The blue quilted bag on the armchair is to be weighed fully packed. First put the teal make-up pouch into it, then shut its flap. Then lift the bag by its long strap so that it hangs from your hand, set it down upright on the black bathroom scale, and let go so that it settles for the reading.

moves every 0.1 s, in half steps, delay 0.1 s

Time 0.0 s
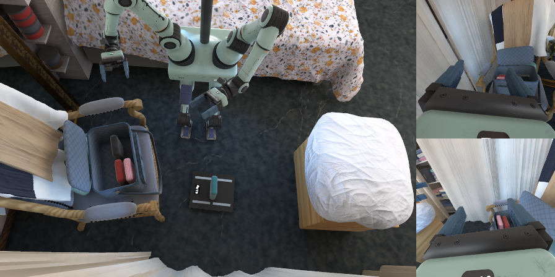C567 R411774442523507403403503477094e430702494 L504768400419507442450542575094e578703469

hold
R500502500 L500504500
R500510500e500510500 L500512500e500512500
R500524500e500524500 L500524500e501524501
R500538500e501538499 L500538500e501538501
R500552503e497550497 L500550503e500550500
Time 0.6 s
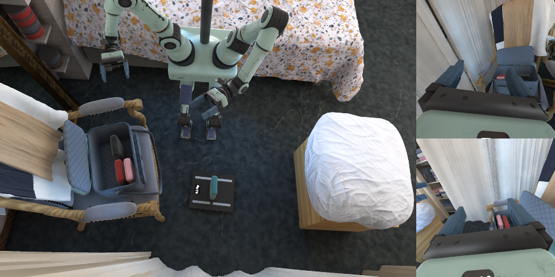C567 R411776442523507403403503477094e430705494 L504770400419507442450542575094e578706468

R500564500e492560494 L500564500e499558493
R500570500e490564493 L500570500e499564490
R499570499e492566492 L499570499e500566489
R500566500e496562493 L500566500e501564493
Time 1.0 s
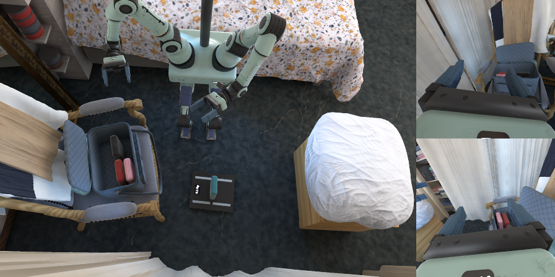C567 R411787442523507403403503477094e428715493 L504781400419507442450542575094e578715467

R500562500e499562493 L500562500e501562496
R501562499e500560492 L501562499e501560499
R499558499e504560490 L501558499e501560501
R500560497e504560490 L500560497e501560501
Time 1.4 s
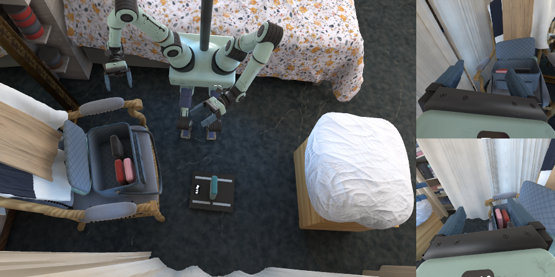C567 R411797442523507403403503477094e428724492 L504790400419507442450542575094e578724467

R499560499e506562489 L499560499e503562500
R501562499e506564489 L499562499e503562500
R501560499e507564487 L500560500e504562501
R501558499e508562489 L500558500e503562503
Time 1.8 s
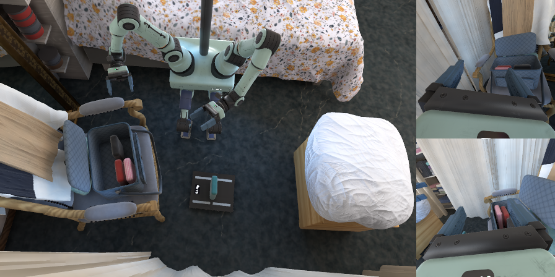C567 R411805441523507403403503477094e428734490 L504799399419507442450542575094e579734467

R500558500e507562487 L500558500e504562501
R500558500e506562486 L500560500e503560500
R500558500e506562486 L500558500e504558501
R500556500e503560486 L501556499e504558501
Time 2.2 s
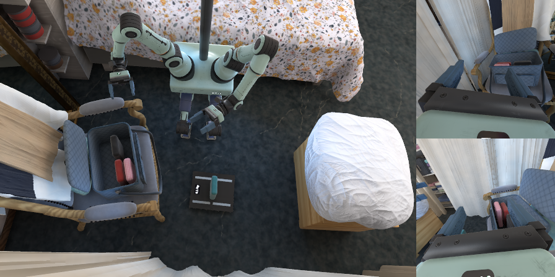C567 R411814441523507403403503477094e429744488 L504808399419507442450542576094e579744467

R500556500e501560487 L500554500e503556500
R499550501e503554489 L500550500e503552503
R499542501e506546492 L499540501e503544506
R500528503e504532493 L500528503e503530506
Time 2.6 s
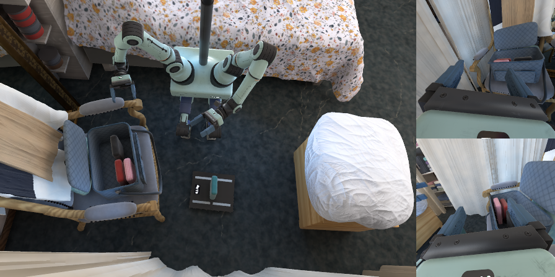C567 R411823441523507403403503478094e430753486 L504816399419507442450542575094e580752467

R501516501
hold
hold
hold
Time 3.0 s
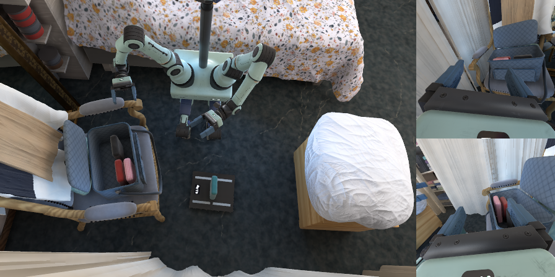C567 R411825442523507403403503477094e430755486 L504819400419507442450542575094e580754468

hold
R513506482507494504500 L524504493504490501500
R530512459516488510500 L551506486507480504500
R555520431527478516500 L591510472514466509500
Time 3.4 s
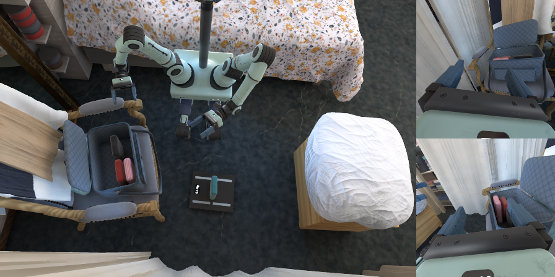C567 R412826441524509403403503476094e432754486 L506819399420507441448541575094e580754468

R574528410535472521500 L620514459517454511500
R588534395541468524500 L644518446521446513500
R593536390545468526500 L656520444523442514500
R598540391545468526500 L664520449523440514500
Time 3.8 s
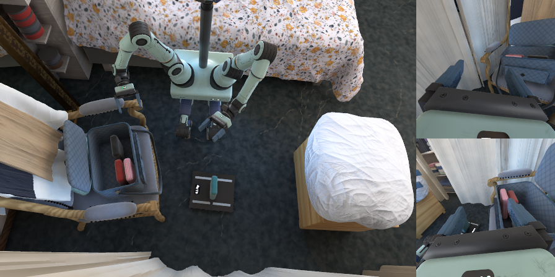C567 R425831425537532413408498460094e441749489 L527821392438510422427530561094e582752473

R602544395545472526500 L667520458523438514500
R605550401542476526500 L667520469524438513500
R609554405541480524500 L667522480524438513500
R610558412537484523500 L665522493524438513500
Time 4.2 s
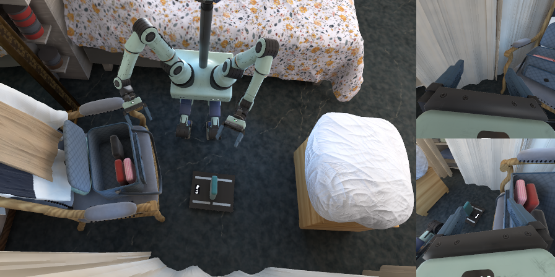C567 R440838409544556429415498447094e444748489 L552824386465517408409517538094e584751478

R615562420535488521500 L665522504523438514500
R617568428533494518500 L661522517523438514500
R615568437528498517500 L654520527523440514500
R598560451521502513500 L627518531520450511500
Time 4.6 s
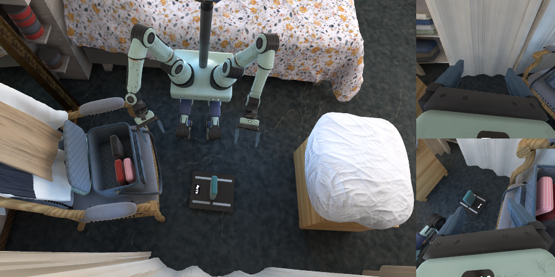C567 R458848397541572444419500442094e440751481 L577828387495527404401507508094e584749485

R578548465516504510500 L598514530516460510500e484490527
R561538476510504507500 L575510527511468506500e470488513
R552534482508506506500 L564510524510474504500e456486501
R551534483508506506500 L561510524510474504500e451486496
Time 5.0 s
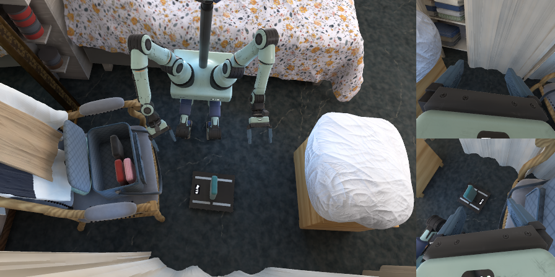C567 R469855392536578448417501444094e438755473 L591830391512535407401503488094e581748488

R554536483508506506500 L562510528510474507500e446486491
R558540485508508506500 L565512534511472508500e443486491
R561544485507508504500 L566512541513470507500e443488491
R566546485506512506500 L572514547513466507500e442490490
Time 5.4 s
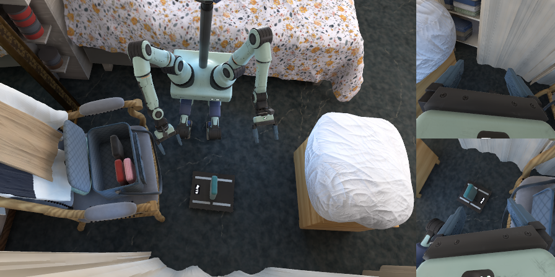C567 R476860390532581451416501446094e440758465 L600831395522540411403501476094e572746487

R581558485507514507500 L585516562517460509500e436492490
R596570486508520508500 L596518579518452510500e434494487
R609582487508522508500 L600518592520448511500e436496487
R613590489507526510500e637544420 L592518595520450511500e443498486
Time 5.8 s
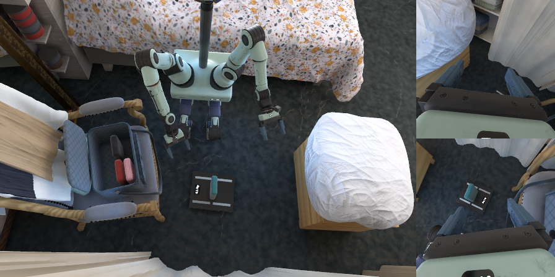C567 R489870387526584452412501453094e454762454 L613833404538548421410499456094e563744485

R613596489506526508500e640556425 L573514579516458510500e456500484
R612602490504526507500 L554510559513470507500e466502483
R609606490503526506500 L531506537507482504500
R605612492501526504500
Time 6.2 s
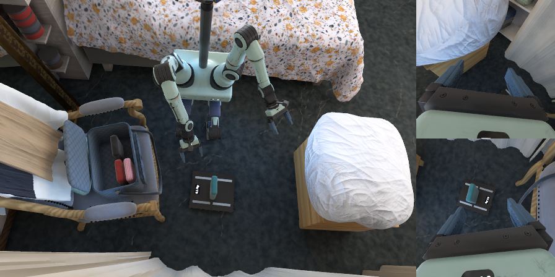C567 R508887385514586452405498468094e475771442 L625836417551557436422500437094e557744483

R600616493501526501500
R596620494500528500500
R589624496499528499500e606618470
R585628497499528499500
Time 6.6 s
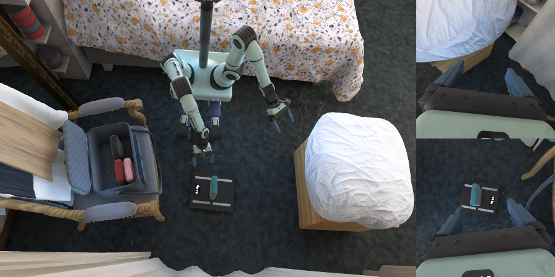C567 R521902383507587451402497480094e493788435 L625836418552557437423500436094e556744483

R578632496496526499500
R572634496494526497500
R565630497493524496500
R555620499492522494500
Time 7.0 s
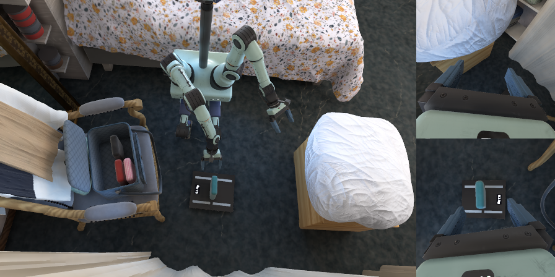C567 R533923383500586449400497494094e506809433 L625836418552557437423500436094e556745483

R541596499494516494500
R527570499494512494500
R516540499
hold
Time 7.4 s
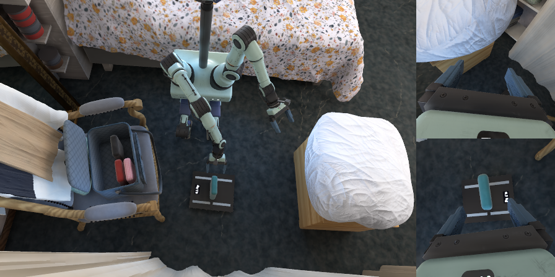C567 R540937382498584446400500503094e511823434 L625836418552557437423500436094e556745483

hold
R500502500500500500500
hold
hold
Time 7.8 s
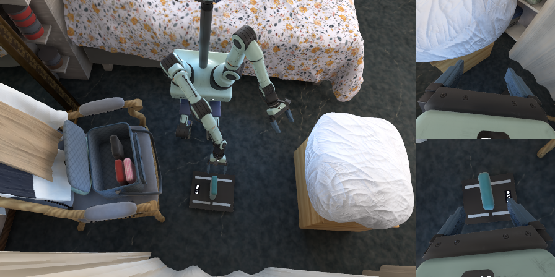C567 R540939382498584446400500504094e511824434 L625836418552557437423500436094e556745483

R500516492501500501486
R499536482503500500500
R497562469506500500500
R497576463507500499490
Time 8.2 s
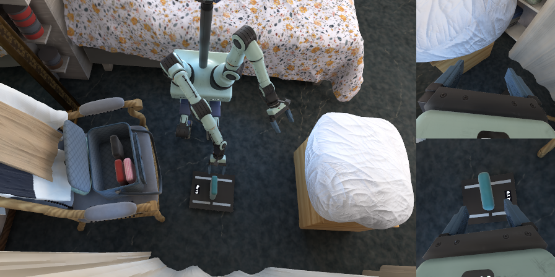C567 R540943380497585447400500504080e510829434 L625836418552557437423500436094e556745483

R499576462507500499500
R499570465506500500500
R500562466
R500556469
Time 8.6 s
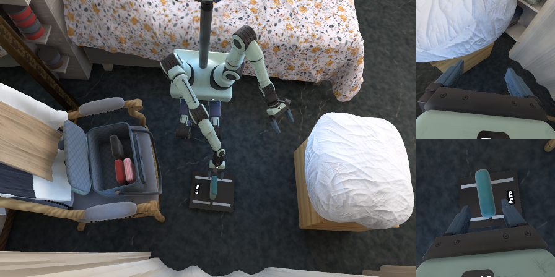C567 R540954375497586450400500505070e507845436 L625836418552557437423500436094e556745483

R499548473
R499538479
R497524486
hold
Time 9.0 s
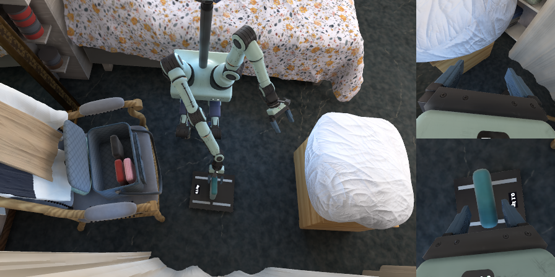C567 R540961371497587450400500505070e505857440 L625836418552557437423500436094e556745483

hold
R500502500500500500460
R501500499500500500460
R500500500500500500460
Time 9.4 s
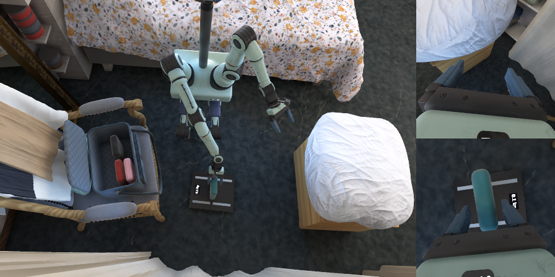C567 R539962371497587450400500505050e505859440 L625836418552557437423500436094e556745483

R500500500500500500490
R500500500500500500490
R500500500500500500490
R500500500500500500490
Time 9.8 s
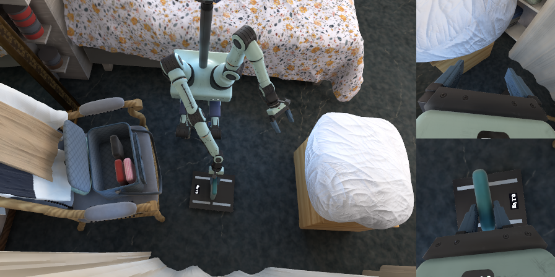C567 R539962371497587450400500505034e505859440 L625836418552557437423500436094e556745483

R500500500500500500490
R500500500500500500490
R500500500500500500490
R500500500500500500490
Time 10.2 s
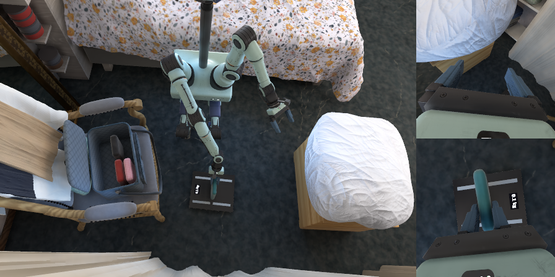C567 R539962371497587450400500505030e505859440 L625836418552557437423500436094e556745483

hold
hold
R501476499
R501450499
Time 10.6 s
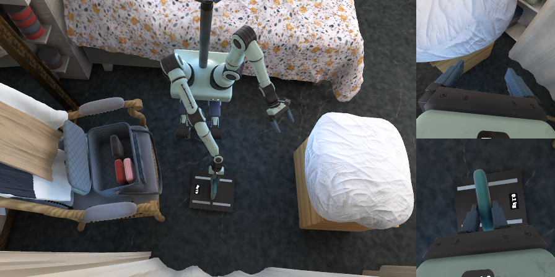C567 R539962371497587450400500505030e505858440 L625836418552557437423500436094e556745483

R499410499e509372455
R492380503e510342453
R483360508500498500500
R472350511
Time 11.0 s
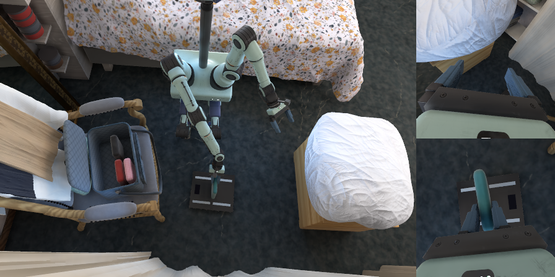C567 R539946371498586450400500504030e506837433 L625836418552557437423500436094e556745483

R465350516
R456350518500498500500
R449354523
R441356525501496501500
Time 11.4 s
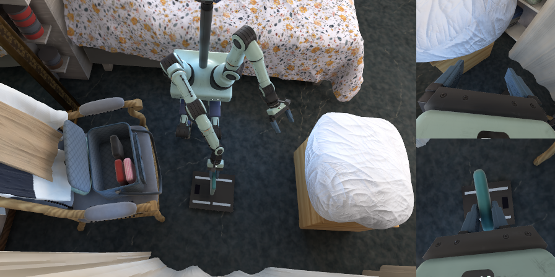C567 R533923373499586449400500503030e502810431 L625836418552557437423500436094e556745483

R433362530501496501500e438354520
R426366531501494501500e431358530
R422368532500494500500e425366538
R419370532500494500500
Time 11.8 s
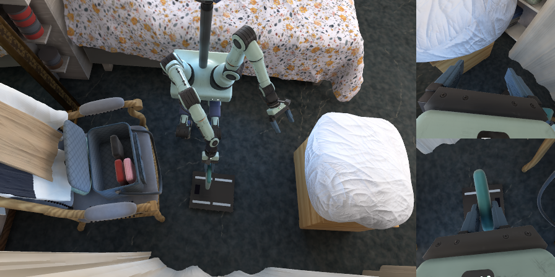C567 R524904377500587450400500500030e492788435 L625836418552557437423500436094e556745483

R418370534
R418370534500494500500 L500500500
R418370534
R418372534500494500500
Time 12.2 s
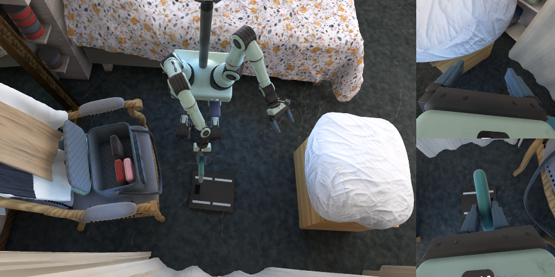C567 R512884383501586450400500498030e478770444 L625836418552557437423500436094e556745483

R418372534500494500500
R418372534500494500500
R419370532500494500500
R418370531500494500500
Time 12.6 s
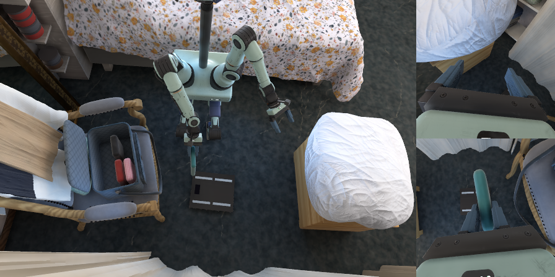C567 R499865388503586450400500495030e462758458 L625836418552557437423500436094e556745483

R414374532500494500500
R408378532500494500500
R401382531500492500500
R395388528500492500500
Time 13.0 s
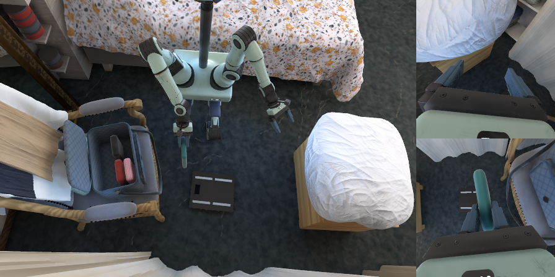C567 R486846393504586450400500492030e446752475 L625836418552557437423500436094e556745483

R388394527500492500500
R381402525500492500500
R373412522500492500500
R368422521500490500500
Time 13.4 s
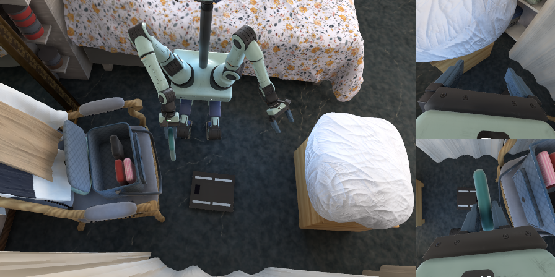C567 R469830398506587450401500488030e435751492 L625836418552557437423500436094e556745483

R363432518500490500500e441522573
R359442517499490501500e443526562
R353454514499492501500
R349464513500492500500
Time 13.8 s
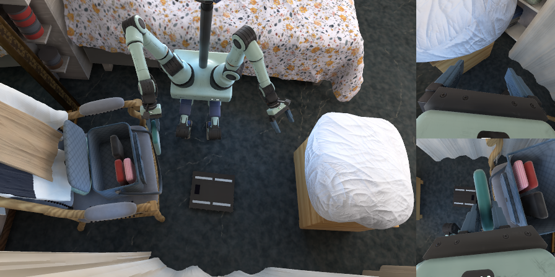C567 R448819401509587451402500483030e426755503 L625836418552557437423500436094e556745483

R347474511500492500500e441542528
R347482508500490500500e428556518
R354494507e429558508
R366502504500492500500e435558500
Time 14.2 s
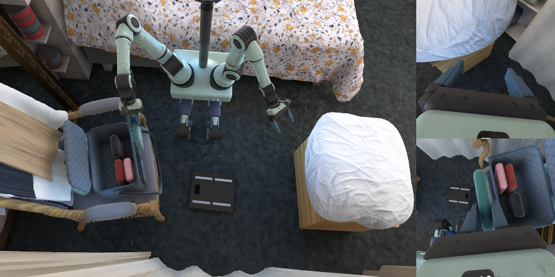C567 R424815403511586451402500478030e416762506 L625836418552557437423500436094e556745483

R394506501e445552496
R422504501500496500500e459542496
R455504500
hold
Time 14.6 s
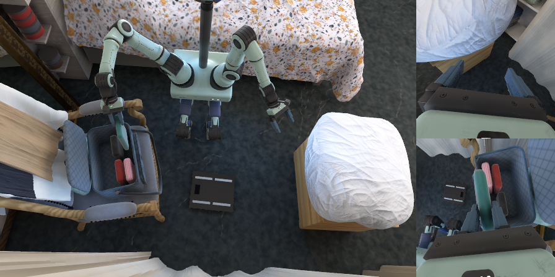C567 R408815403513587452403501475030e409769506 L625836418552557437423500436094e556745483

hold
hold
R500498500
hold
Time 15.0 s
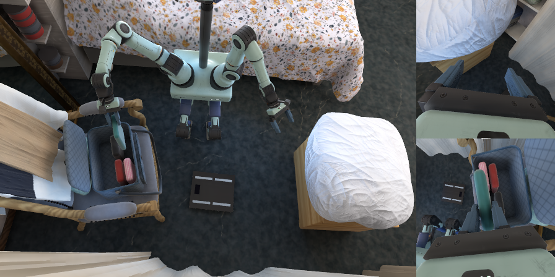C567 R406816403513587452403501475030e409769506 L625836418552557437423500436094e556745483

hold
hold
R506522500499498501500
R511546500
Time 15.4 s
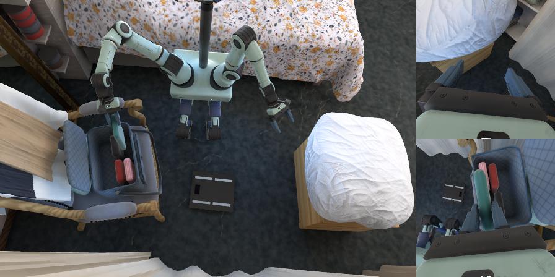C567 R406816403513587452403500475030e409769506 L625836418552557437423500436094e556745483

R511574500
R507590501
R503600500
R501608501
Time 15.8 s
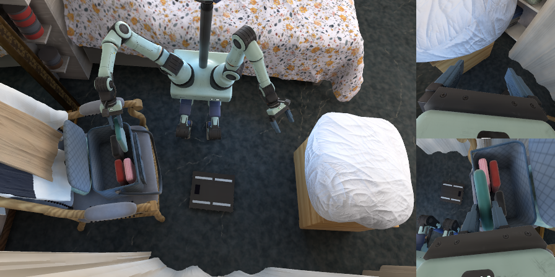C567 R408828403513586451403500474030e407771506 L625836418552557437423500436094e556745483

R499614501
R501618501
R499622501
R501620501
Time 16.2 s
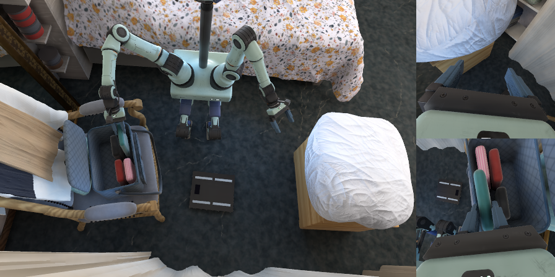C567 R408846403513586451403500474030e404775503 L625836418552557437423500436094e556745483

R499610501
R501596501
R500578503
R501562501e494510475
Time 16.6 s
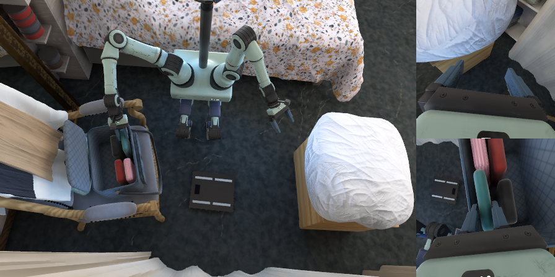C567 R408863403513586451403500474030e401780499 L625836418552557437423500436094e556745483

R500550500e497508477
R500540500e499506479
R500528500e497508486
Re499504493
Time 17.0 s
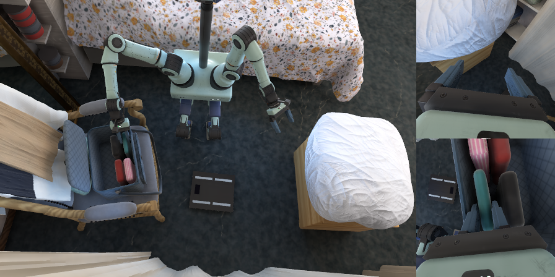C567 R408870403513586451403500474030e401781496 L625836418552557437423500436094e556745483

hold
hold
hold
R500500500
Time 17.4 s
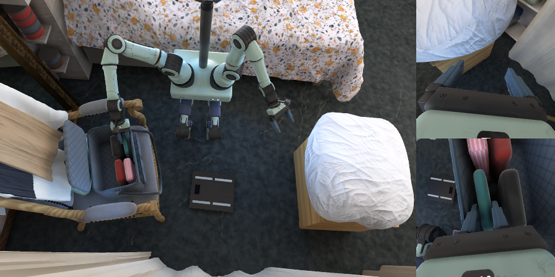C567 R408870403513586451403500474030e401781496 L625836418552557437423500436094e556745483

hold
hold
hold
hold
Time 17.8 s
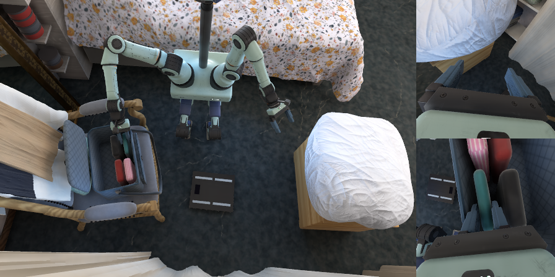C567 R408870403513586451403500474030e401781496 L625836418552557437423500436094e556745483

hold
hold
hold
R500500500500500500514
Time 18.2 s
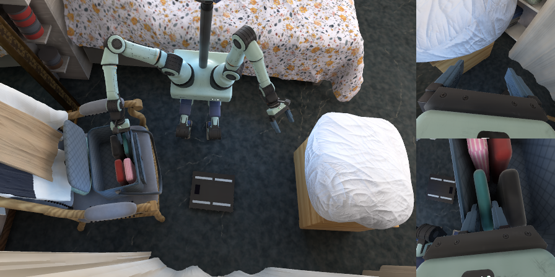C567 R408870403513586451403500474030e401781496 L625836418552557437423500436094e556745483

hold
hold
hold
hold
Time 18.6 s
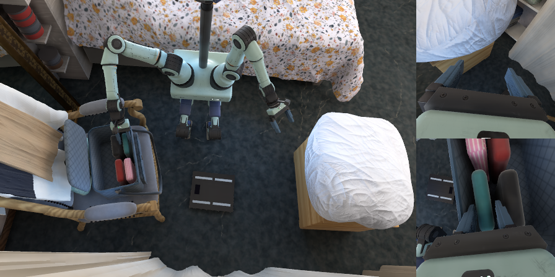C567 R407870403513586451403500474043e400781496 L625836418552557437423500436094e556745483

hold
hold
hold
hold
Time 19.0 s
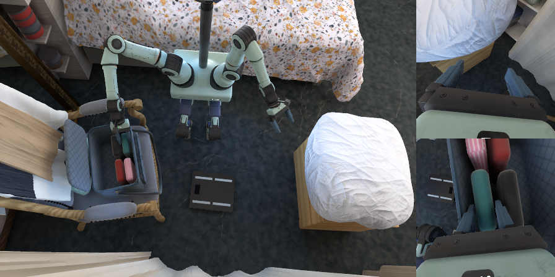C567 R407870403513586451403500474043e400781496 L625836418552557437423500436094e556745483

hold
R504478501
R504452501
R506416500
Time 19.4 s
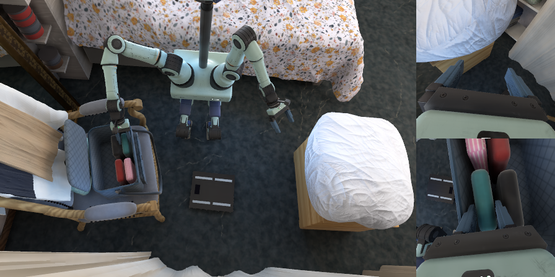C567 R407869403513586451403500474043e401780497 L625836418552557437423500436094e556745483

R503388500
R493372496499504501500
R480364489494512503500
R462362479487524501500e537454528
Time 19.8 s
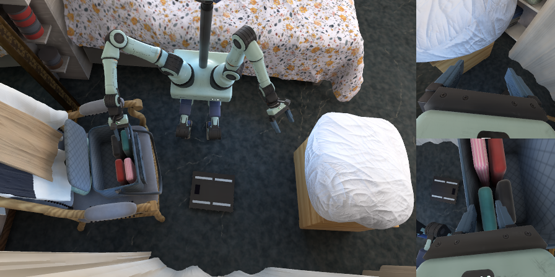C567 R407850403511586450403499476044e404775502 L625836418552557437423500436094e556745483

R442362467480536503500
R425364462475546503500
R415364457473552504500
R405370456470556504500
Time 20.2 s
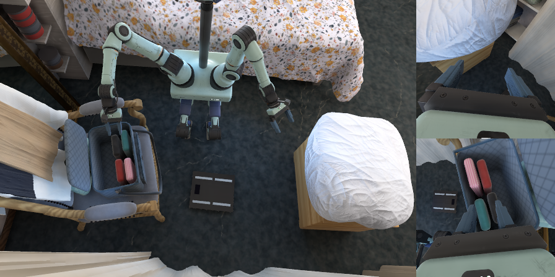C567 R397829398498580440400496497044e411767505 L625836418552557437423500436094e556745483

R393380455472560506460
R378396455473564504460
R369412456476566504476
R366434462482564504500e544474422
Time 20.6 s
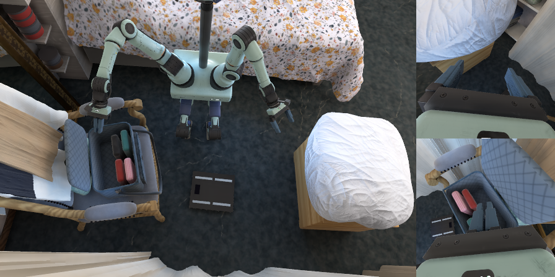C567 R379812391475571434405495530000e419760500 L625836418552557437423500436094e556745483

R369452464484560504500e528490418
R376464469486554506500e504510422
R381474472487550504500
R385480476487548504500
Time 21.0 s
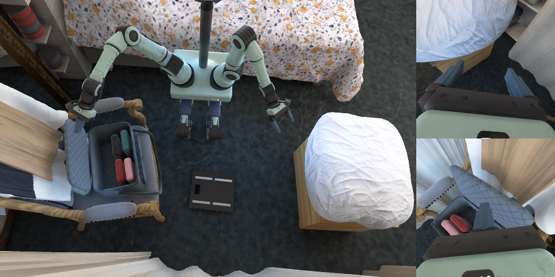C567 R360805386455565439418497558000e421760488 L625836418552557437423500436094e556745483

R393502474492542503500
R401534472493534501500
R425564473496522501500
R458580480499512501500
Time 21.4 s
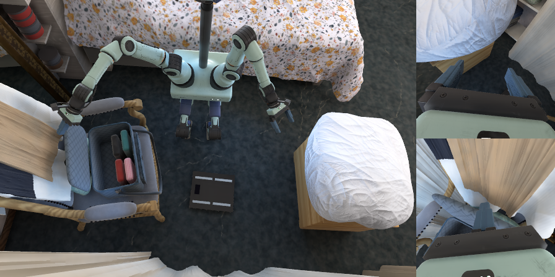C567 R344807382443562446431500573000e414769479 L625836418552557437423500436094e556745483

R501570493
R545546509
R576520523e564434513
R593504528
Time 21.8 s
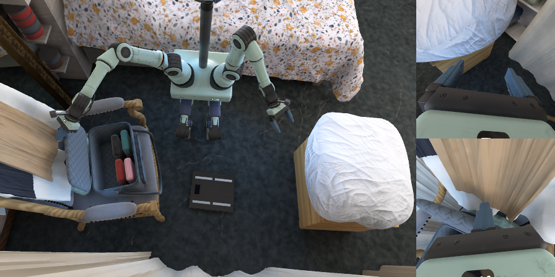C567 R345815381441561447433500574000e416768479 L625836418552557437423500436094e556745483

R602506531
R602516531
R602526531
R600536533
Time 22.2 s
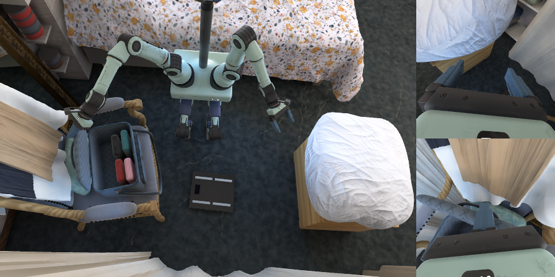C567 R361814385441560446433500574000e432756480 L625836418552557437423500436094e556745483

R598546533e600460490
R593548531e595468487
R590550528e595478482
R581554527e600486470
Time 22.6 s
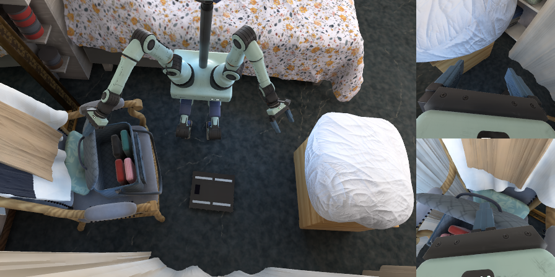C567 R376819390441561447433500574000e448750478 L625836418552557437423500436094e556745483

R576556528e588492475
R581558538
R582562548
R578572544
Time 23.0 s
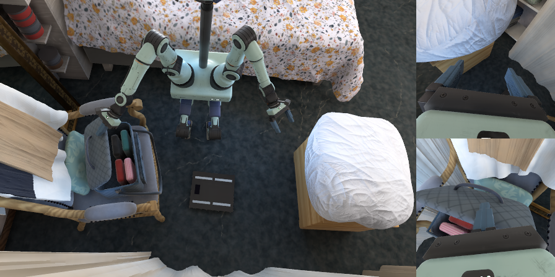C567 R388827395441561448433499574000e458748477 L625836418552557437423500436094e556745483

R566580533
R552584518
R540580511
R527566507
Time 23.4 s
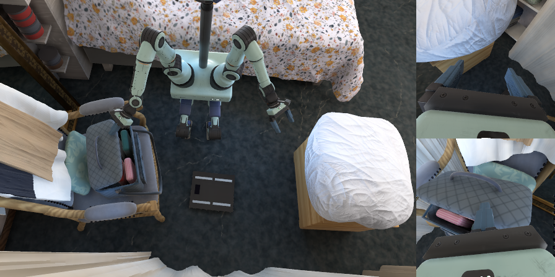C567 R399841400441561448433499574000e448749479 L625836418552557437423500436094e556745483

R518554504
R510540501
R507530501
R506518500
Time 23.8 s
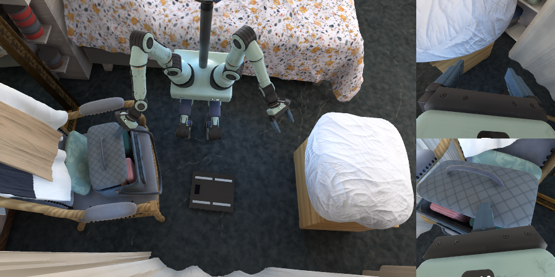C567 R401848400441561448433499574000e437754478 L625836418552557437423500436094e556745483

R503510500
hold
hold
hold
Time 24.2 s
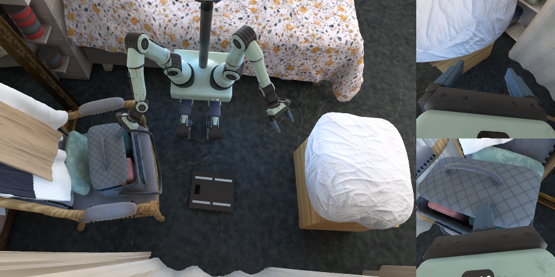C567 R402850400441562447433499574000e434755478 L625836418552557437423500436094e556745483

R513480504
R533462507501500501540
R569450510507494501540e636450509
R603458510513486504540
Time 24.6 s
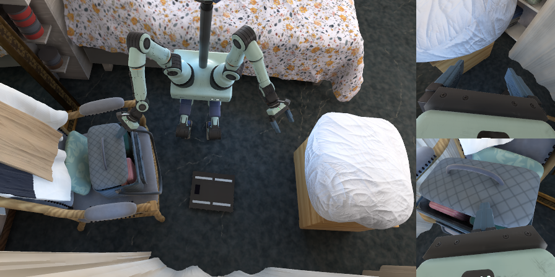C567 R404846401441561447433499574024e445751478 L625836418552557437423500436094e556745483

R629490507520478506525
R643524504527472507500
R646550502531468509500e547504470
R647566500531466509500e574510455
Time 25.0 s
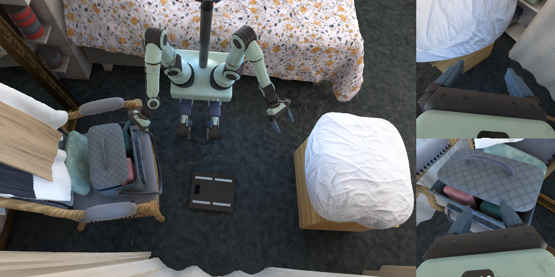C567 R423845402445565448425490566063e458748478 L625836418552557437423500436094e556745483

R643576499531462509500e615518442
R640590499533462510500e634530434
R626606499533460510500e634546425
R612622499531460511500e622562418
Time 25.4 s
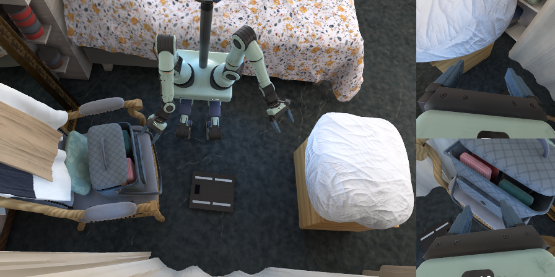C567 R445856401451571449415476547063e477751468 L625836418552557437423500436094e556745483

R591636500530460510500e599576410
R571646500527462510500e574590401
R549654501523462509500e547602394
R534658500520464509500
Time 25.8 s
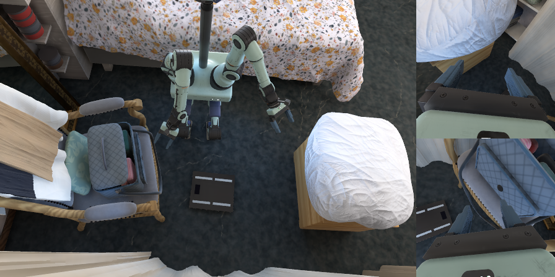C567 R459877401457576451410464524063e491764453 L625836418552557437423500436094e556745483

R523660500518464507500
R516662499517466506500
R510662499516468504500e504640411
R504662499514470506500e497648421
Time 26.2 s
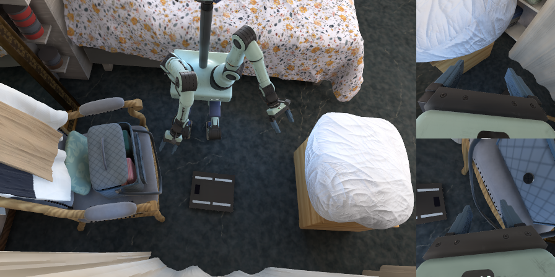C567 R462902400462579451409459503063e493784437 L625836418552557437423500436094e556745483

R500660500511472506500
R494660500511476506500
R489660500510478504500
R484660501508482503500e465652465
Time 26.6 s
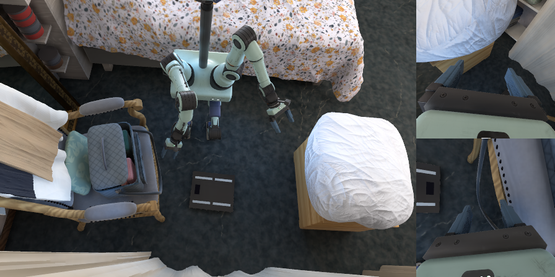C567 R462926400467581452411456488063e492808428 L625836418552557437423500436094e556745483

R477658503506484503500e459654476
R473656504506488503500
R467656504503490503500
R465654504
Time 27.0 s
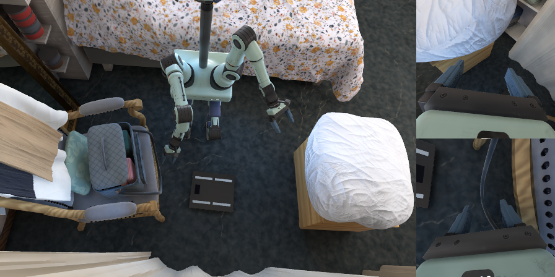C567 R459951400469582452413455479063e486832425 L625836418552557437423500436094e556745483

R462646504500496500500e462646524
R462632504e465632532
R467604504
R476574504499500499500
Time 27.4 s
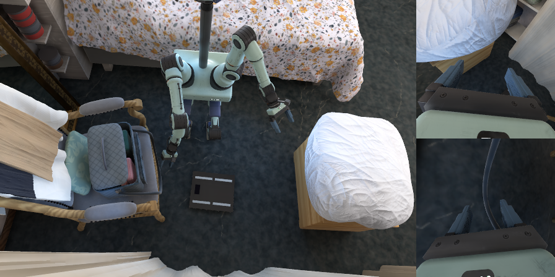C567 R453974401469582452414454477063e481853429 L625836418552557437423500436094e556745483

R486542503
R493520501
hold
hold
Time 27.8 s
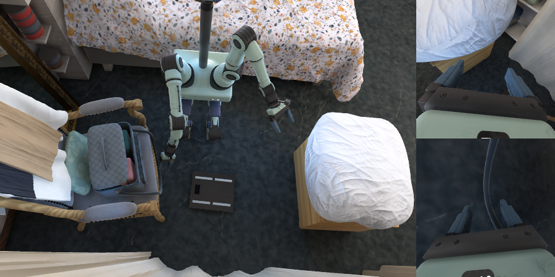C567 R451981401470582451414455477063e478858431 L625836418552557437423500436094e556745483

hold
R493518490500500500482
R486536477500500500478
R476560465
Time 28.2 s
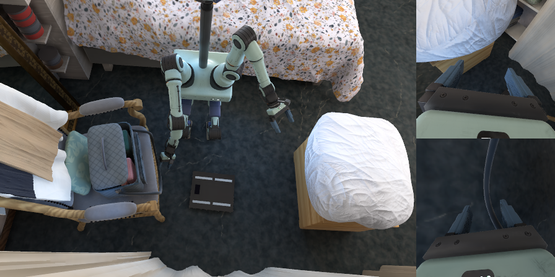C567 R450983400470582452414455477041e478861432 L625836418552557437423500436094e556745483

R470570456
R472572458
R476564462
R483552469
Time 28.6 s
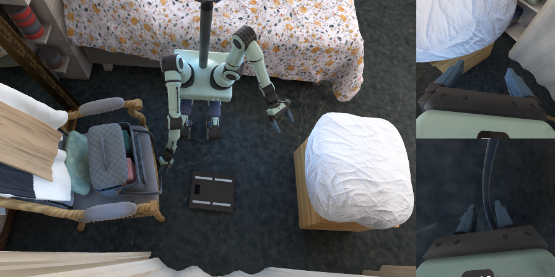C567 R445994394469582452414455478041e473873440 L625836418552557437423500436094e556745483

R487542476
R493528484
hold
hold
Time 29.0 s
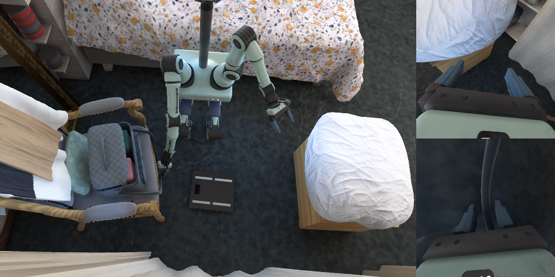C567 R444999391470582452414455477041e470882447 L625836418552557437423500436094e556745483

R500500497500500500460
R500500500500500500460
R500500500500500500460
R500500500500500500483
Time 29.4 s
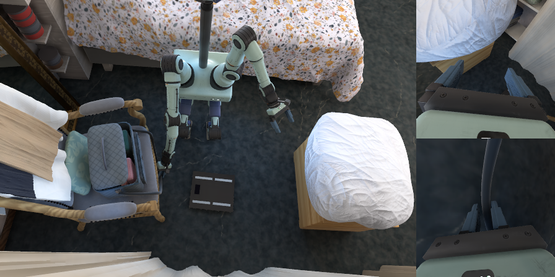C567 R444999391470582452414455477017e470882448 L625836418552557437423500436094e556745483

hold
hold
hold
hold
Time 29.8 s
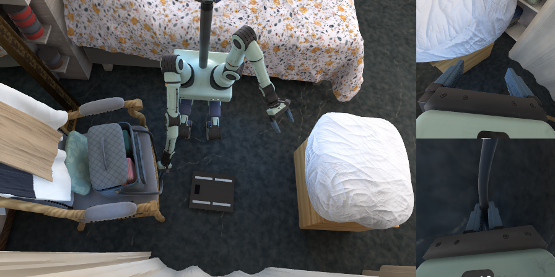C567 R444999391470582452414455477017e470882448 L625836418552557437423500436094e556745483

R501498501
R511484511500502503500
R523464523499506504500
R538432535497512508500
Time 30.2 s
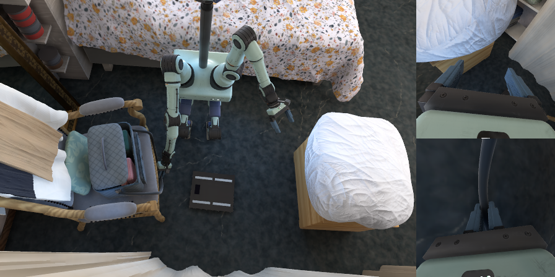C567 R445997392469582452414454478017e472879445 L625836418552557437423500436094e556745483

R548404542497518511500
R552378541497522514500
R548362534499526516500
R540352520497528517500
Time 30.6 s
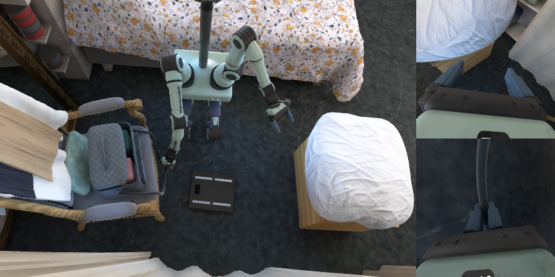C567 R451984397461579453415450486017e484861434 L625836418552557437423500436094e556745483

R530346507496530518500e578366468
R525344497497532520500e569368479
R520342492497532520500e557368486
R520344489497532520500e542372492
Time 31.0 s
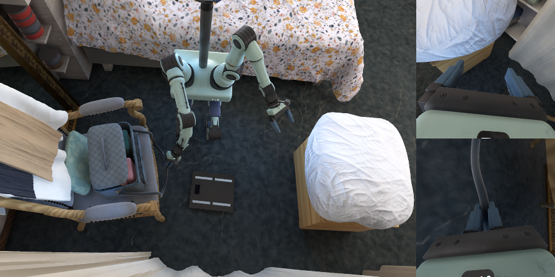C567 R456961398447574459419442500017e495840429 L625836418552557437423500436094e556745483

R518344490497530520500e531374497
R517344489497528520500
R513342490497526520500
R506340489497522520500
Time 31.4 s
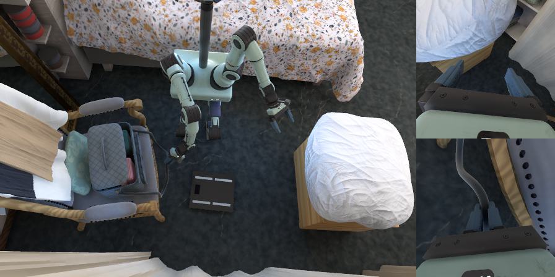C567 R459937397434568467426434512017e499821429 L625836418552557437423500436094e556745483

R501340487499518521500
R496342487499512521500
R490342487500508523500
R483342489501504521500
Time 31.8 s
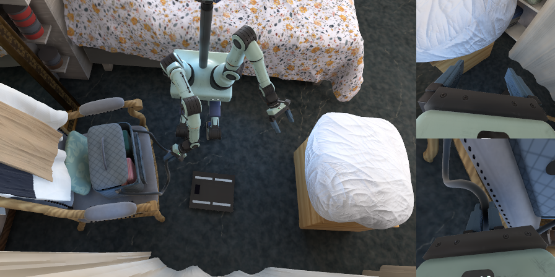C567 R459910395424559473435426520017e498803431 L625836418552557437423500436094e556745483

R476342487503500523500
R470344487503496523500
R466346486504490524500
R460346486504486524500e470402547
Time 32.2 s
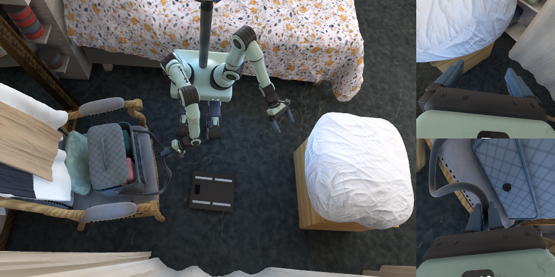C567 R456889393419552473443420518017e494787436 L625836418552557437423500436094e556745483

R456348487506482523500e466402554
R452348486507480524500e458404557
R452350486508478523500
R449350486507478524500
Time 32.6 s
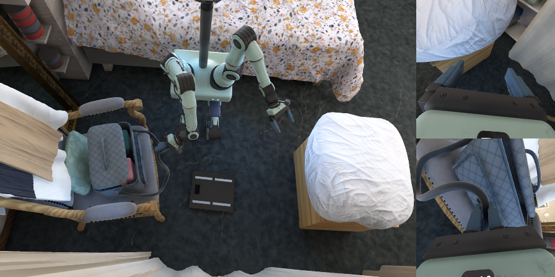C567 R449862390416542465453412509017e488772444 L625836418552557437423500436094e556745483

R451350487507478524500
R451350487507478524500
R452352486508478523500
R455360486507478521500
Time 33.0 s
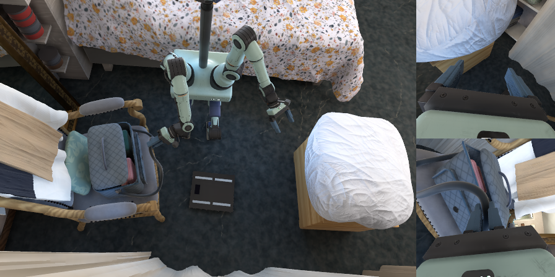C567 R442842389416534458462408501017e476759455 L625836418552557437423500436094e556744483

R459372487506480520500
R466400491504484516500
R476428493503490511500
R484458496501494507500
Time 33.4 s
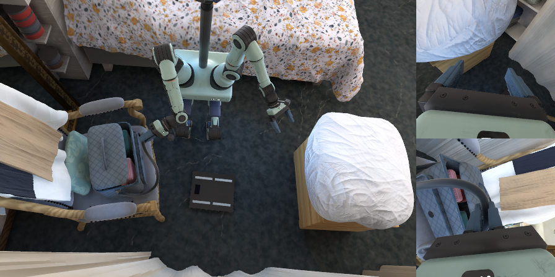C567 R436823387418528450471405494017e463753465 L625836418552557437423500436094e556744483

hold
hold
hold
hold
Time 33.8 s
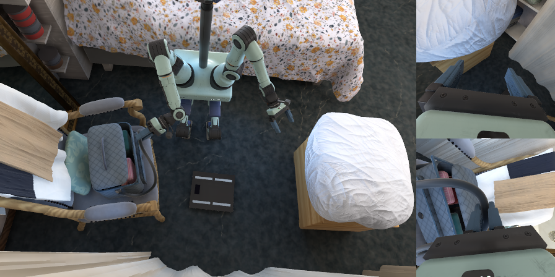C567 R435819386418527449473404493017e461752466 L625836418552557437423500436094e556744483

hold
hold
hold
hold
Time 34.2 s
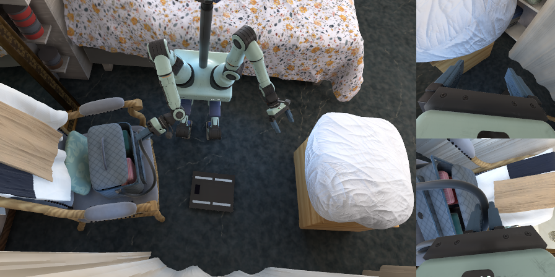C567 R435819386418527449473404493017e461752466 L625836418552557437423500436094e556744483

hold
hold
hold
hold
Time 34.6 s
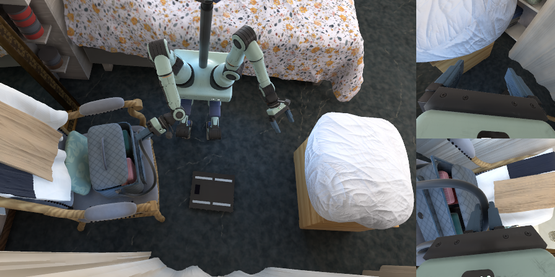C567 R435819386418527449473404493017e461752466 L625836418552557437423500436094e556744483

hold
hold
hold
hold
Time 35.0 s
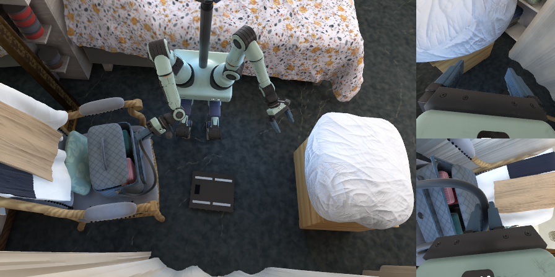C567 R435819386418527449473404493017e461752466 L625836418552557437423500436094e556744483

hold
hold
hold
hold
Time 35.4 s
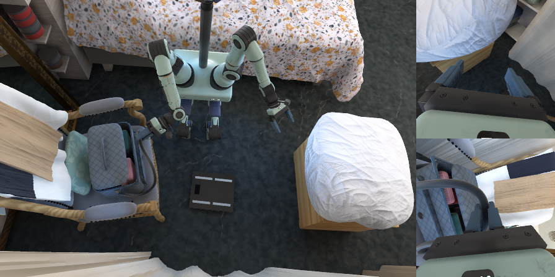C567 R435819386418527449473404493017e461752466 L625836418552557437423500436094e556744483

hold
R487478496
R472456494499498501500
R449422489497496500500
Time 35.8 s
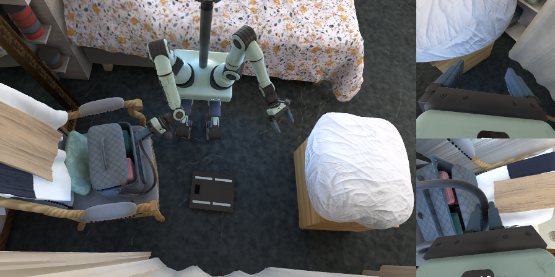C567 R434818386418527449473404493017e459752467 L625836418552557437423500436094e556744483

R432400486497494500500
R419382482497492500500
R414374482496492501500
R412370480496490501500
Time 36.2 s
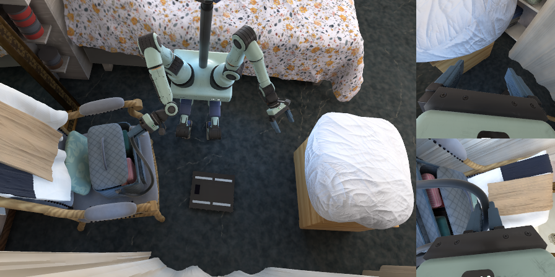C567 R422801383420526446473404493017e444751477 L625836418552557437423500436094e556744483

R411368482496492501500
R414366482497492500500e426522548
R418364483497492500500e441520537
R431360484e456518527
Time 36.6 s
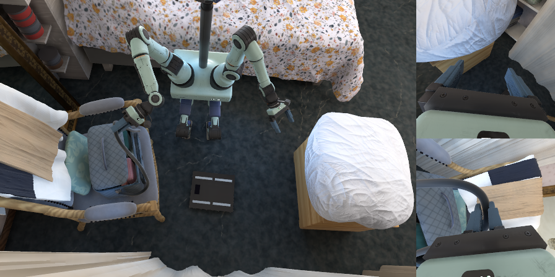C567 R411783381423526442473404493017e432754485 L625836418552557437423500436094e556745483

R441354489496494501500
R458348491
R472348494
R482364496
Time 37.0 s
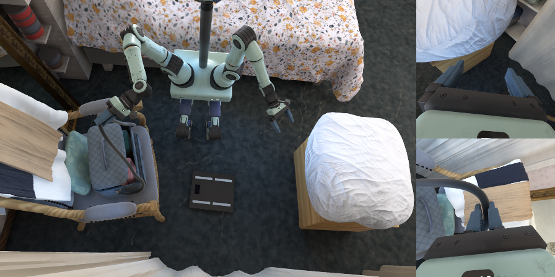C567 R402761379424525440473404493017e429755487 L625836418552557437423500436094e556745483

R490384499
R496410499
R497432500
R500446500
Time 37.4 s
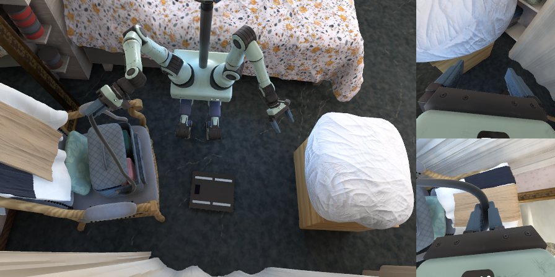C567 R400744379424525439473404494017e434753484 L625836418552557437423500436094e556745483

R500452500
R500460500
R500468500
R500476500
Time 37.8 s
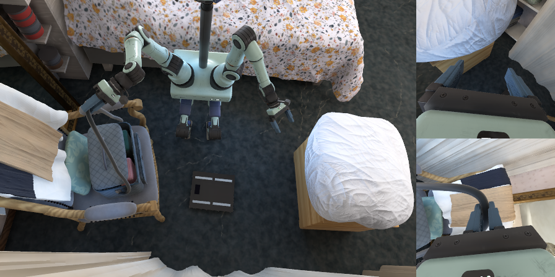C567 R400737379425525439473404494017e437753482 L625836418552557437423500436094e556745483

R500480500
R499482501
R499482501
R499482501
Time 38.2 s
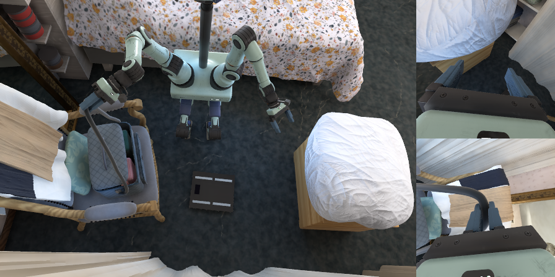C567 R399735379425525439473404493017e438752482 L625836417552557437423500436094e556745483

R500480500
R500480500
R501480501
R500480503
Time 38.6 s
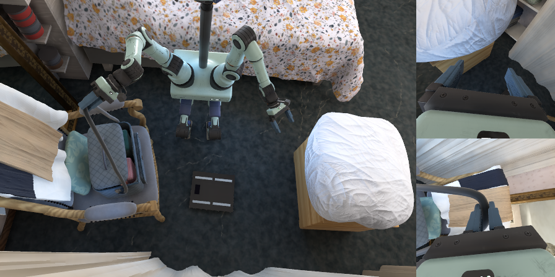C567 R399733378425526439473404493017e439752481 L625836417552557437423500436094e556745483

R499480501
R499480501
R500480500
R501476501
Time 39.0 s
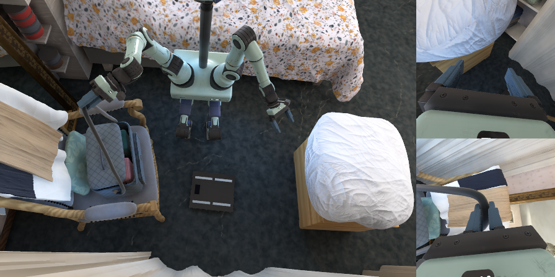C567 R399731378425526440473404493017e441752480 L625836417552557437423500436094e556745483

R501476501
R501476501
R501478501
R501480501
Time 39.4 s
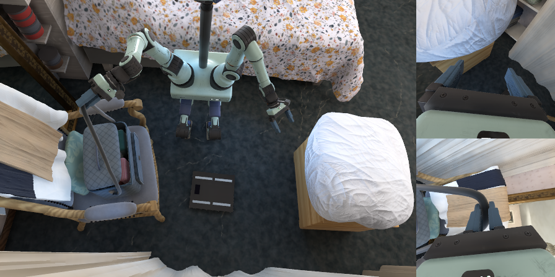C567 R399729378425526440473404493017e443751478 L625836417552557437423500436094e556745483

R501480501
R501480501
R501478501
R501478501
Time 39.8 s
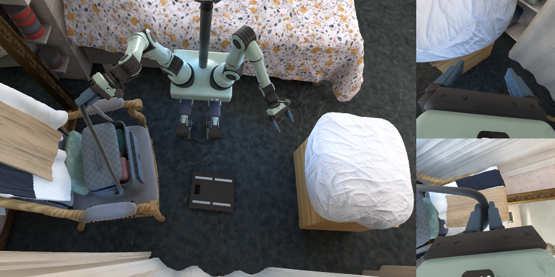C567 R398726378425525439473404493017e444751477 L625836417552557437423500436094e556745483

R501480501
R501480501
R501480501
R500478503497500503500
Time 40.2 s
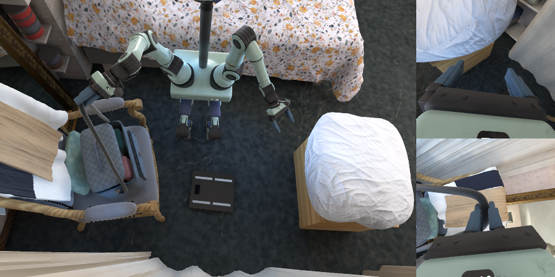C567 R398724378425525439473404493017e446751476 L625836417552557437423500436094e556745483

R501480501
hold
R501488501
hold
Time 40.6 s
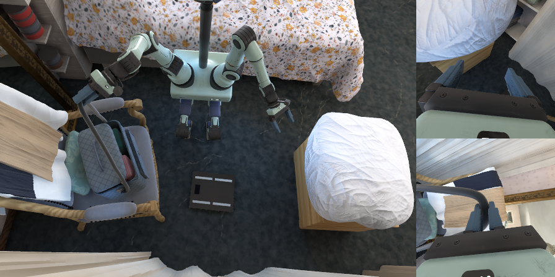C567 R398723378425525439473404494017e447751475 L625836417552557437423500436094e556745483

hold
hold
hold
hold
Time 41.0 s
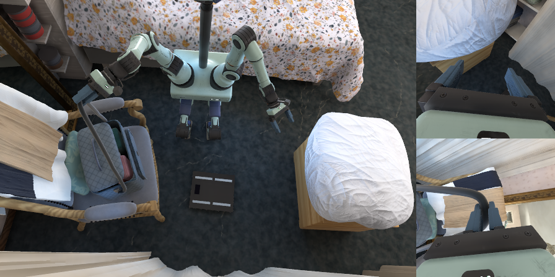C567 R398723378425525439473404494017e447751475 L625836417552557437423500436094e556745483

R503492503
R503490503
hold
hold
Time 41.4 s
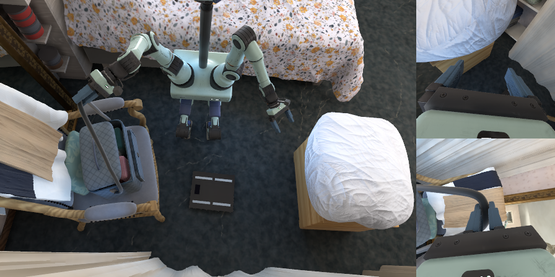C567 R398722378425525439473404494017e447751475 L625836417552557437423500436094e556745483

hold
hold
hold
hold
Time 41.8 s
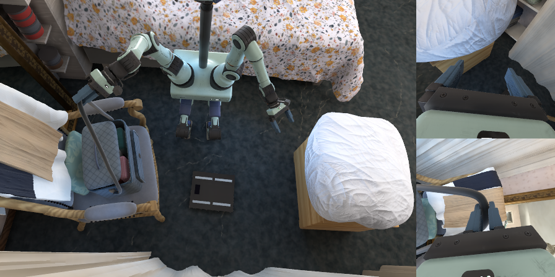C567 R398722378425525439473404494017e447751475 L625836417552557437423500436094e556745483

hold
hold
hold
hold
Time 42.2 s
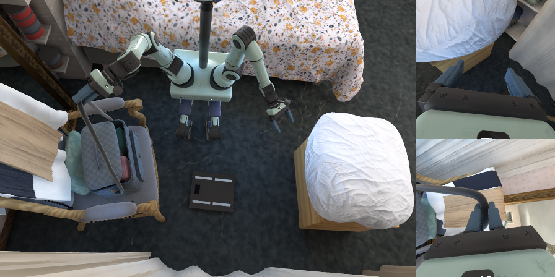C567 R398722378425525439473404494017e447751475 L625836417552557437423500436094e556745483

hold
hold
hold
hold
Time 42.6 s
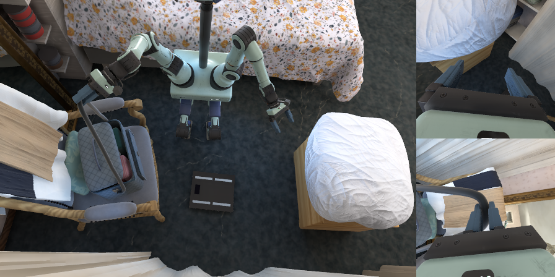C567 R398722378425525439473404494017e447751475 L625836417552557437423500436094e556745483

hold
hold
hold
hold
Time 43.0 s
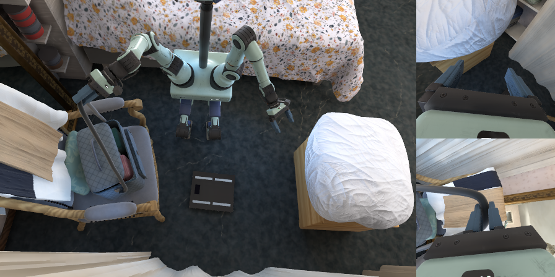C567 R398722378425525439473404494017e447751475 L625836417552557437423500436094e556745483

hold
hold
hold
R503492503 L501498501
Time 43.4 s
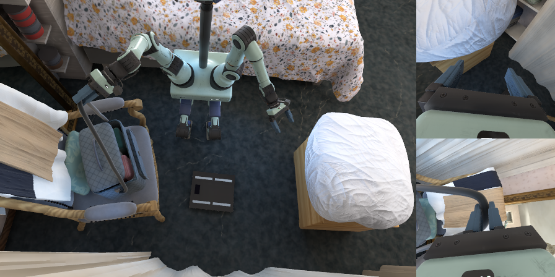C567 R398722378425525439473404494017e447751475 L625836417552557437423500436094e556745483

R503486503e508494494 L501492501e497494500
R503476503e510486493 L501482501e496486501
R503462503e511476492 L501470501e497474503
R504450504e511466492 L501458501e499462504
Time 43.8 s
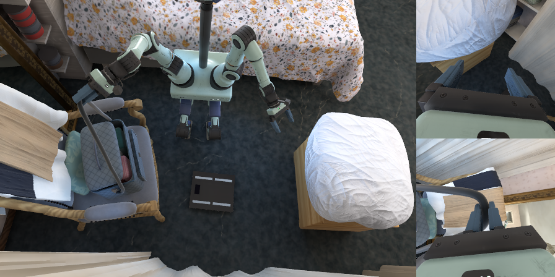C567 R398721378425525439473404494017e448750474 L625834417552557437423500436094e556743483

R503438506e513458487 L501446501e497452508
R503426506e518456482 L501436501e493446513
R501424504e517454480 L501434501e496444513
R501428504e514450486 L501436501e497442508
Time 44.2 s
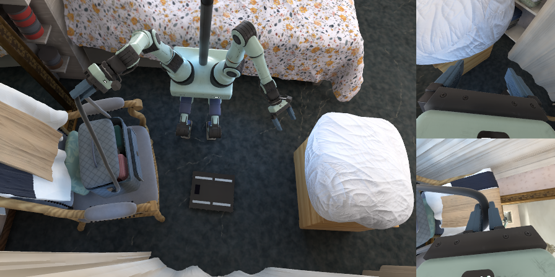C567 R398712379424525439473404494017e451743472 L625826418552557437423500436094e555736485

R500434503e508448492 L500442500e501442504
R501438504e504444499 L500446500e504442499
R503438503e503444497 L501446501e503442497
R503440503e503442500 L501446501e501442496
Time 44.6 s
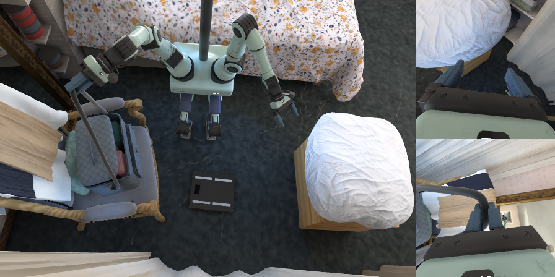C567 R398702379425525439473404494017e452735472 L625816418552557437423500436094e555727486

R501440501e501442499 L501446501e501442493
R501440501e500442503 L500448500e503442492
R501438501e501442499 L500446500e501442493
R501438501e501442499 L501446499e501442496
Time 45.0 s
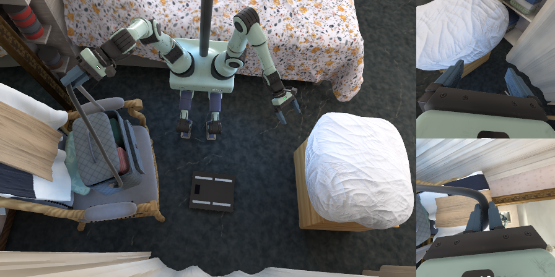C567 R398695379424525439473404494018e452726472 L625809418552557437423500436094e555718485

R501438501e500444497 L503446500e501444496
R501440501e500446497 L503448500e501444496
R503442500e500448497 L501448501e500446497
R503444500e500446500 L500452500e501448496
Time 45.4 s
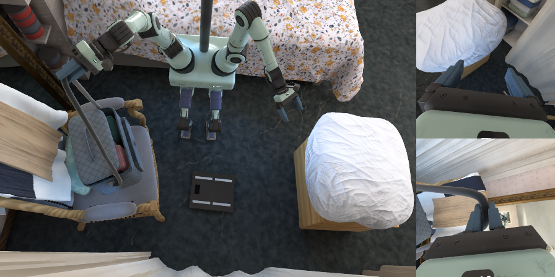C567 R398686379425525439473404494018e452718472 L625800417552557437423500436094e555710485

R503444500e497446500 L500450500e503448497
R501440501e499448496 L500448500e501446499
R503438503e499448496 L500446500e500446500
R501438504e499448496 L501448501e500446500
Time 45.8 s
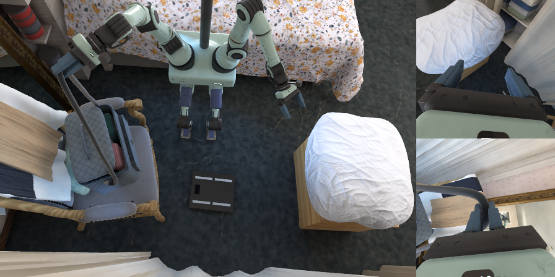C567 R398679378425525439473404494018e452710471 L625792417552557437423500436094e555702485

R503442503e499446499 L501448501e500448497
R501442501e499446496 L503448500e500448497
R501440501e499446496 L501446499e499446499
R501438501e499446496 L501446499e499446499
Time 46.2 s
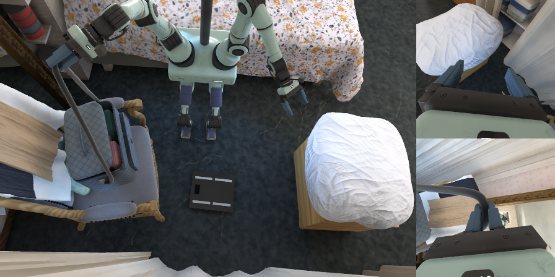C567 R398670378424525439473404494018e451702471 L625784417552557437423500436094e555694485

R503438503e496444499 L500446500e500446497
R503438503e493442501 L501446501e499444496
R503438503e492438506 L501446501e500442494
R503438503e490434507 L501446501e501440493
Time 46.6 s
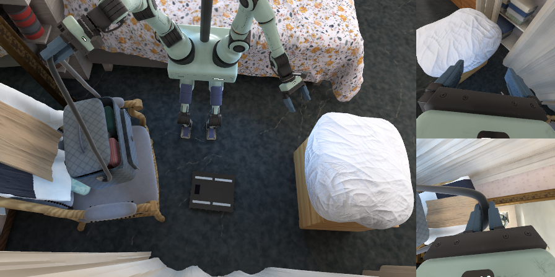C567 R398662378424525439473404494018e450693472 L625776417552557437423500436094e554686484

R504438501e489432508 L501446501e503440492
R503442503e484430516 L501450501e506438486
R503452503e480426523 L501458501e513438479
R501464501e480438523 L501470501e513448479
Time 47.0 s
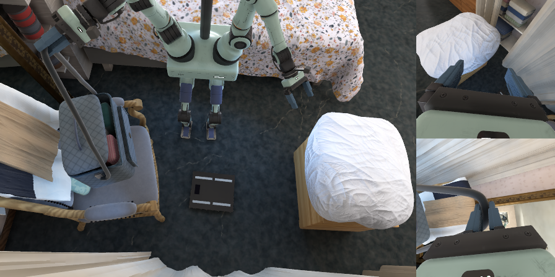C567 R398654378424525439473404494018e448683474 L625768417552557437423500436094e555677483

R503476503e484458518 L500482503e513466484
R503488503 L501492504e507482493
L501498504
R503490508499500501500
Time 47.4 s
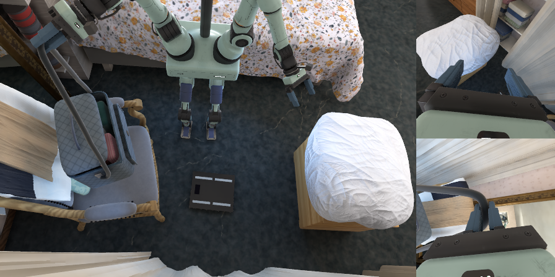C567 R398651378424525439474404493018e446677477 L625765417552558437423500436094e557672481

hold
hold
hold
hold
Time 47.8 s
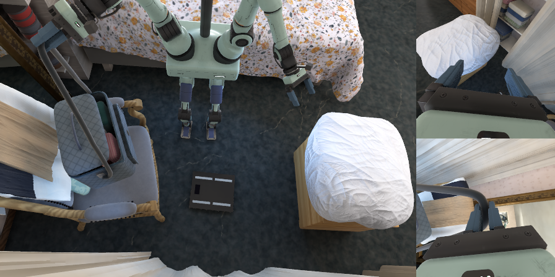C567 R398651378425525439473404493018e446677477 L625765417552558437423500436094e557672481

R503490503
hold
hold
hold
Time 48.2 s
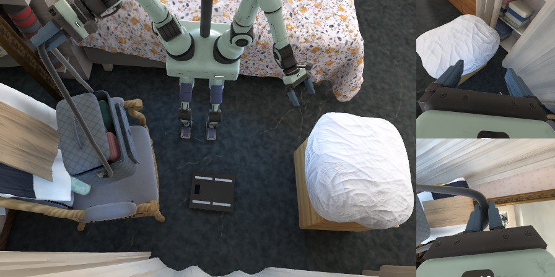C567 R398651378424525439473404493018e446677477 L625765417552557437423500436094e557672481

hold
hold
hold
hold
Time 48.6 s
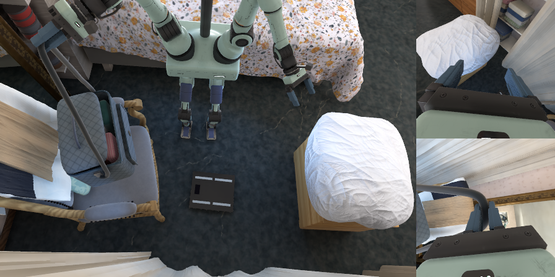C567 R398651378424525439473404493018e446677477 L625765417552557437423500436094e557672481

hold
hold
hold
hold
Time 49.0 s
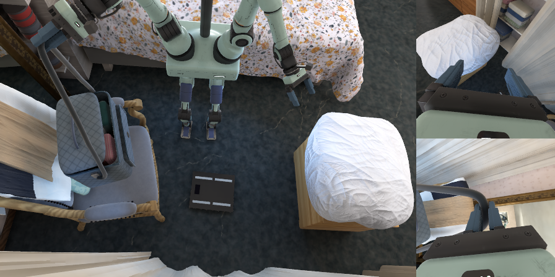C567 R398651378424525439473404493018e446677477 L625765417552557437423500436094e557672481

hold
hold
hold
hold
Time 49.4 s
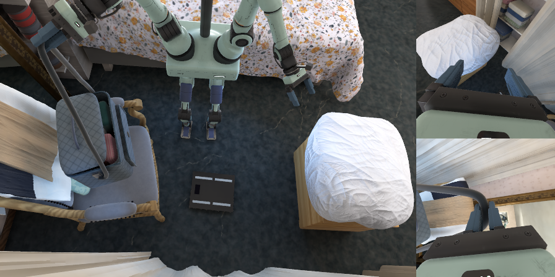C567 R398651378424525439473404493018e446677477 L625765417552557437423500436094e557672481

hold
hold
hold
hold
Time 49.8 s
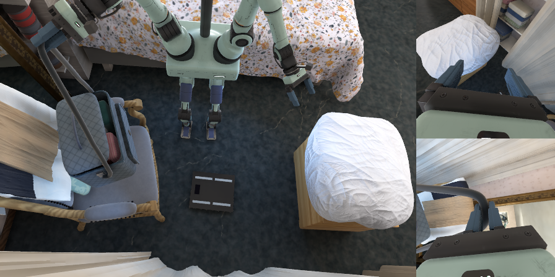C567 R398651378424525439473404493018e446677477 L625765417552557437423500436094e557672481

hold
hold
hold
hold
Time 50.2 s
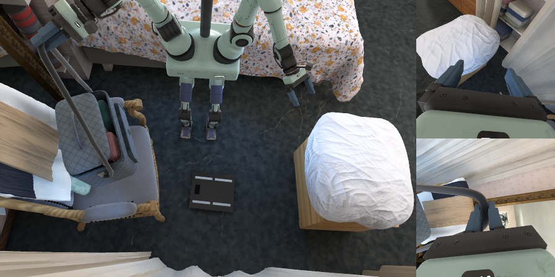C567 R398651378424525439473404493018e446677477 L625765417552557437423500436094e557672481

hold
hold
hold
hold
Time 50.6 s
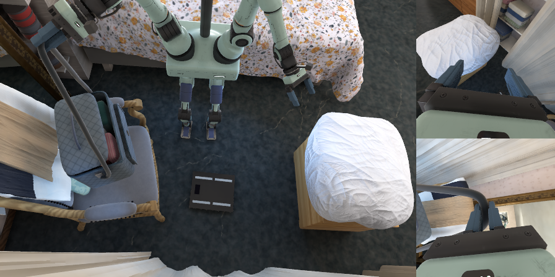C567 R398651378424525439473404493018e446677477 L625765417552557437423500436094e557672481

hold
hold
hold
hold
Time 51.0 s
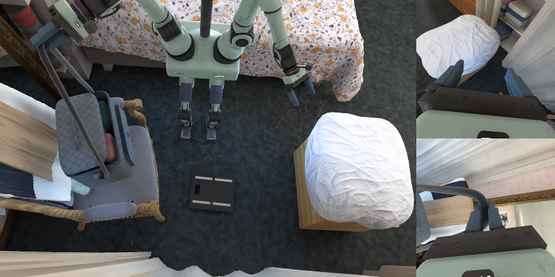C567 R398651378424525439473404493018e446677477 L625765417552557437423500436094e557672481

hold
hold
hold
hold
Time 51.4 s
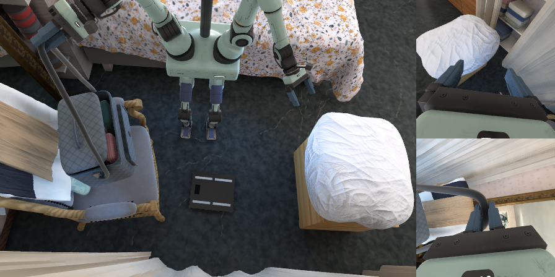C567 R398651378424525439473404493018e446677477 L625765417552557437423500436094e557672481

hold
hold
hold
hold
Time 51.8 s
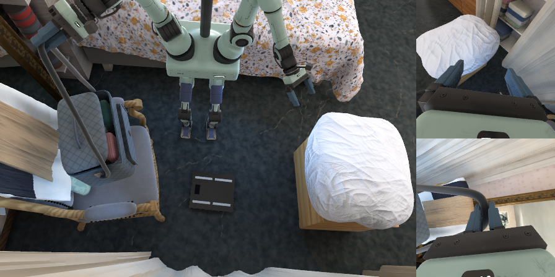C567 R398651378424525439473404493018e446677477 L625765417552557437423500436094e557672481

hold
hold
hold
hold
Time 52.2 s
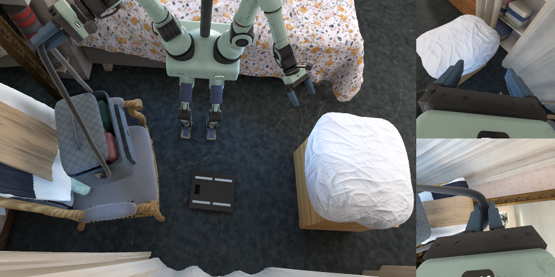C567 R398651378424525439473404493018e446677477 L625765417552557437423500436094e557672481

hold
hold
hold
hold
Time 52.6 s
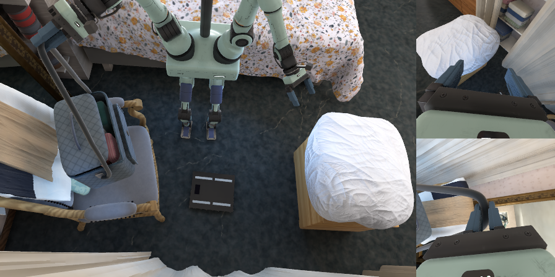C567 R398651378424525439473404493018e446677477 L625765417552557437423500436094e557672481

hold
hold
hold
hold
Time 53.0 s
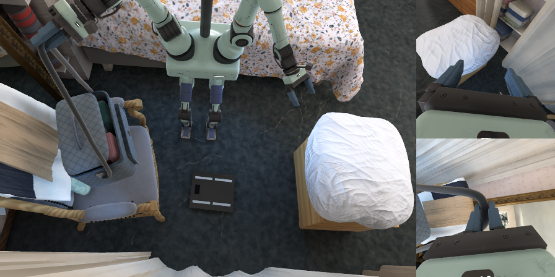C567 R398651378424525439473404493018e446677477 L625765417552557437423500436094e557672481

hold
hold
hold
hold
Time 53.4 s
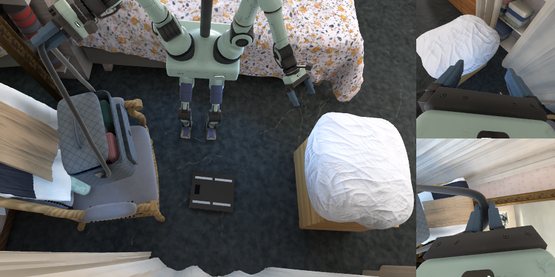C567 R398651378424525439473404493018e446677477 L625765417552557437423500436094e557672481

hold
hold
hold
hold
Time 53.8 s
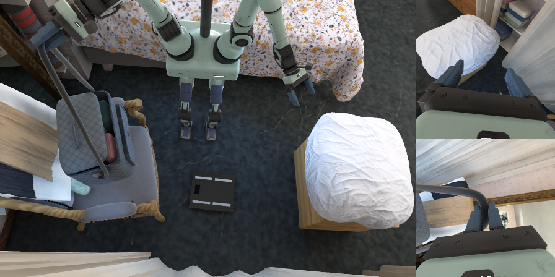C567 R398651378424525439473404493018e446677477 L625765417552557437423500436094e557672481

hold
hold
hold
hold
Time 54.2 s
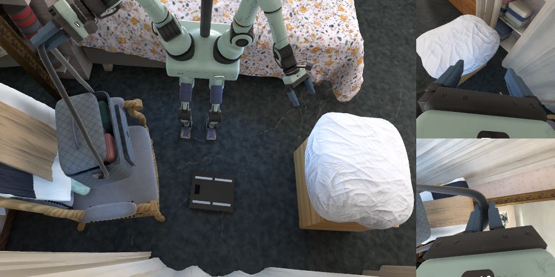C567 R398651378424525439473404493018e446677477 L625765417552557437423500436094e557672481

hold
hold
hold
hold
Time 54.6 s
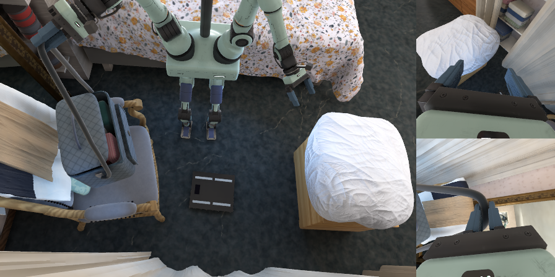C567 R398651378424525439473404493018e446677477 L625765417552557437423500436094e557672481

hold
hold
hold
hold
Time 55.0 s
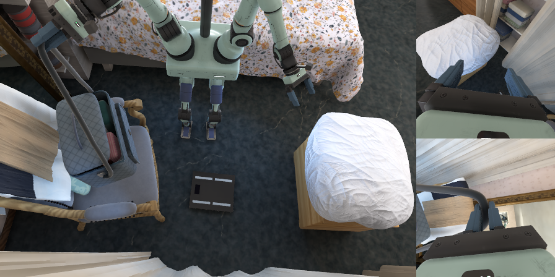C567 R398651378424525439473404493018e446677477 L625765417552557437423500436094e557672481

hold
hold
hold
hold
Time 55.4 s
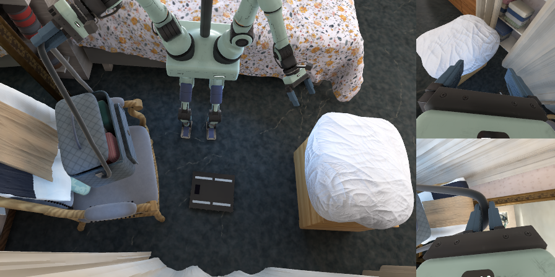C567 R398651378424525439473404493018e446677477 L625765417552557437423500436094e557672481

hold
hold
hold
hold
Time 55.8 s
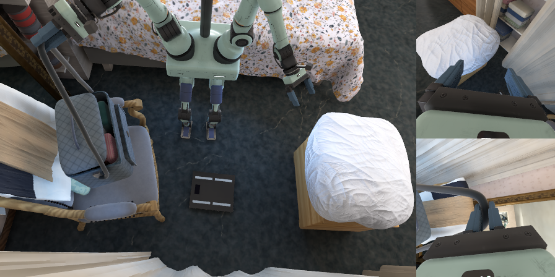C567 R398651378424525439473404493018e446677477 L625765417552557437423500436094e557672481

hold
hold
hold
hold
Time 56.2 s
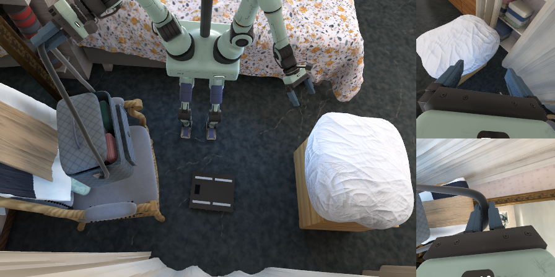C567 R398651378424525439473404493018e446677477 L625765417552557437423500436094e557672481

hold
hold
hold
hold
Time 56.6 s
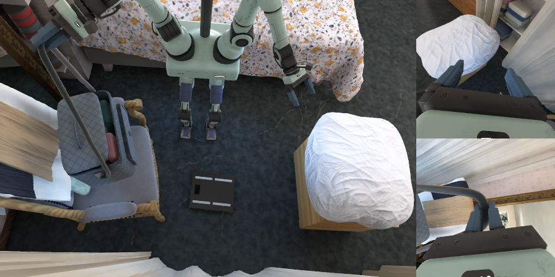C567 R398651378424525439473404493018e446677477 L625765417552557437423500436094e557672481

hold
hold
hold
hold
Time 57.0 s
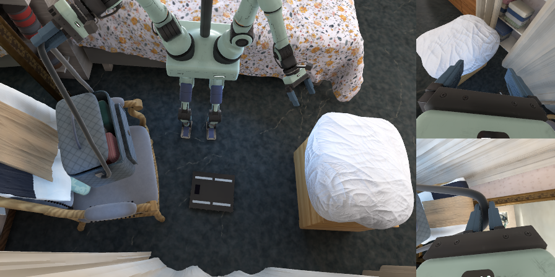C567 R398651378424525439473404493018e446677477 L625765417552557437423500436094e557672481

hold
hold
hold
hold
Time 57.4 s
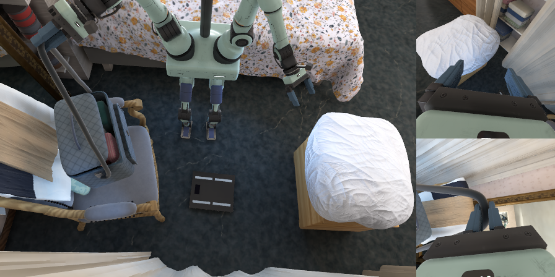C567 R398651378424525439473404493018e446677477 L625765417552557437423500436094e557672481

R507494504
R514494506
R521492507
R530492510
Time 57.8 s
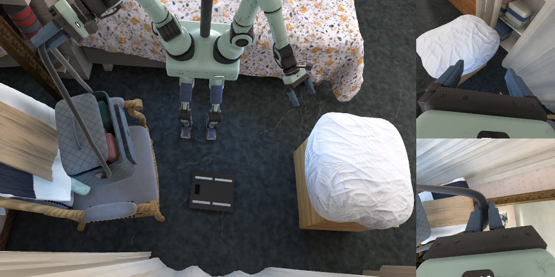C567 R399651378424525439473404493018e446677477 L625765417552557437423500436094e557672481

R537492511499502501500
R547494513
R554492514499504501500
R564494516
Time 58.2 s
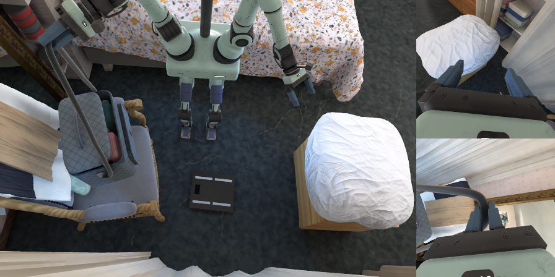C567 R405651380424525440473404494018e447677478 L625765417552557437423500436094e557672481

R569492518499504501500
R579494520
R585492523499504499500
R595494524500504497500
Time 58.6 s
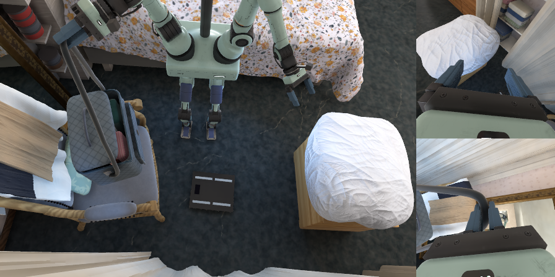C567 R416651382423525441473404494018e448676479 L625765417552557437423500436094e557672481

R603494527501506490500
R612498527503506483500
R619502531503506477500
R627510531504506473500
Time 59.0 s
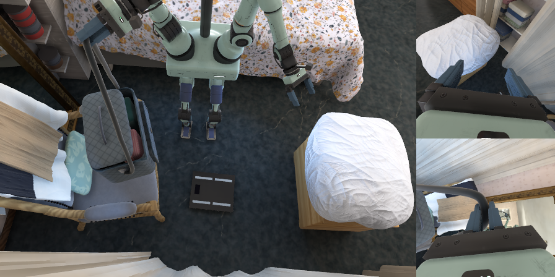C567 R430651385423531443467406494018e454676476 L625765417552557437423500436094e557672481

R633518534504506470500
R634526536507506467500
R636534534507506465500
R636542534507508462500
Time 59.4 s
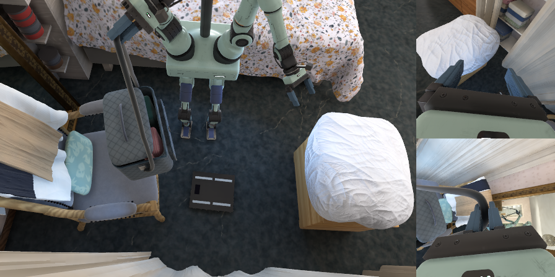C567 R450655390428545447452413492017e464676471 L625765417552557437423500436094e557672481

R636550534506508460500
R637556536506508458500
R636562534507508456500e569510493
R636566531506508455500e566508501
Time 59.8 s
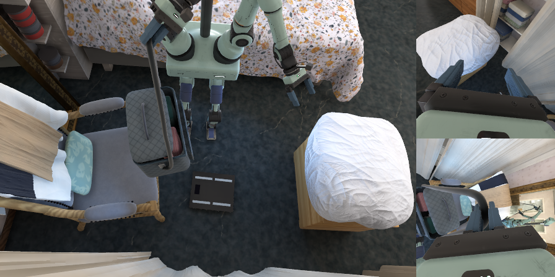C567 R471663394438561451433426492017e475678467 L625765417552557437423500436094e557672481

R633570526506510452500e558510504
R631572519504508451500e545508500
R627576509504508451500e531510494
R624578500504508451500e520512492
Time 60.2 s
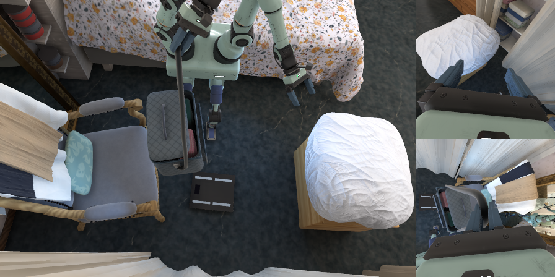C567 R494677398456578456415448494017e482679467 L625765417552557437423500436094e557672481

R620580490503508449500e510510487
R616582483503508449500e501510484
R612582473501506448500e497510483
R608580463501506448500e493512482
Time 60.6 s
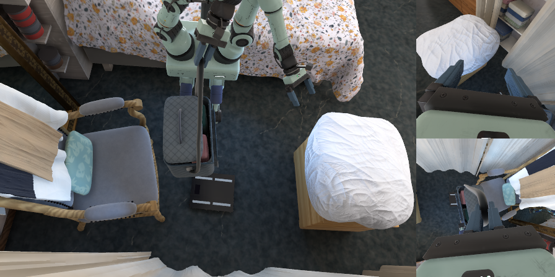C567 R510689395473587459405469496017e483680464 L625765417552558437423500436094e557672481

R605578452500506446500e493514476
R600576445500506446500e492516472
R595574439499506448500e490516470
R588572435499504448500e484520465
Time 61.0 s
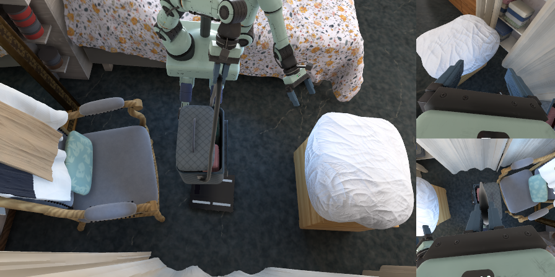C567 R526703388497592461400496500017e483683460 L625765417552558437423500436094e557672481

R579568432497504449500e476522459
R571564429497502449500e469528452
R562560429497502452500e466532449
R555554431497502452500e463536446
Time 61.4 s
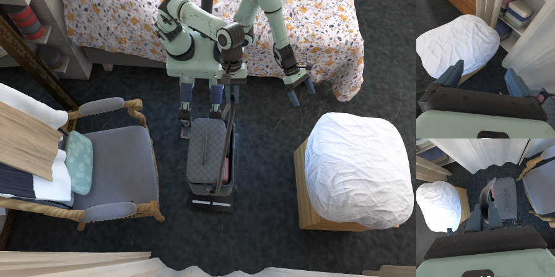C567 R539717375522589461403525503017e480687453 L626765417552558437423500436094e557672481

R548548435496502453500e462538448
R544542439496502456500e459538450
R538534445494502458500e459538453
R534526452494502460500
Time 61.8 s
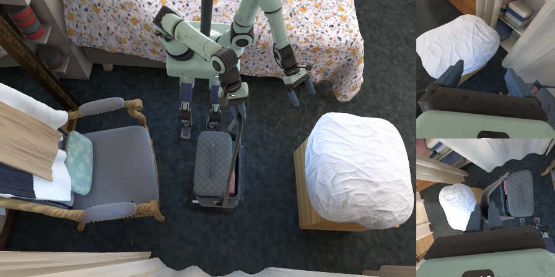C567 R547726365540582460411545504017e474694444 L626765417552557437423500436094e557672481

R527520459494502463500
R523514469496502465500
R518506476496500470500e468526476
R514500483497500475500
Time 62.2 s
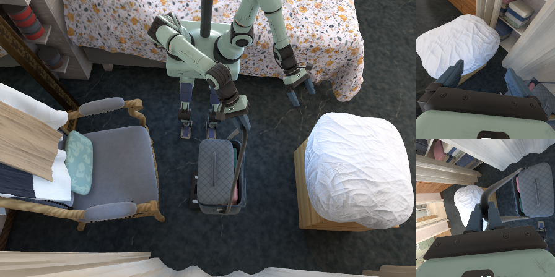C567 R551731359553573458421561505017e470698440 L626765417552558437423500436094e557672481

R508496489496500482500
hold
hold
R500490503499500496500
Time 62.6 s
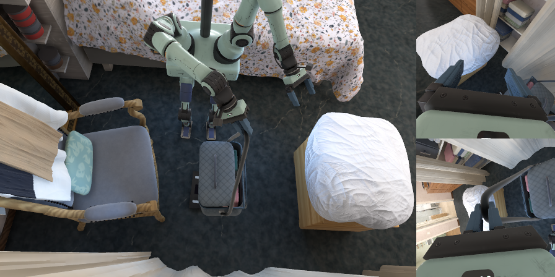C567 R552732358558569457425566504017e467700438 L625765417552558437423500436094e557672481

R499488501499500496500
hold
R497490503
hold
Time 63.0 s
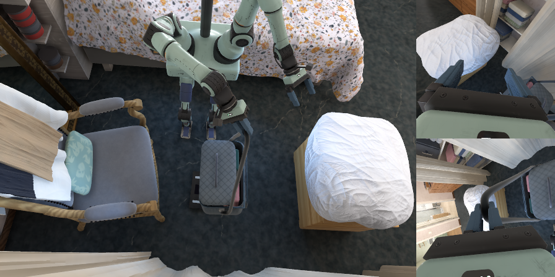C567 R552732358559569457425567504017e467700438 L626765417552558437423500436094e557672481

hold
hold
hold
hold
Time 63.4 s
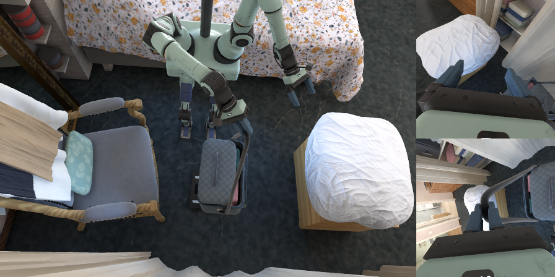C567 R552732358559569457426567504017e467700438 L626765417552558437423500436094e557672481

hold
hold
hold
hold
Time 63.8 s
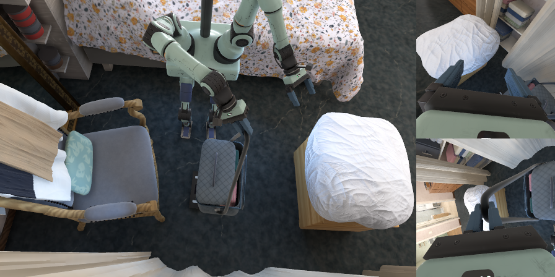C567 R552732358559569457426567504017e467700438 L626765417552558437423500436094e557672481

hold
hold
hold
hold
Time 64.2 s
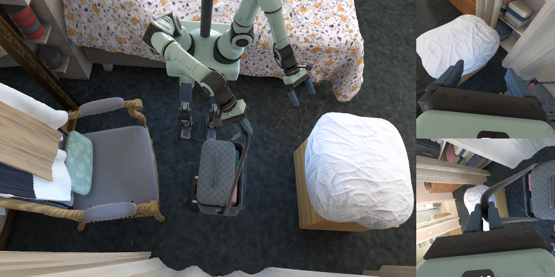C567 R552732358559569457426567504017e467700438 L626765417552558437423500436094e557672481

hold
hold
hold
R499494501 L500502503
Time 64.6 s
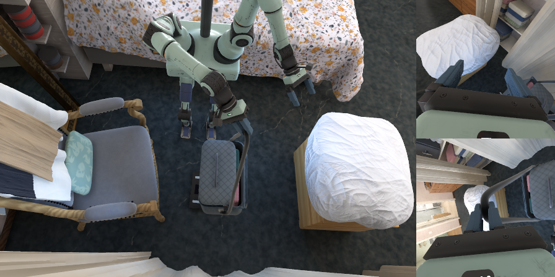C567 R552732358559569457426567504017e467700438 L626765417552558437423500436094e557672481

R499504504e499516501 L499510504e499510501
R499514504500500497500e501532501 L500522506e497524506
R499528504e504552504 L500534506e494538508
R497536506e508566506 L500542506e493552510
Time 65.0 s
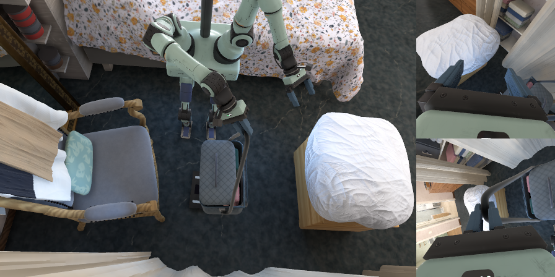C567 R552734358559569458426567504017e467704438 L626767418552558437423500436094e557675481

R500542506e510574507 L500552503500500500500e494560508
R499552504e507578507 L499562501e499566504
R499562501e506580506 L499570499e504568499
R499558501497500497500e506576506 L499566499e501566499
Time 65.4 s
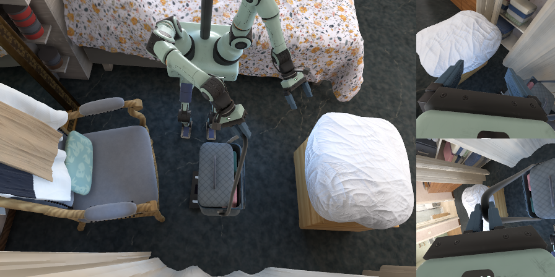C567 R552743358559569458426567505017e469716439 L626775418552558437423500436094e556684482

R497556500e504574504 L499564499e501564499
R499550501e506570503 L500560500e500562500
R499550501e506568503 L500560500e500560500
R499550501e504566501 L500560500e499560499
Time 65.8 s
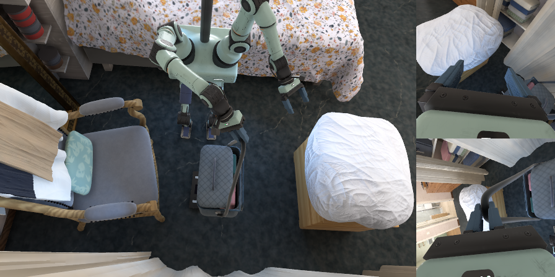C567 R552753358559569458426567504017e470728439 L625786418552558437423500436094e557694482

R499552501e504566501 L500560500e500560497
R499554501e501564501 L500562500e500560497
R497554500e500564500 L500562500e501562496
R499554501e500564500 L500562500e499562496
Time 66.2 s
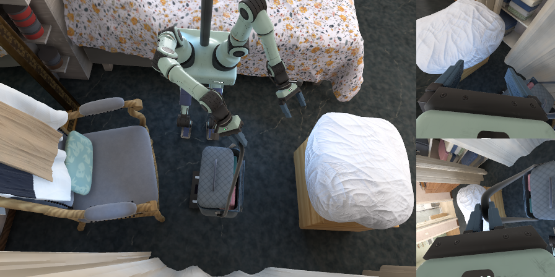C567 R552762358559569458426567504017e470738439 L626795418552558437423500436094e557704481

R497552500e499564499 L499562499e497562497
R499554501e499564499 L497562500e496562496
R497556500e497564497 L497564500e497562494
R499556501e496564496 L499564501e497564494
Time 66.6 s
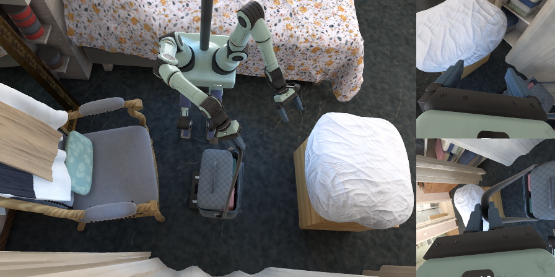C567 R552772358559568458426567504017e470749439 L625805417552558437423500436094e556714481

R497556500e496564496 L500564500e497564494
R499552501e496564496 L500562500e494564497
R499550501e496564496 L500560500e493564499
R500550503e494564494 L500560500e492566497
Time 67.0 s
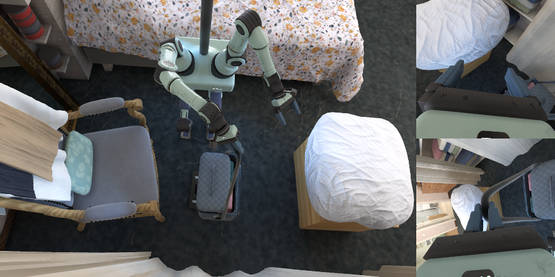C567 R552783357559568458426567504017e470759438 L625816417552558437423500436094e556724480

R499552501e494562494 L500560500e490566499
R497552503e492562494 L500560500e492566497
R497552503e490560493 L499560501e492564497
R499548504e490558493 L500558503e493562496
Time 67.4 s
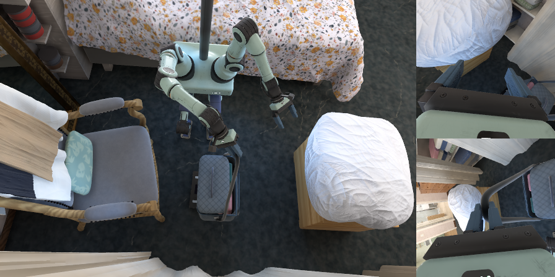C567 R552791357559569458426567504017e469769437 L625824417552558437423500436094e554734480

R497546503e490554493 L500554503e493558499
R499540504e492550494 L499548501e493556501
R497530503e493542496 L500540503e493548504
R499520504e493532496 L499530501e496534501
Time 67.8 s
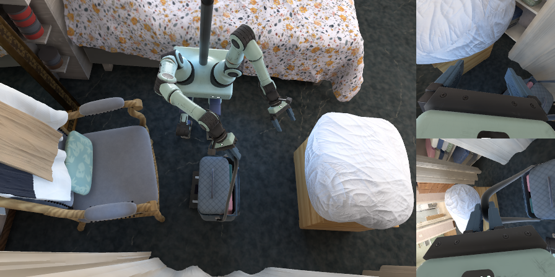C567 R552801358559569458426567504017e468777436 L625833417552558437423500436094e553743480

L500520503e499520499
Le503508497
hold
R499494501
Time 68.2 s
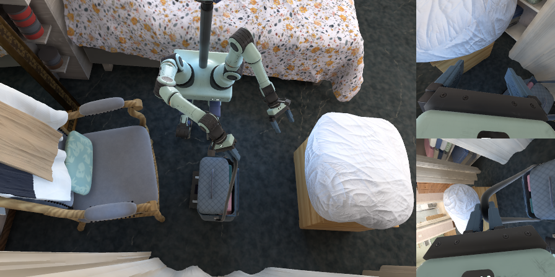C567 R552803358559568458426567504017e467780436 L625836417552558437423500436094e553745480

hold
hold
hold
hold
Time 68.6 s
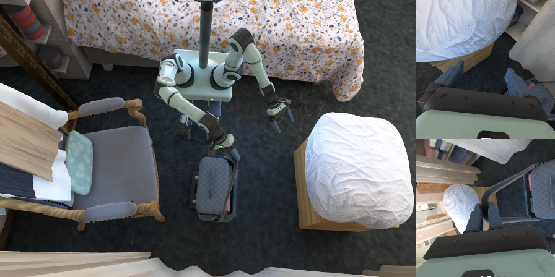C567 R552803358559568458426567504017e467780436 L625836417552558437423500436094e553745480

hold
hold
hold
hold
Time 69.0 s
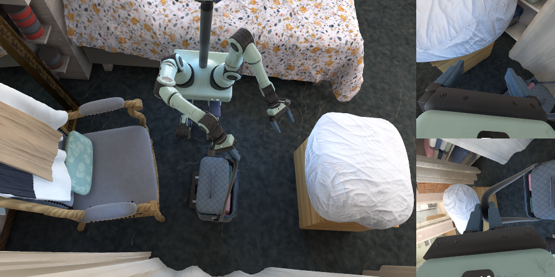C567 R552803358559568458426567504017e467780436 L625836417552558437423500436094e553745480

hold
hold
hold
hold
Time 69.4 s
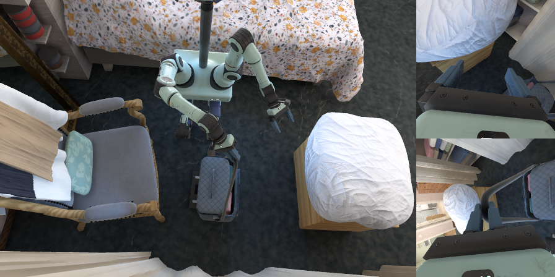C567 R552803358559568458426567504017e467780436 L625836417552558437423500436094e553745480

hold
hold
hold
hold
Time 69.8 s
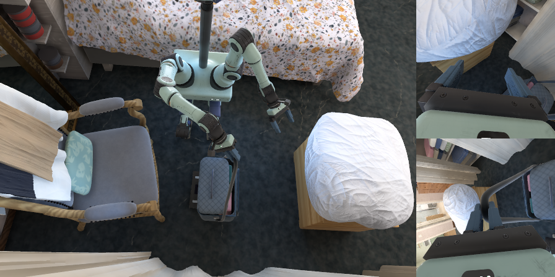C567 R552803358559568458426567504017e467780436 L625836417552558437423500436094e553745480

hold
hold
R497514503
R496538504
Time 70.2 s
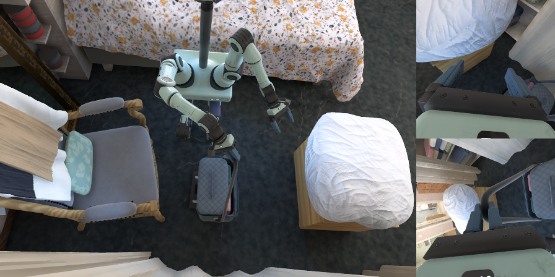C567 R552803358559568458426567504017e467780436 L625836417552558437423500436094e553745480

R494562506
R494570506
R496556507
R496538507
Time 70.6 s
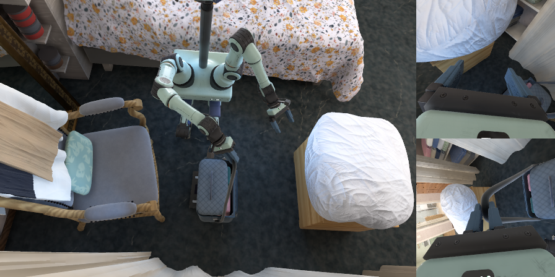C567 R552814358559569457426567504017e463781435 L625836417552558437423500436094e553745480

R496522507
R494514506
R496510504
R496510504
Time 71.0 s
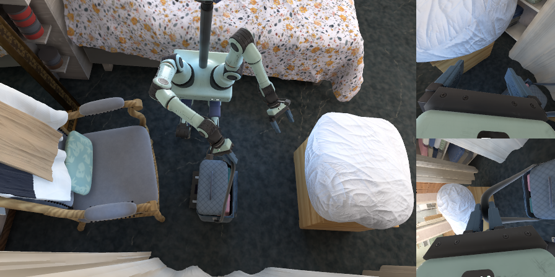C567 R551819359559568457426567504017e461782435 L625836417552558437423500436094e553745480

R496510504
R494510506
R494510506
R494510506
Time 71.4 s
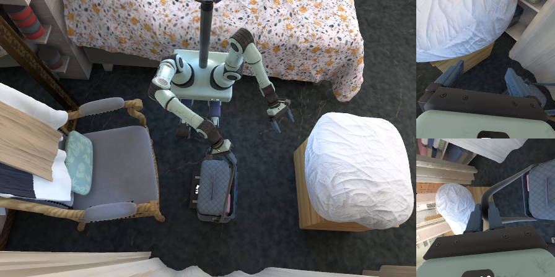C567 R551821359559568457426567504017e460782435 L625836417552558437423500436094e553745480

R494510506
R494512506
R494514506
R497514503
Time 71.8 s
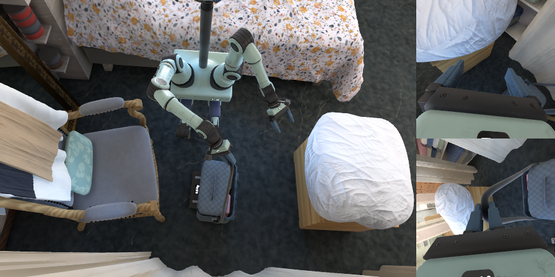C567 R550823360560568457426567504017e459782435 L625836417552558437423500436094e553745480

R499516504
R500520503
R500526503
R500536500
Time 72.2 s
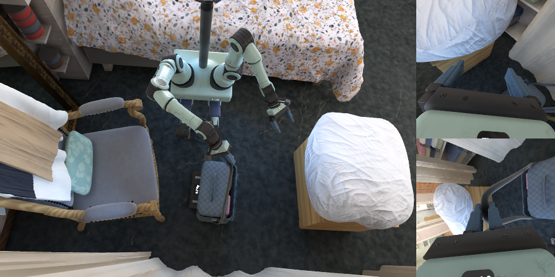C567 R550826360560568457426567504017e458783434 L625836417552558437423500436094e553745480

R499556501
R499574501
R497572500
R500562500
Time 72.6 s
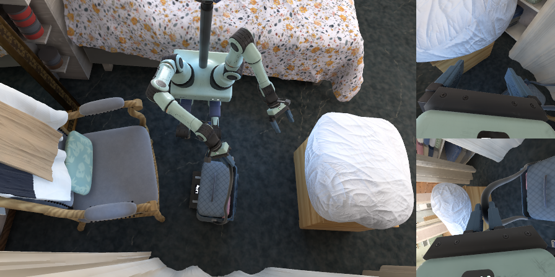C567 R550836360560568457426568504017e458786433 L625836418552558437423500436094e553745480

R500540500
hold
hold
R500502500
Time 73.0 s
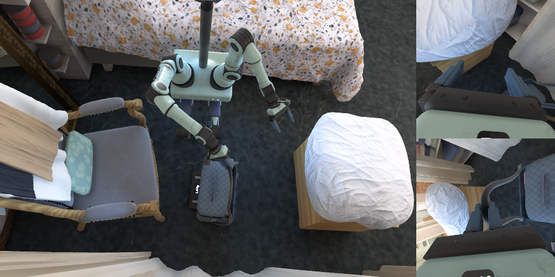C567 R550841360560568457426568504017e458787432 L625836418552558437423500436094e553745480

hold
hold
hold
hold
R499500499
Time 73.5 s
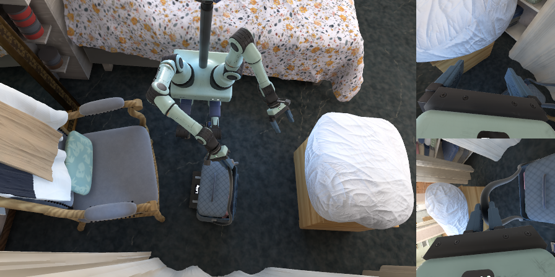C567 R550841360560568457426568504017e458787432 L625836418552558437423500436094e553745480

hold
hold
hold
hold
hold
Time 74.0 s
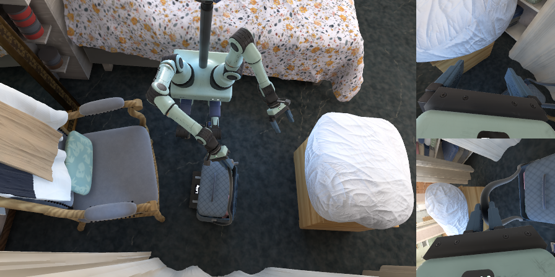C567 R550841360560568457426568504017e458787432 L625836418552558437423500436094e553745480

hold
R518508499
R540518497500500497500
R572534493500502494500
R595546490500502492500
R612558490499502490500
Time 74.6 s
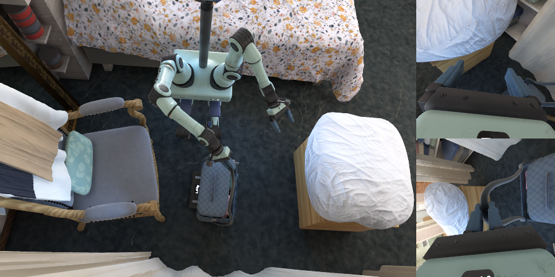C567 R556844359561567457427569504017e465791430 L625836418552558437423500436094e553745480

R617568490499502490500
R616580489499504490500
R609586490499504490500
R596592492500502492500
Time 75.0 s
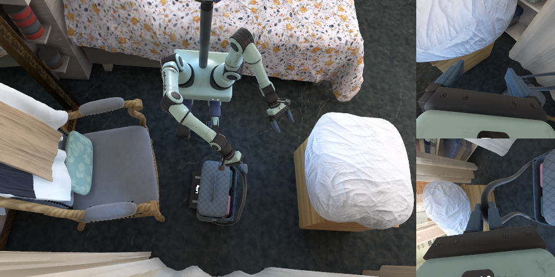C567 R574855357563564456431572505017e480802427 L625836418552558437423500436094e553745480

R583592493500502492500
R569594493
R561596493499502493500
R552598493
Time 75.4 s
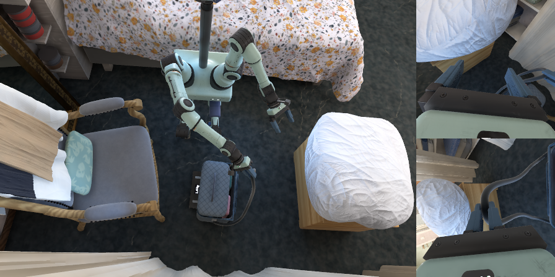C567 R587870356565562456434575506017e493816427 L625836418552558437423500436094e553745480

R544596496
R531582497
R520564497500502497540
R511538497500502497540
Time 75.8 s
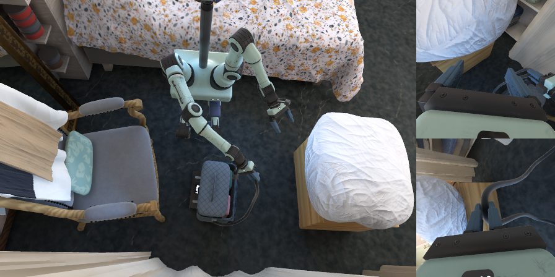C567 R594885355566560455435576506034e501830430 L625836418552558437423500436094e553745480

R504520499499500499540
R503508500500500500500
R500504500
hold
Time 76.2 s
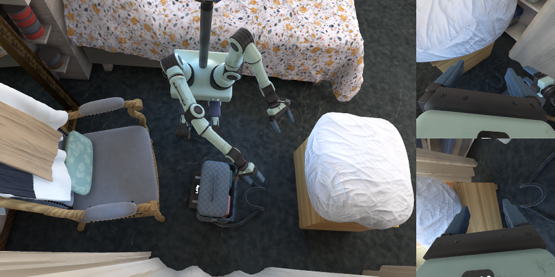C567 R595887355566560455436576506074e503832431 L625836418552558437423500436094e553745480

hold
hold
hold
hold
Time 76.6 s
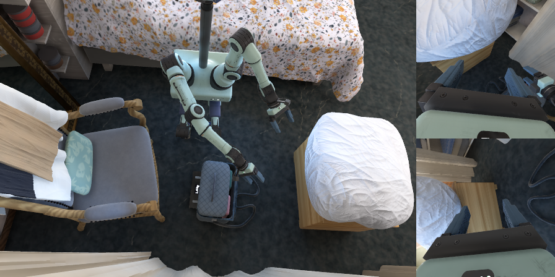C567 R595887355566560455436576506074e503833431 L625836418552558437423500436094e553745480

R499496501
R489480508
R475460517
R455438531
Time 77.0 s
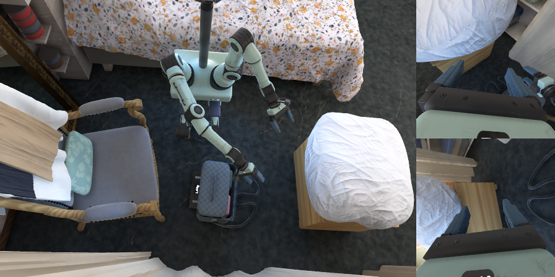C567 R594885356566560455436576506074e500828429 L625836418552558437423500436094e553745480

R439422544500500500500
R429410556
R424402562
R422394566
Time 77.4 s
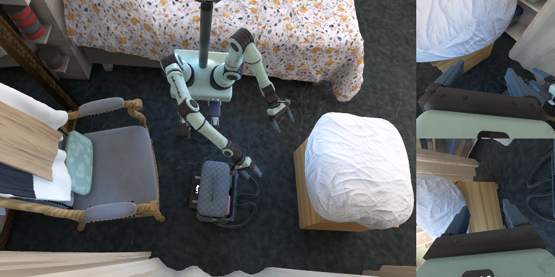C567 R586874362567559454436577505074e494801430 L625836418552558437423500436094e553745480

R421386568
R425382572
R431380575
R438388573
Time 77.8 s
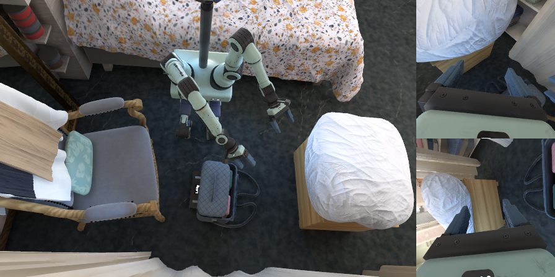C567 R573854374566559454436576506074e491775443 L625836418552558437423500436094e553745480

R446398568
R459420555
R473444541
R486468525
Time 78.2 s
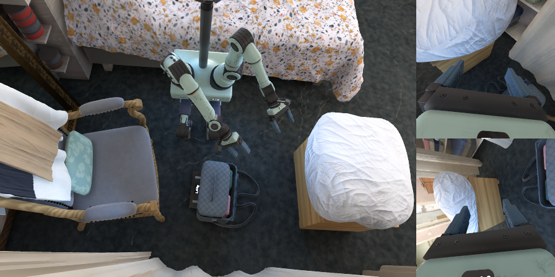C567 R566841382566559454436576506074e481763451 L625836418552558437423500436094e553745480

hold
hold
R500498503
hold
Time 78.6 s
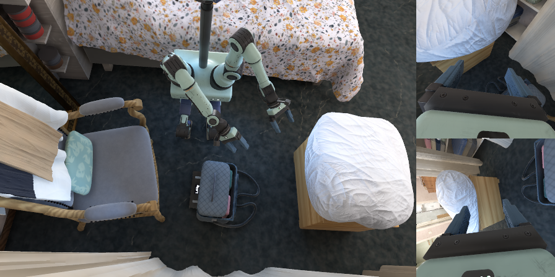C567 R565839384566560455436576506074e479762452 L625836418552558437423500436094e553745480

hold
hold
hold
hold
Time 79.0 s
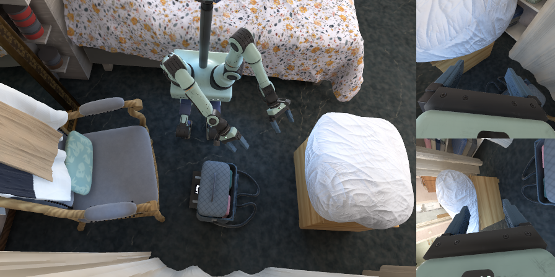C567 R565838385566560455436576506074e479762452 L625836418552558437423500436094e553745480

hold
hold
hold
hold
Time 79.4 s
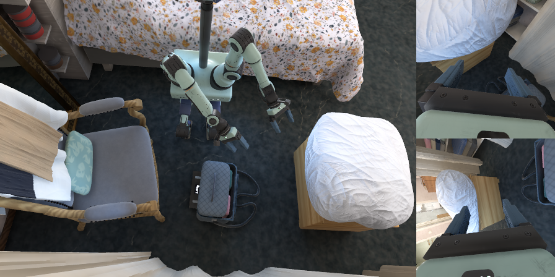C567 R565839385566560455436576506074e479762452 L625836418552558437423500436094e553745480

done
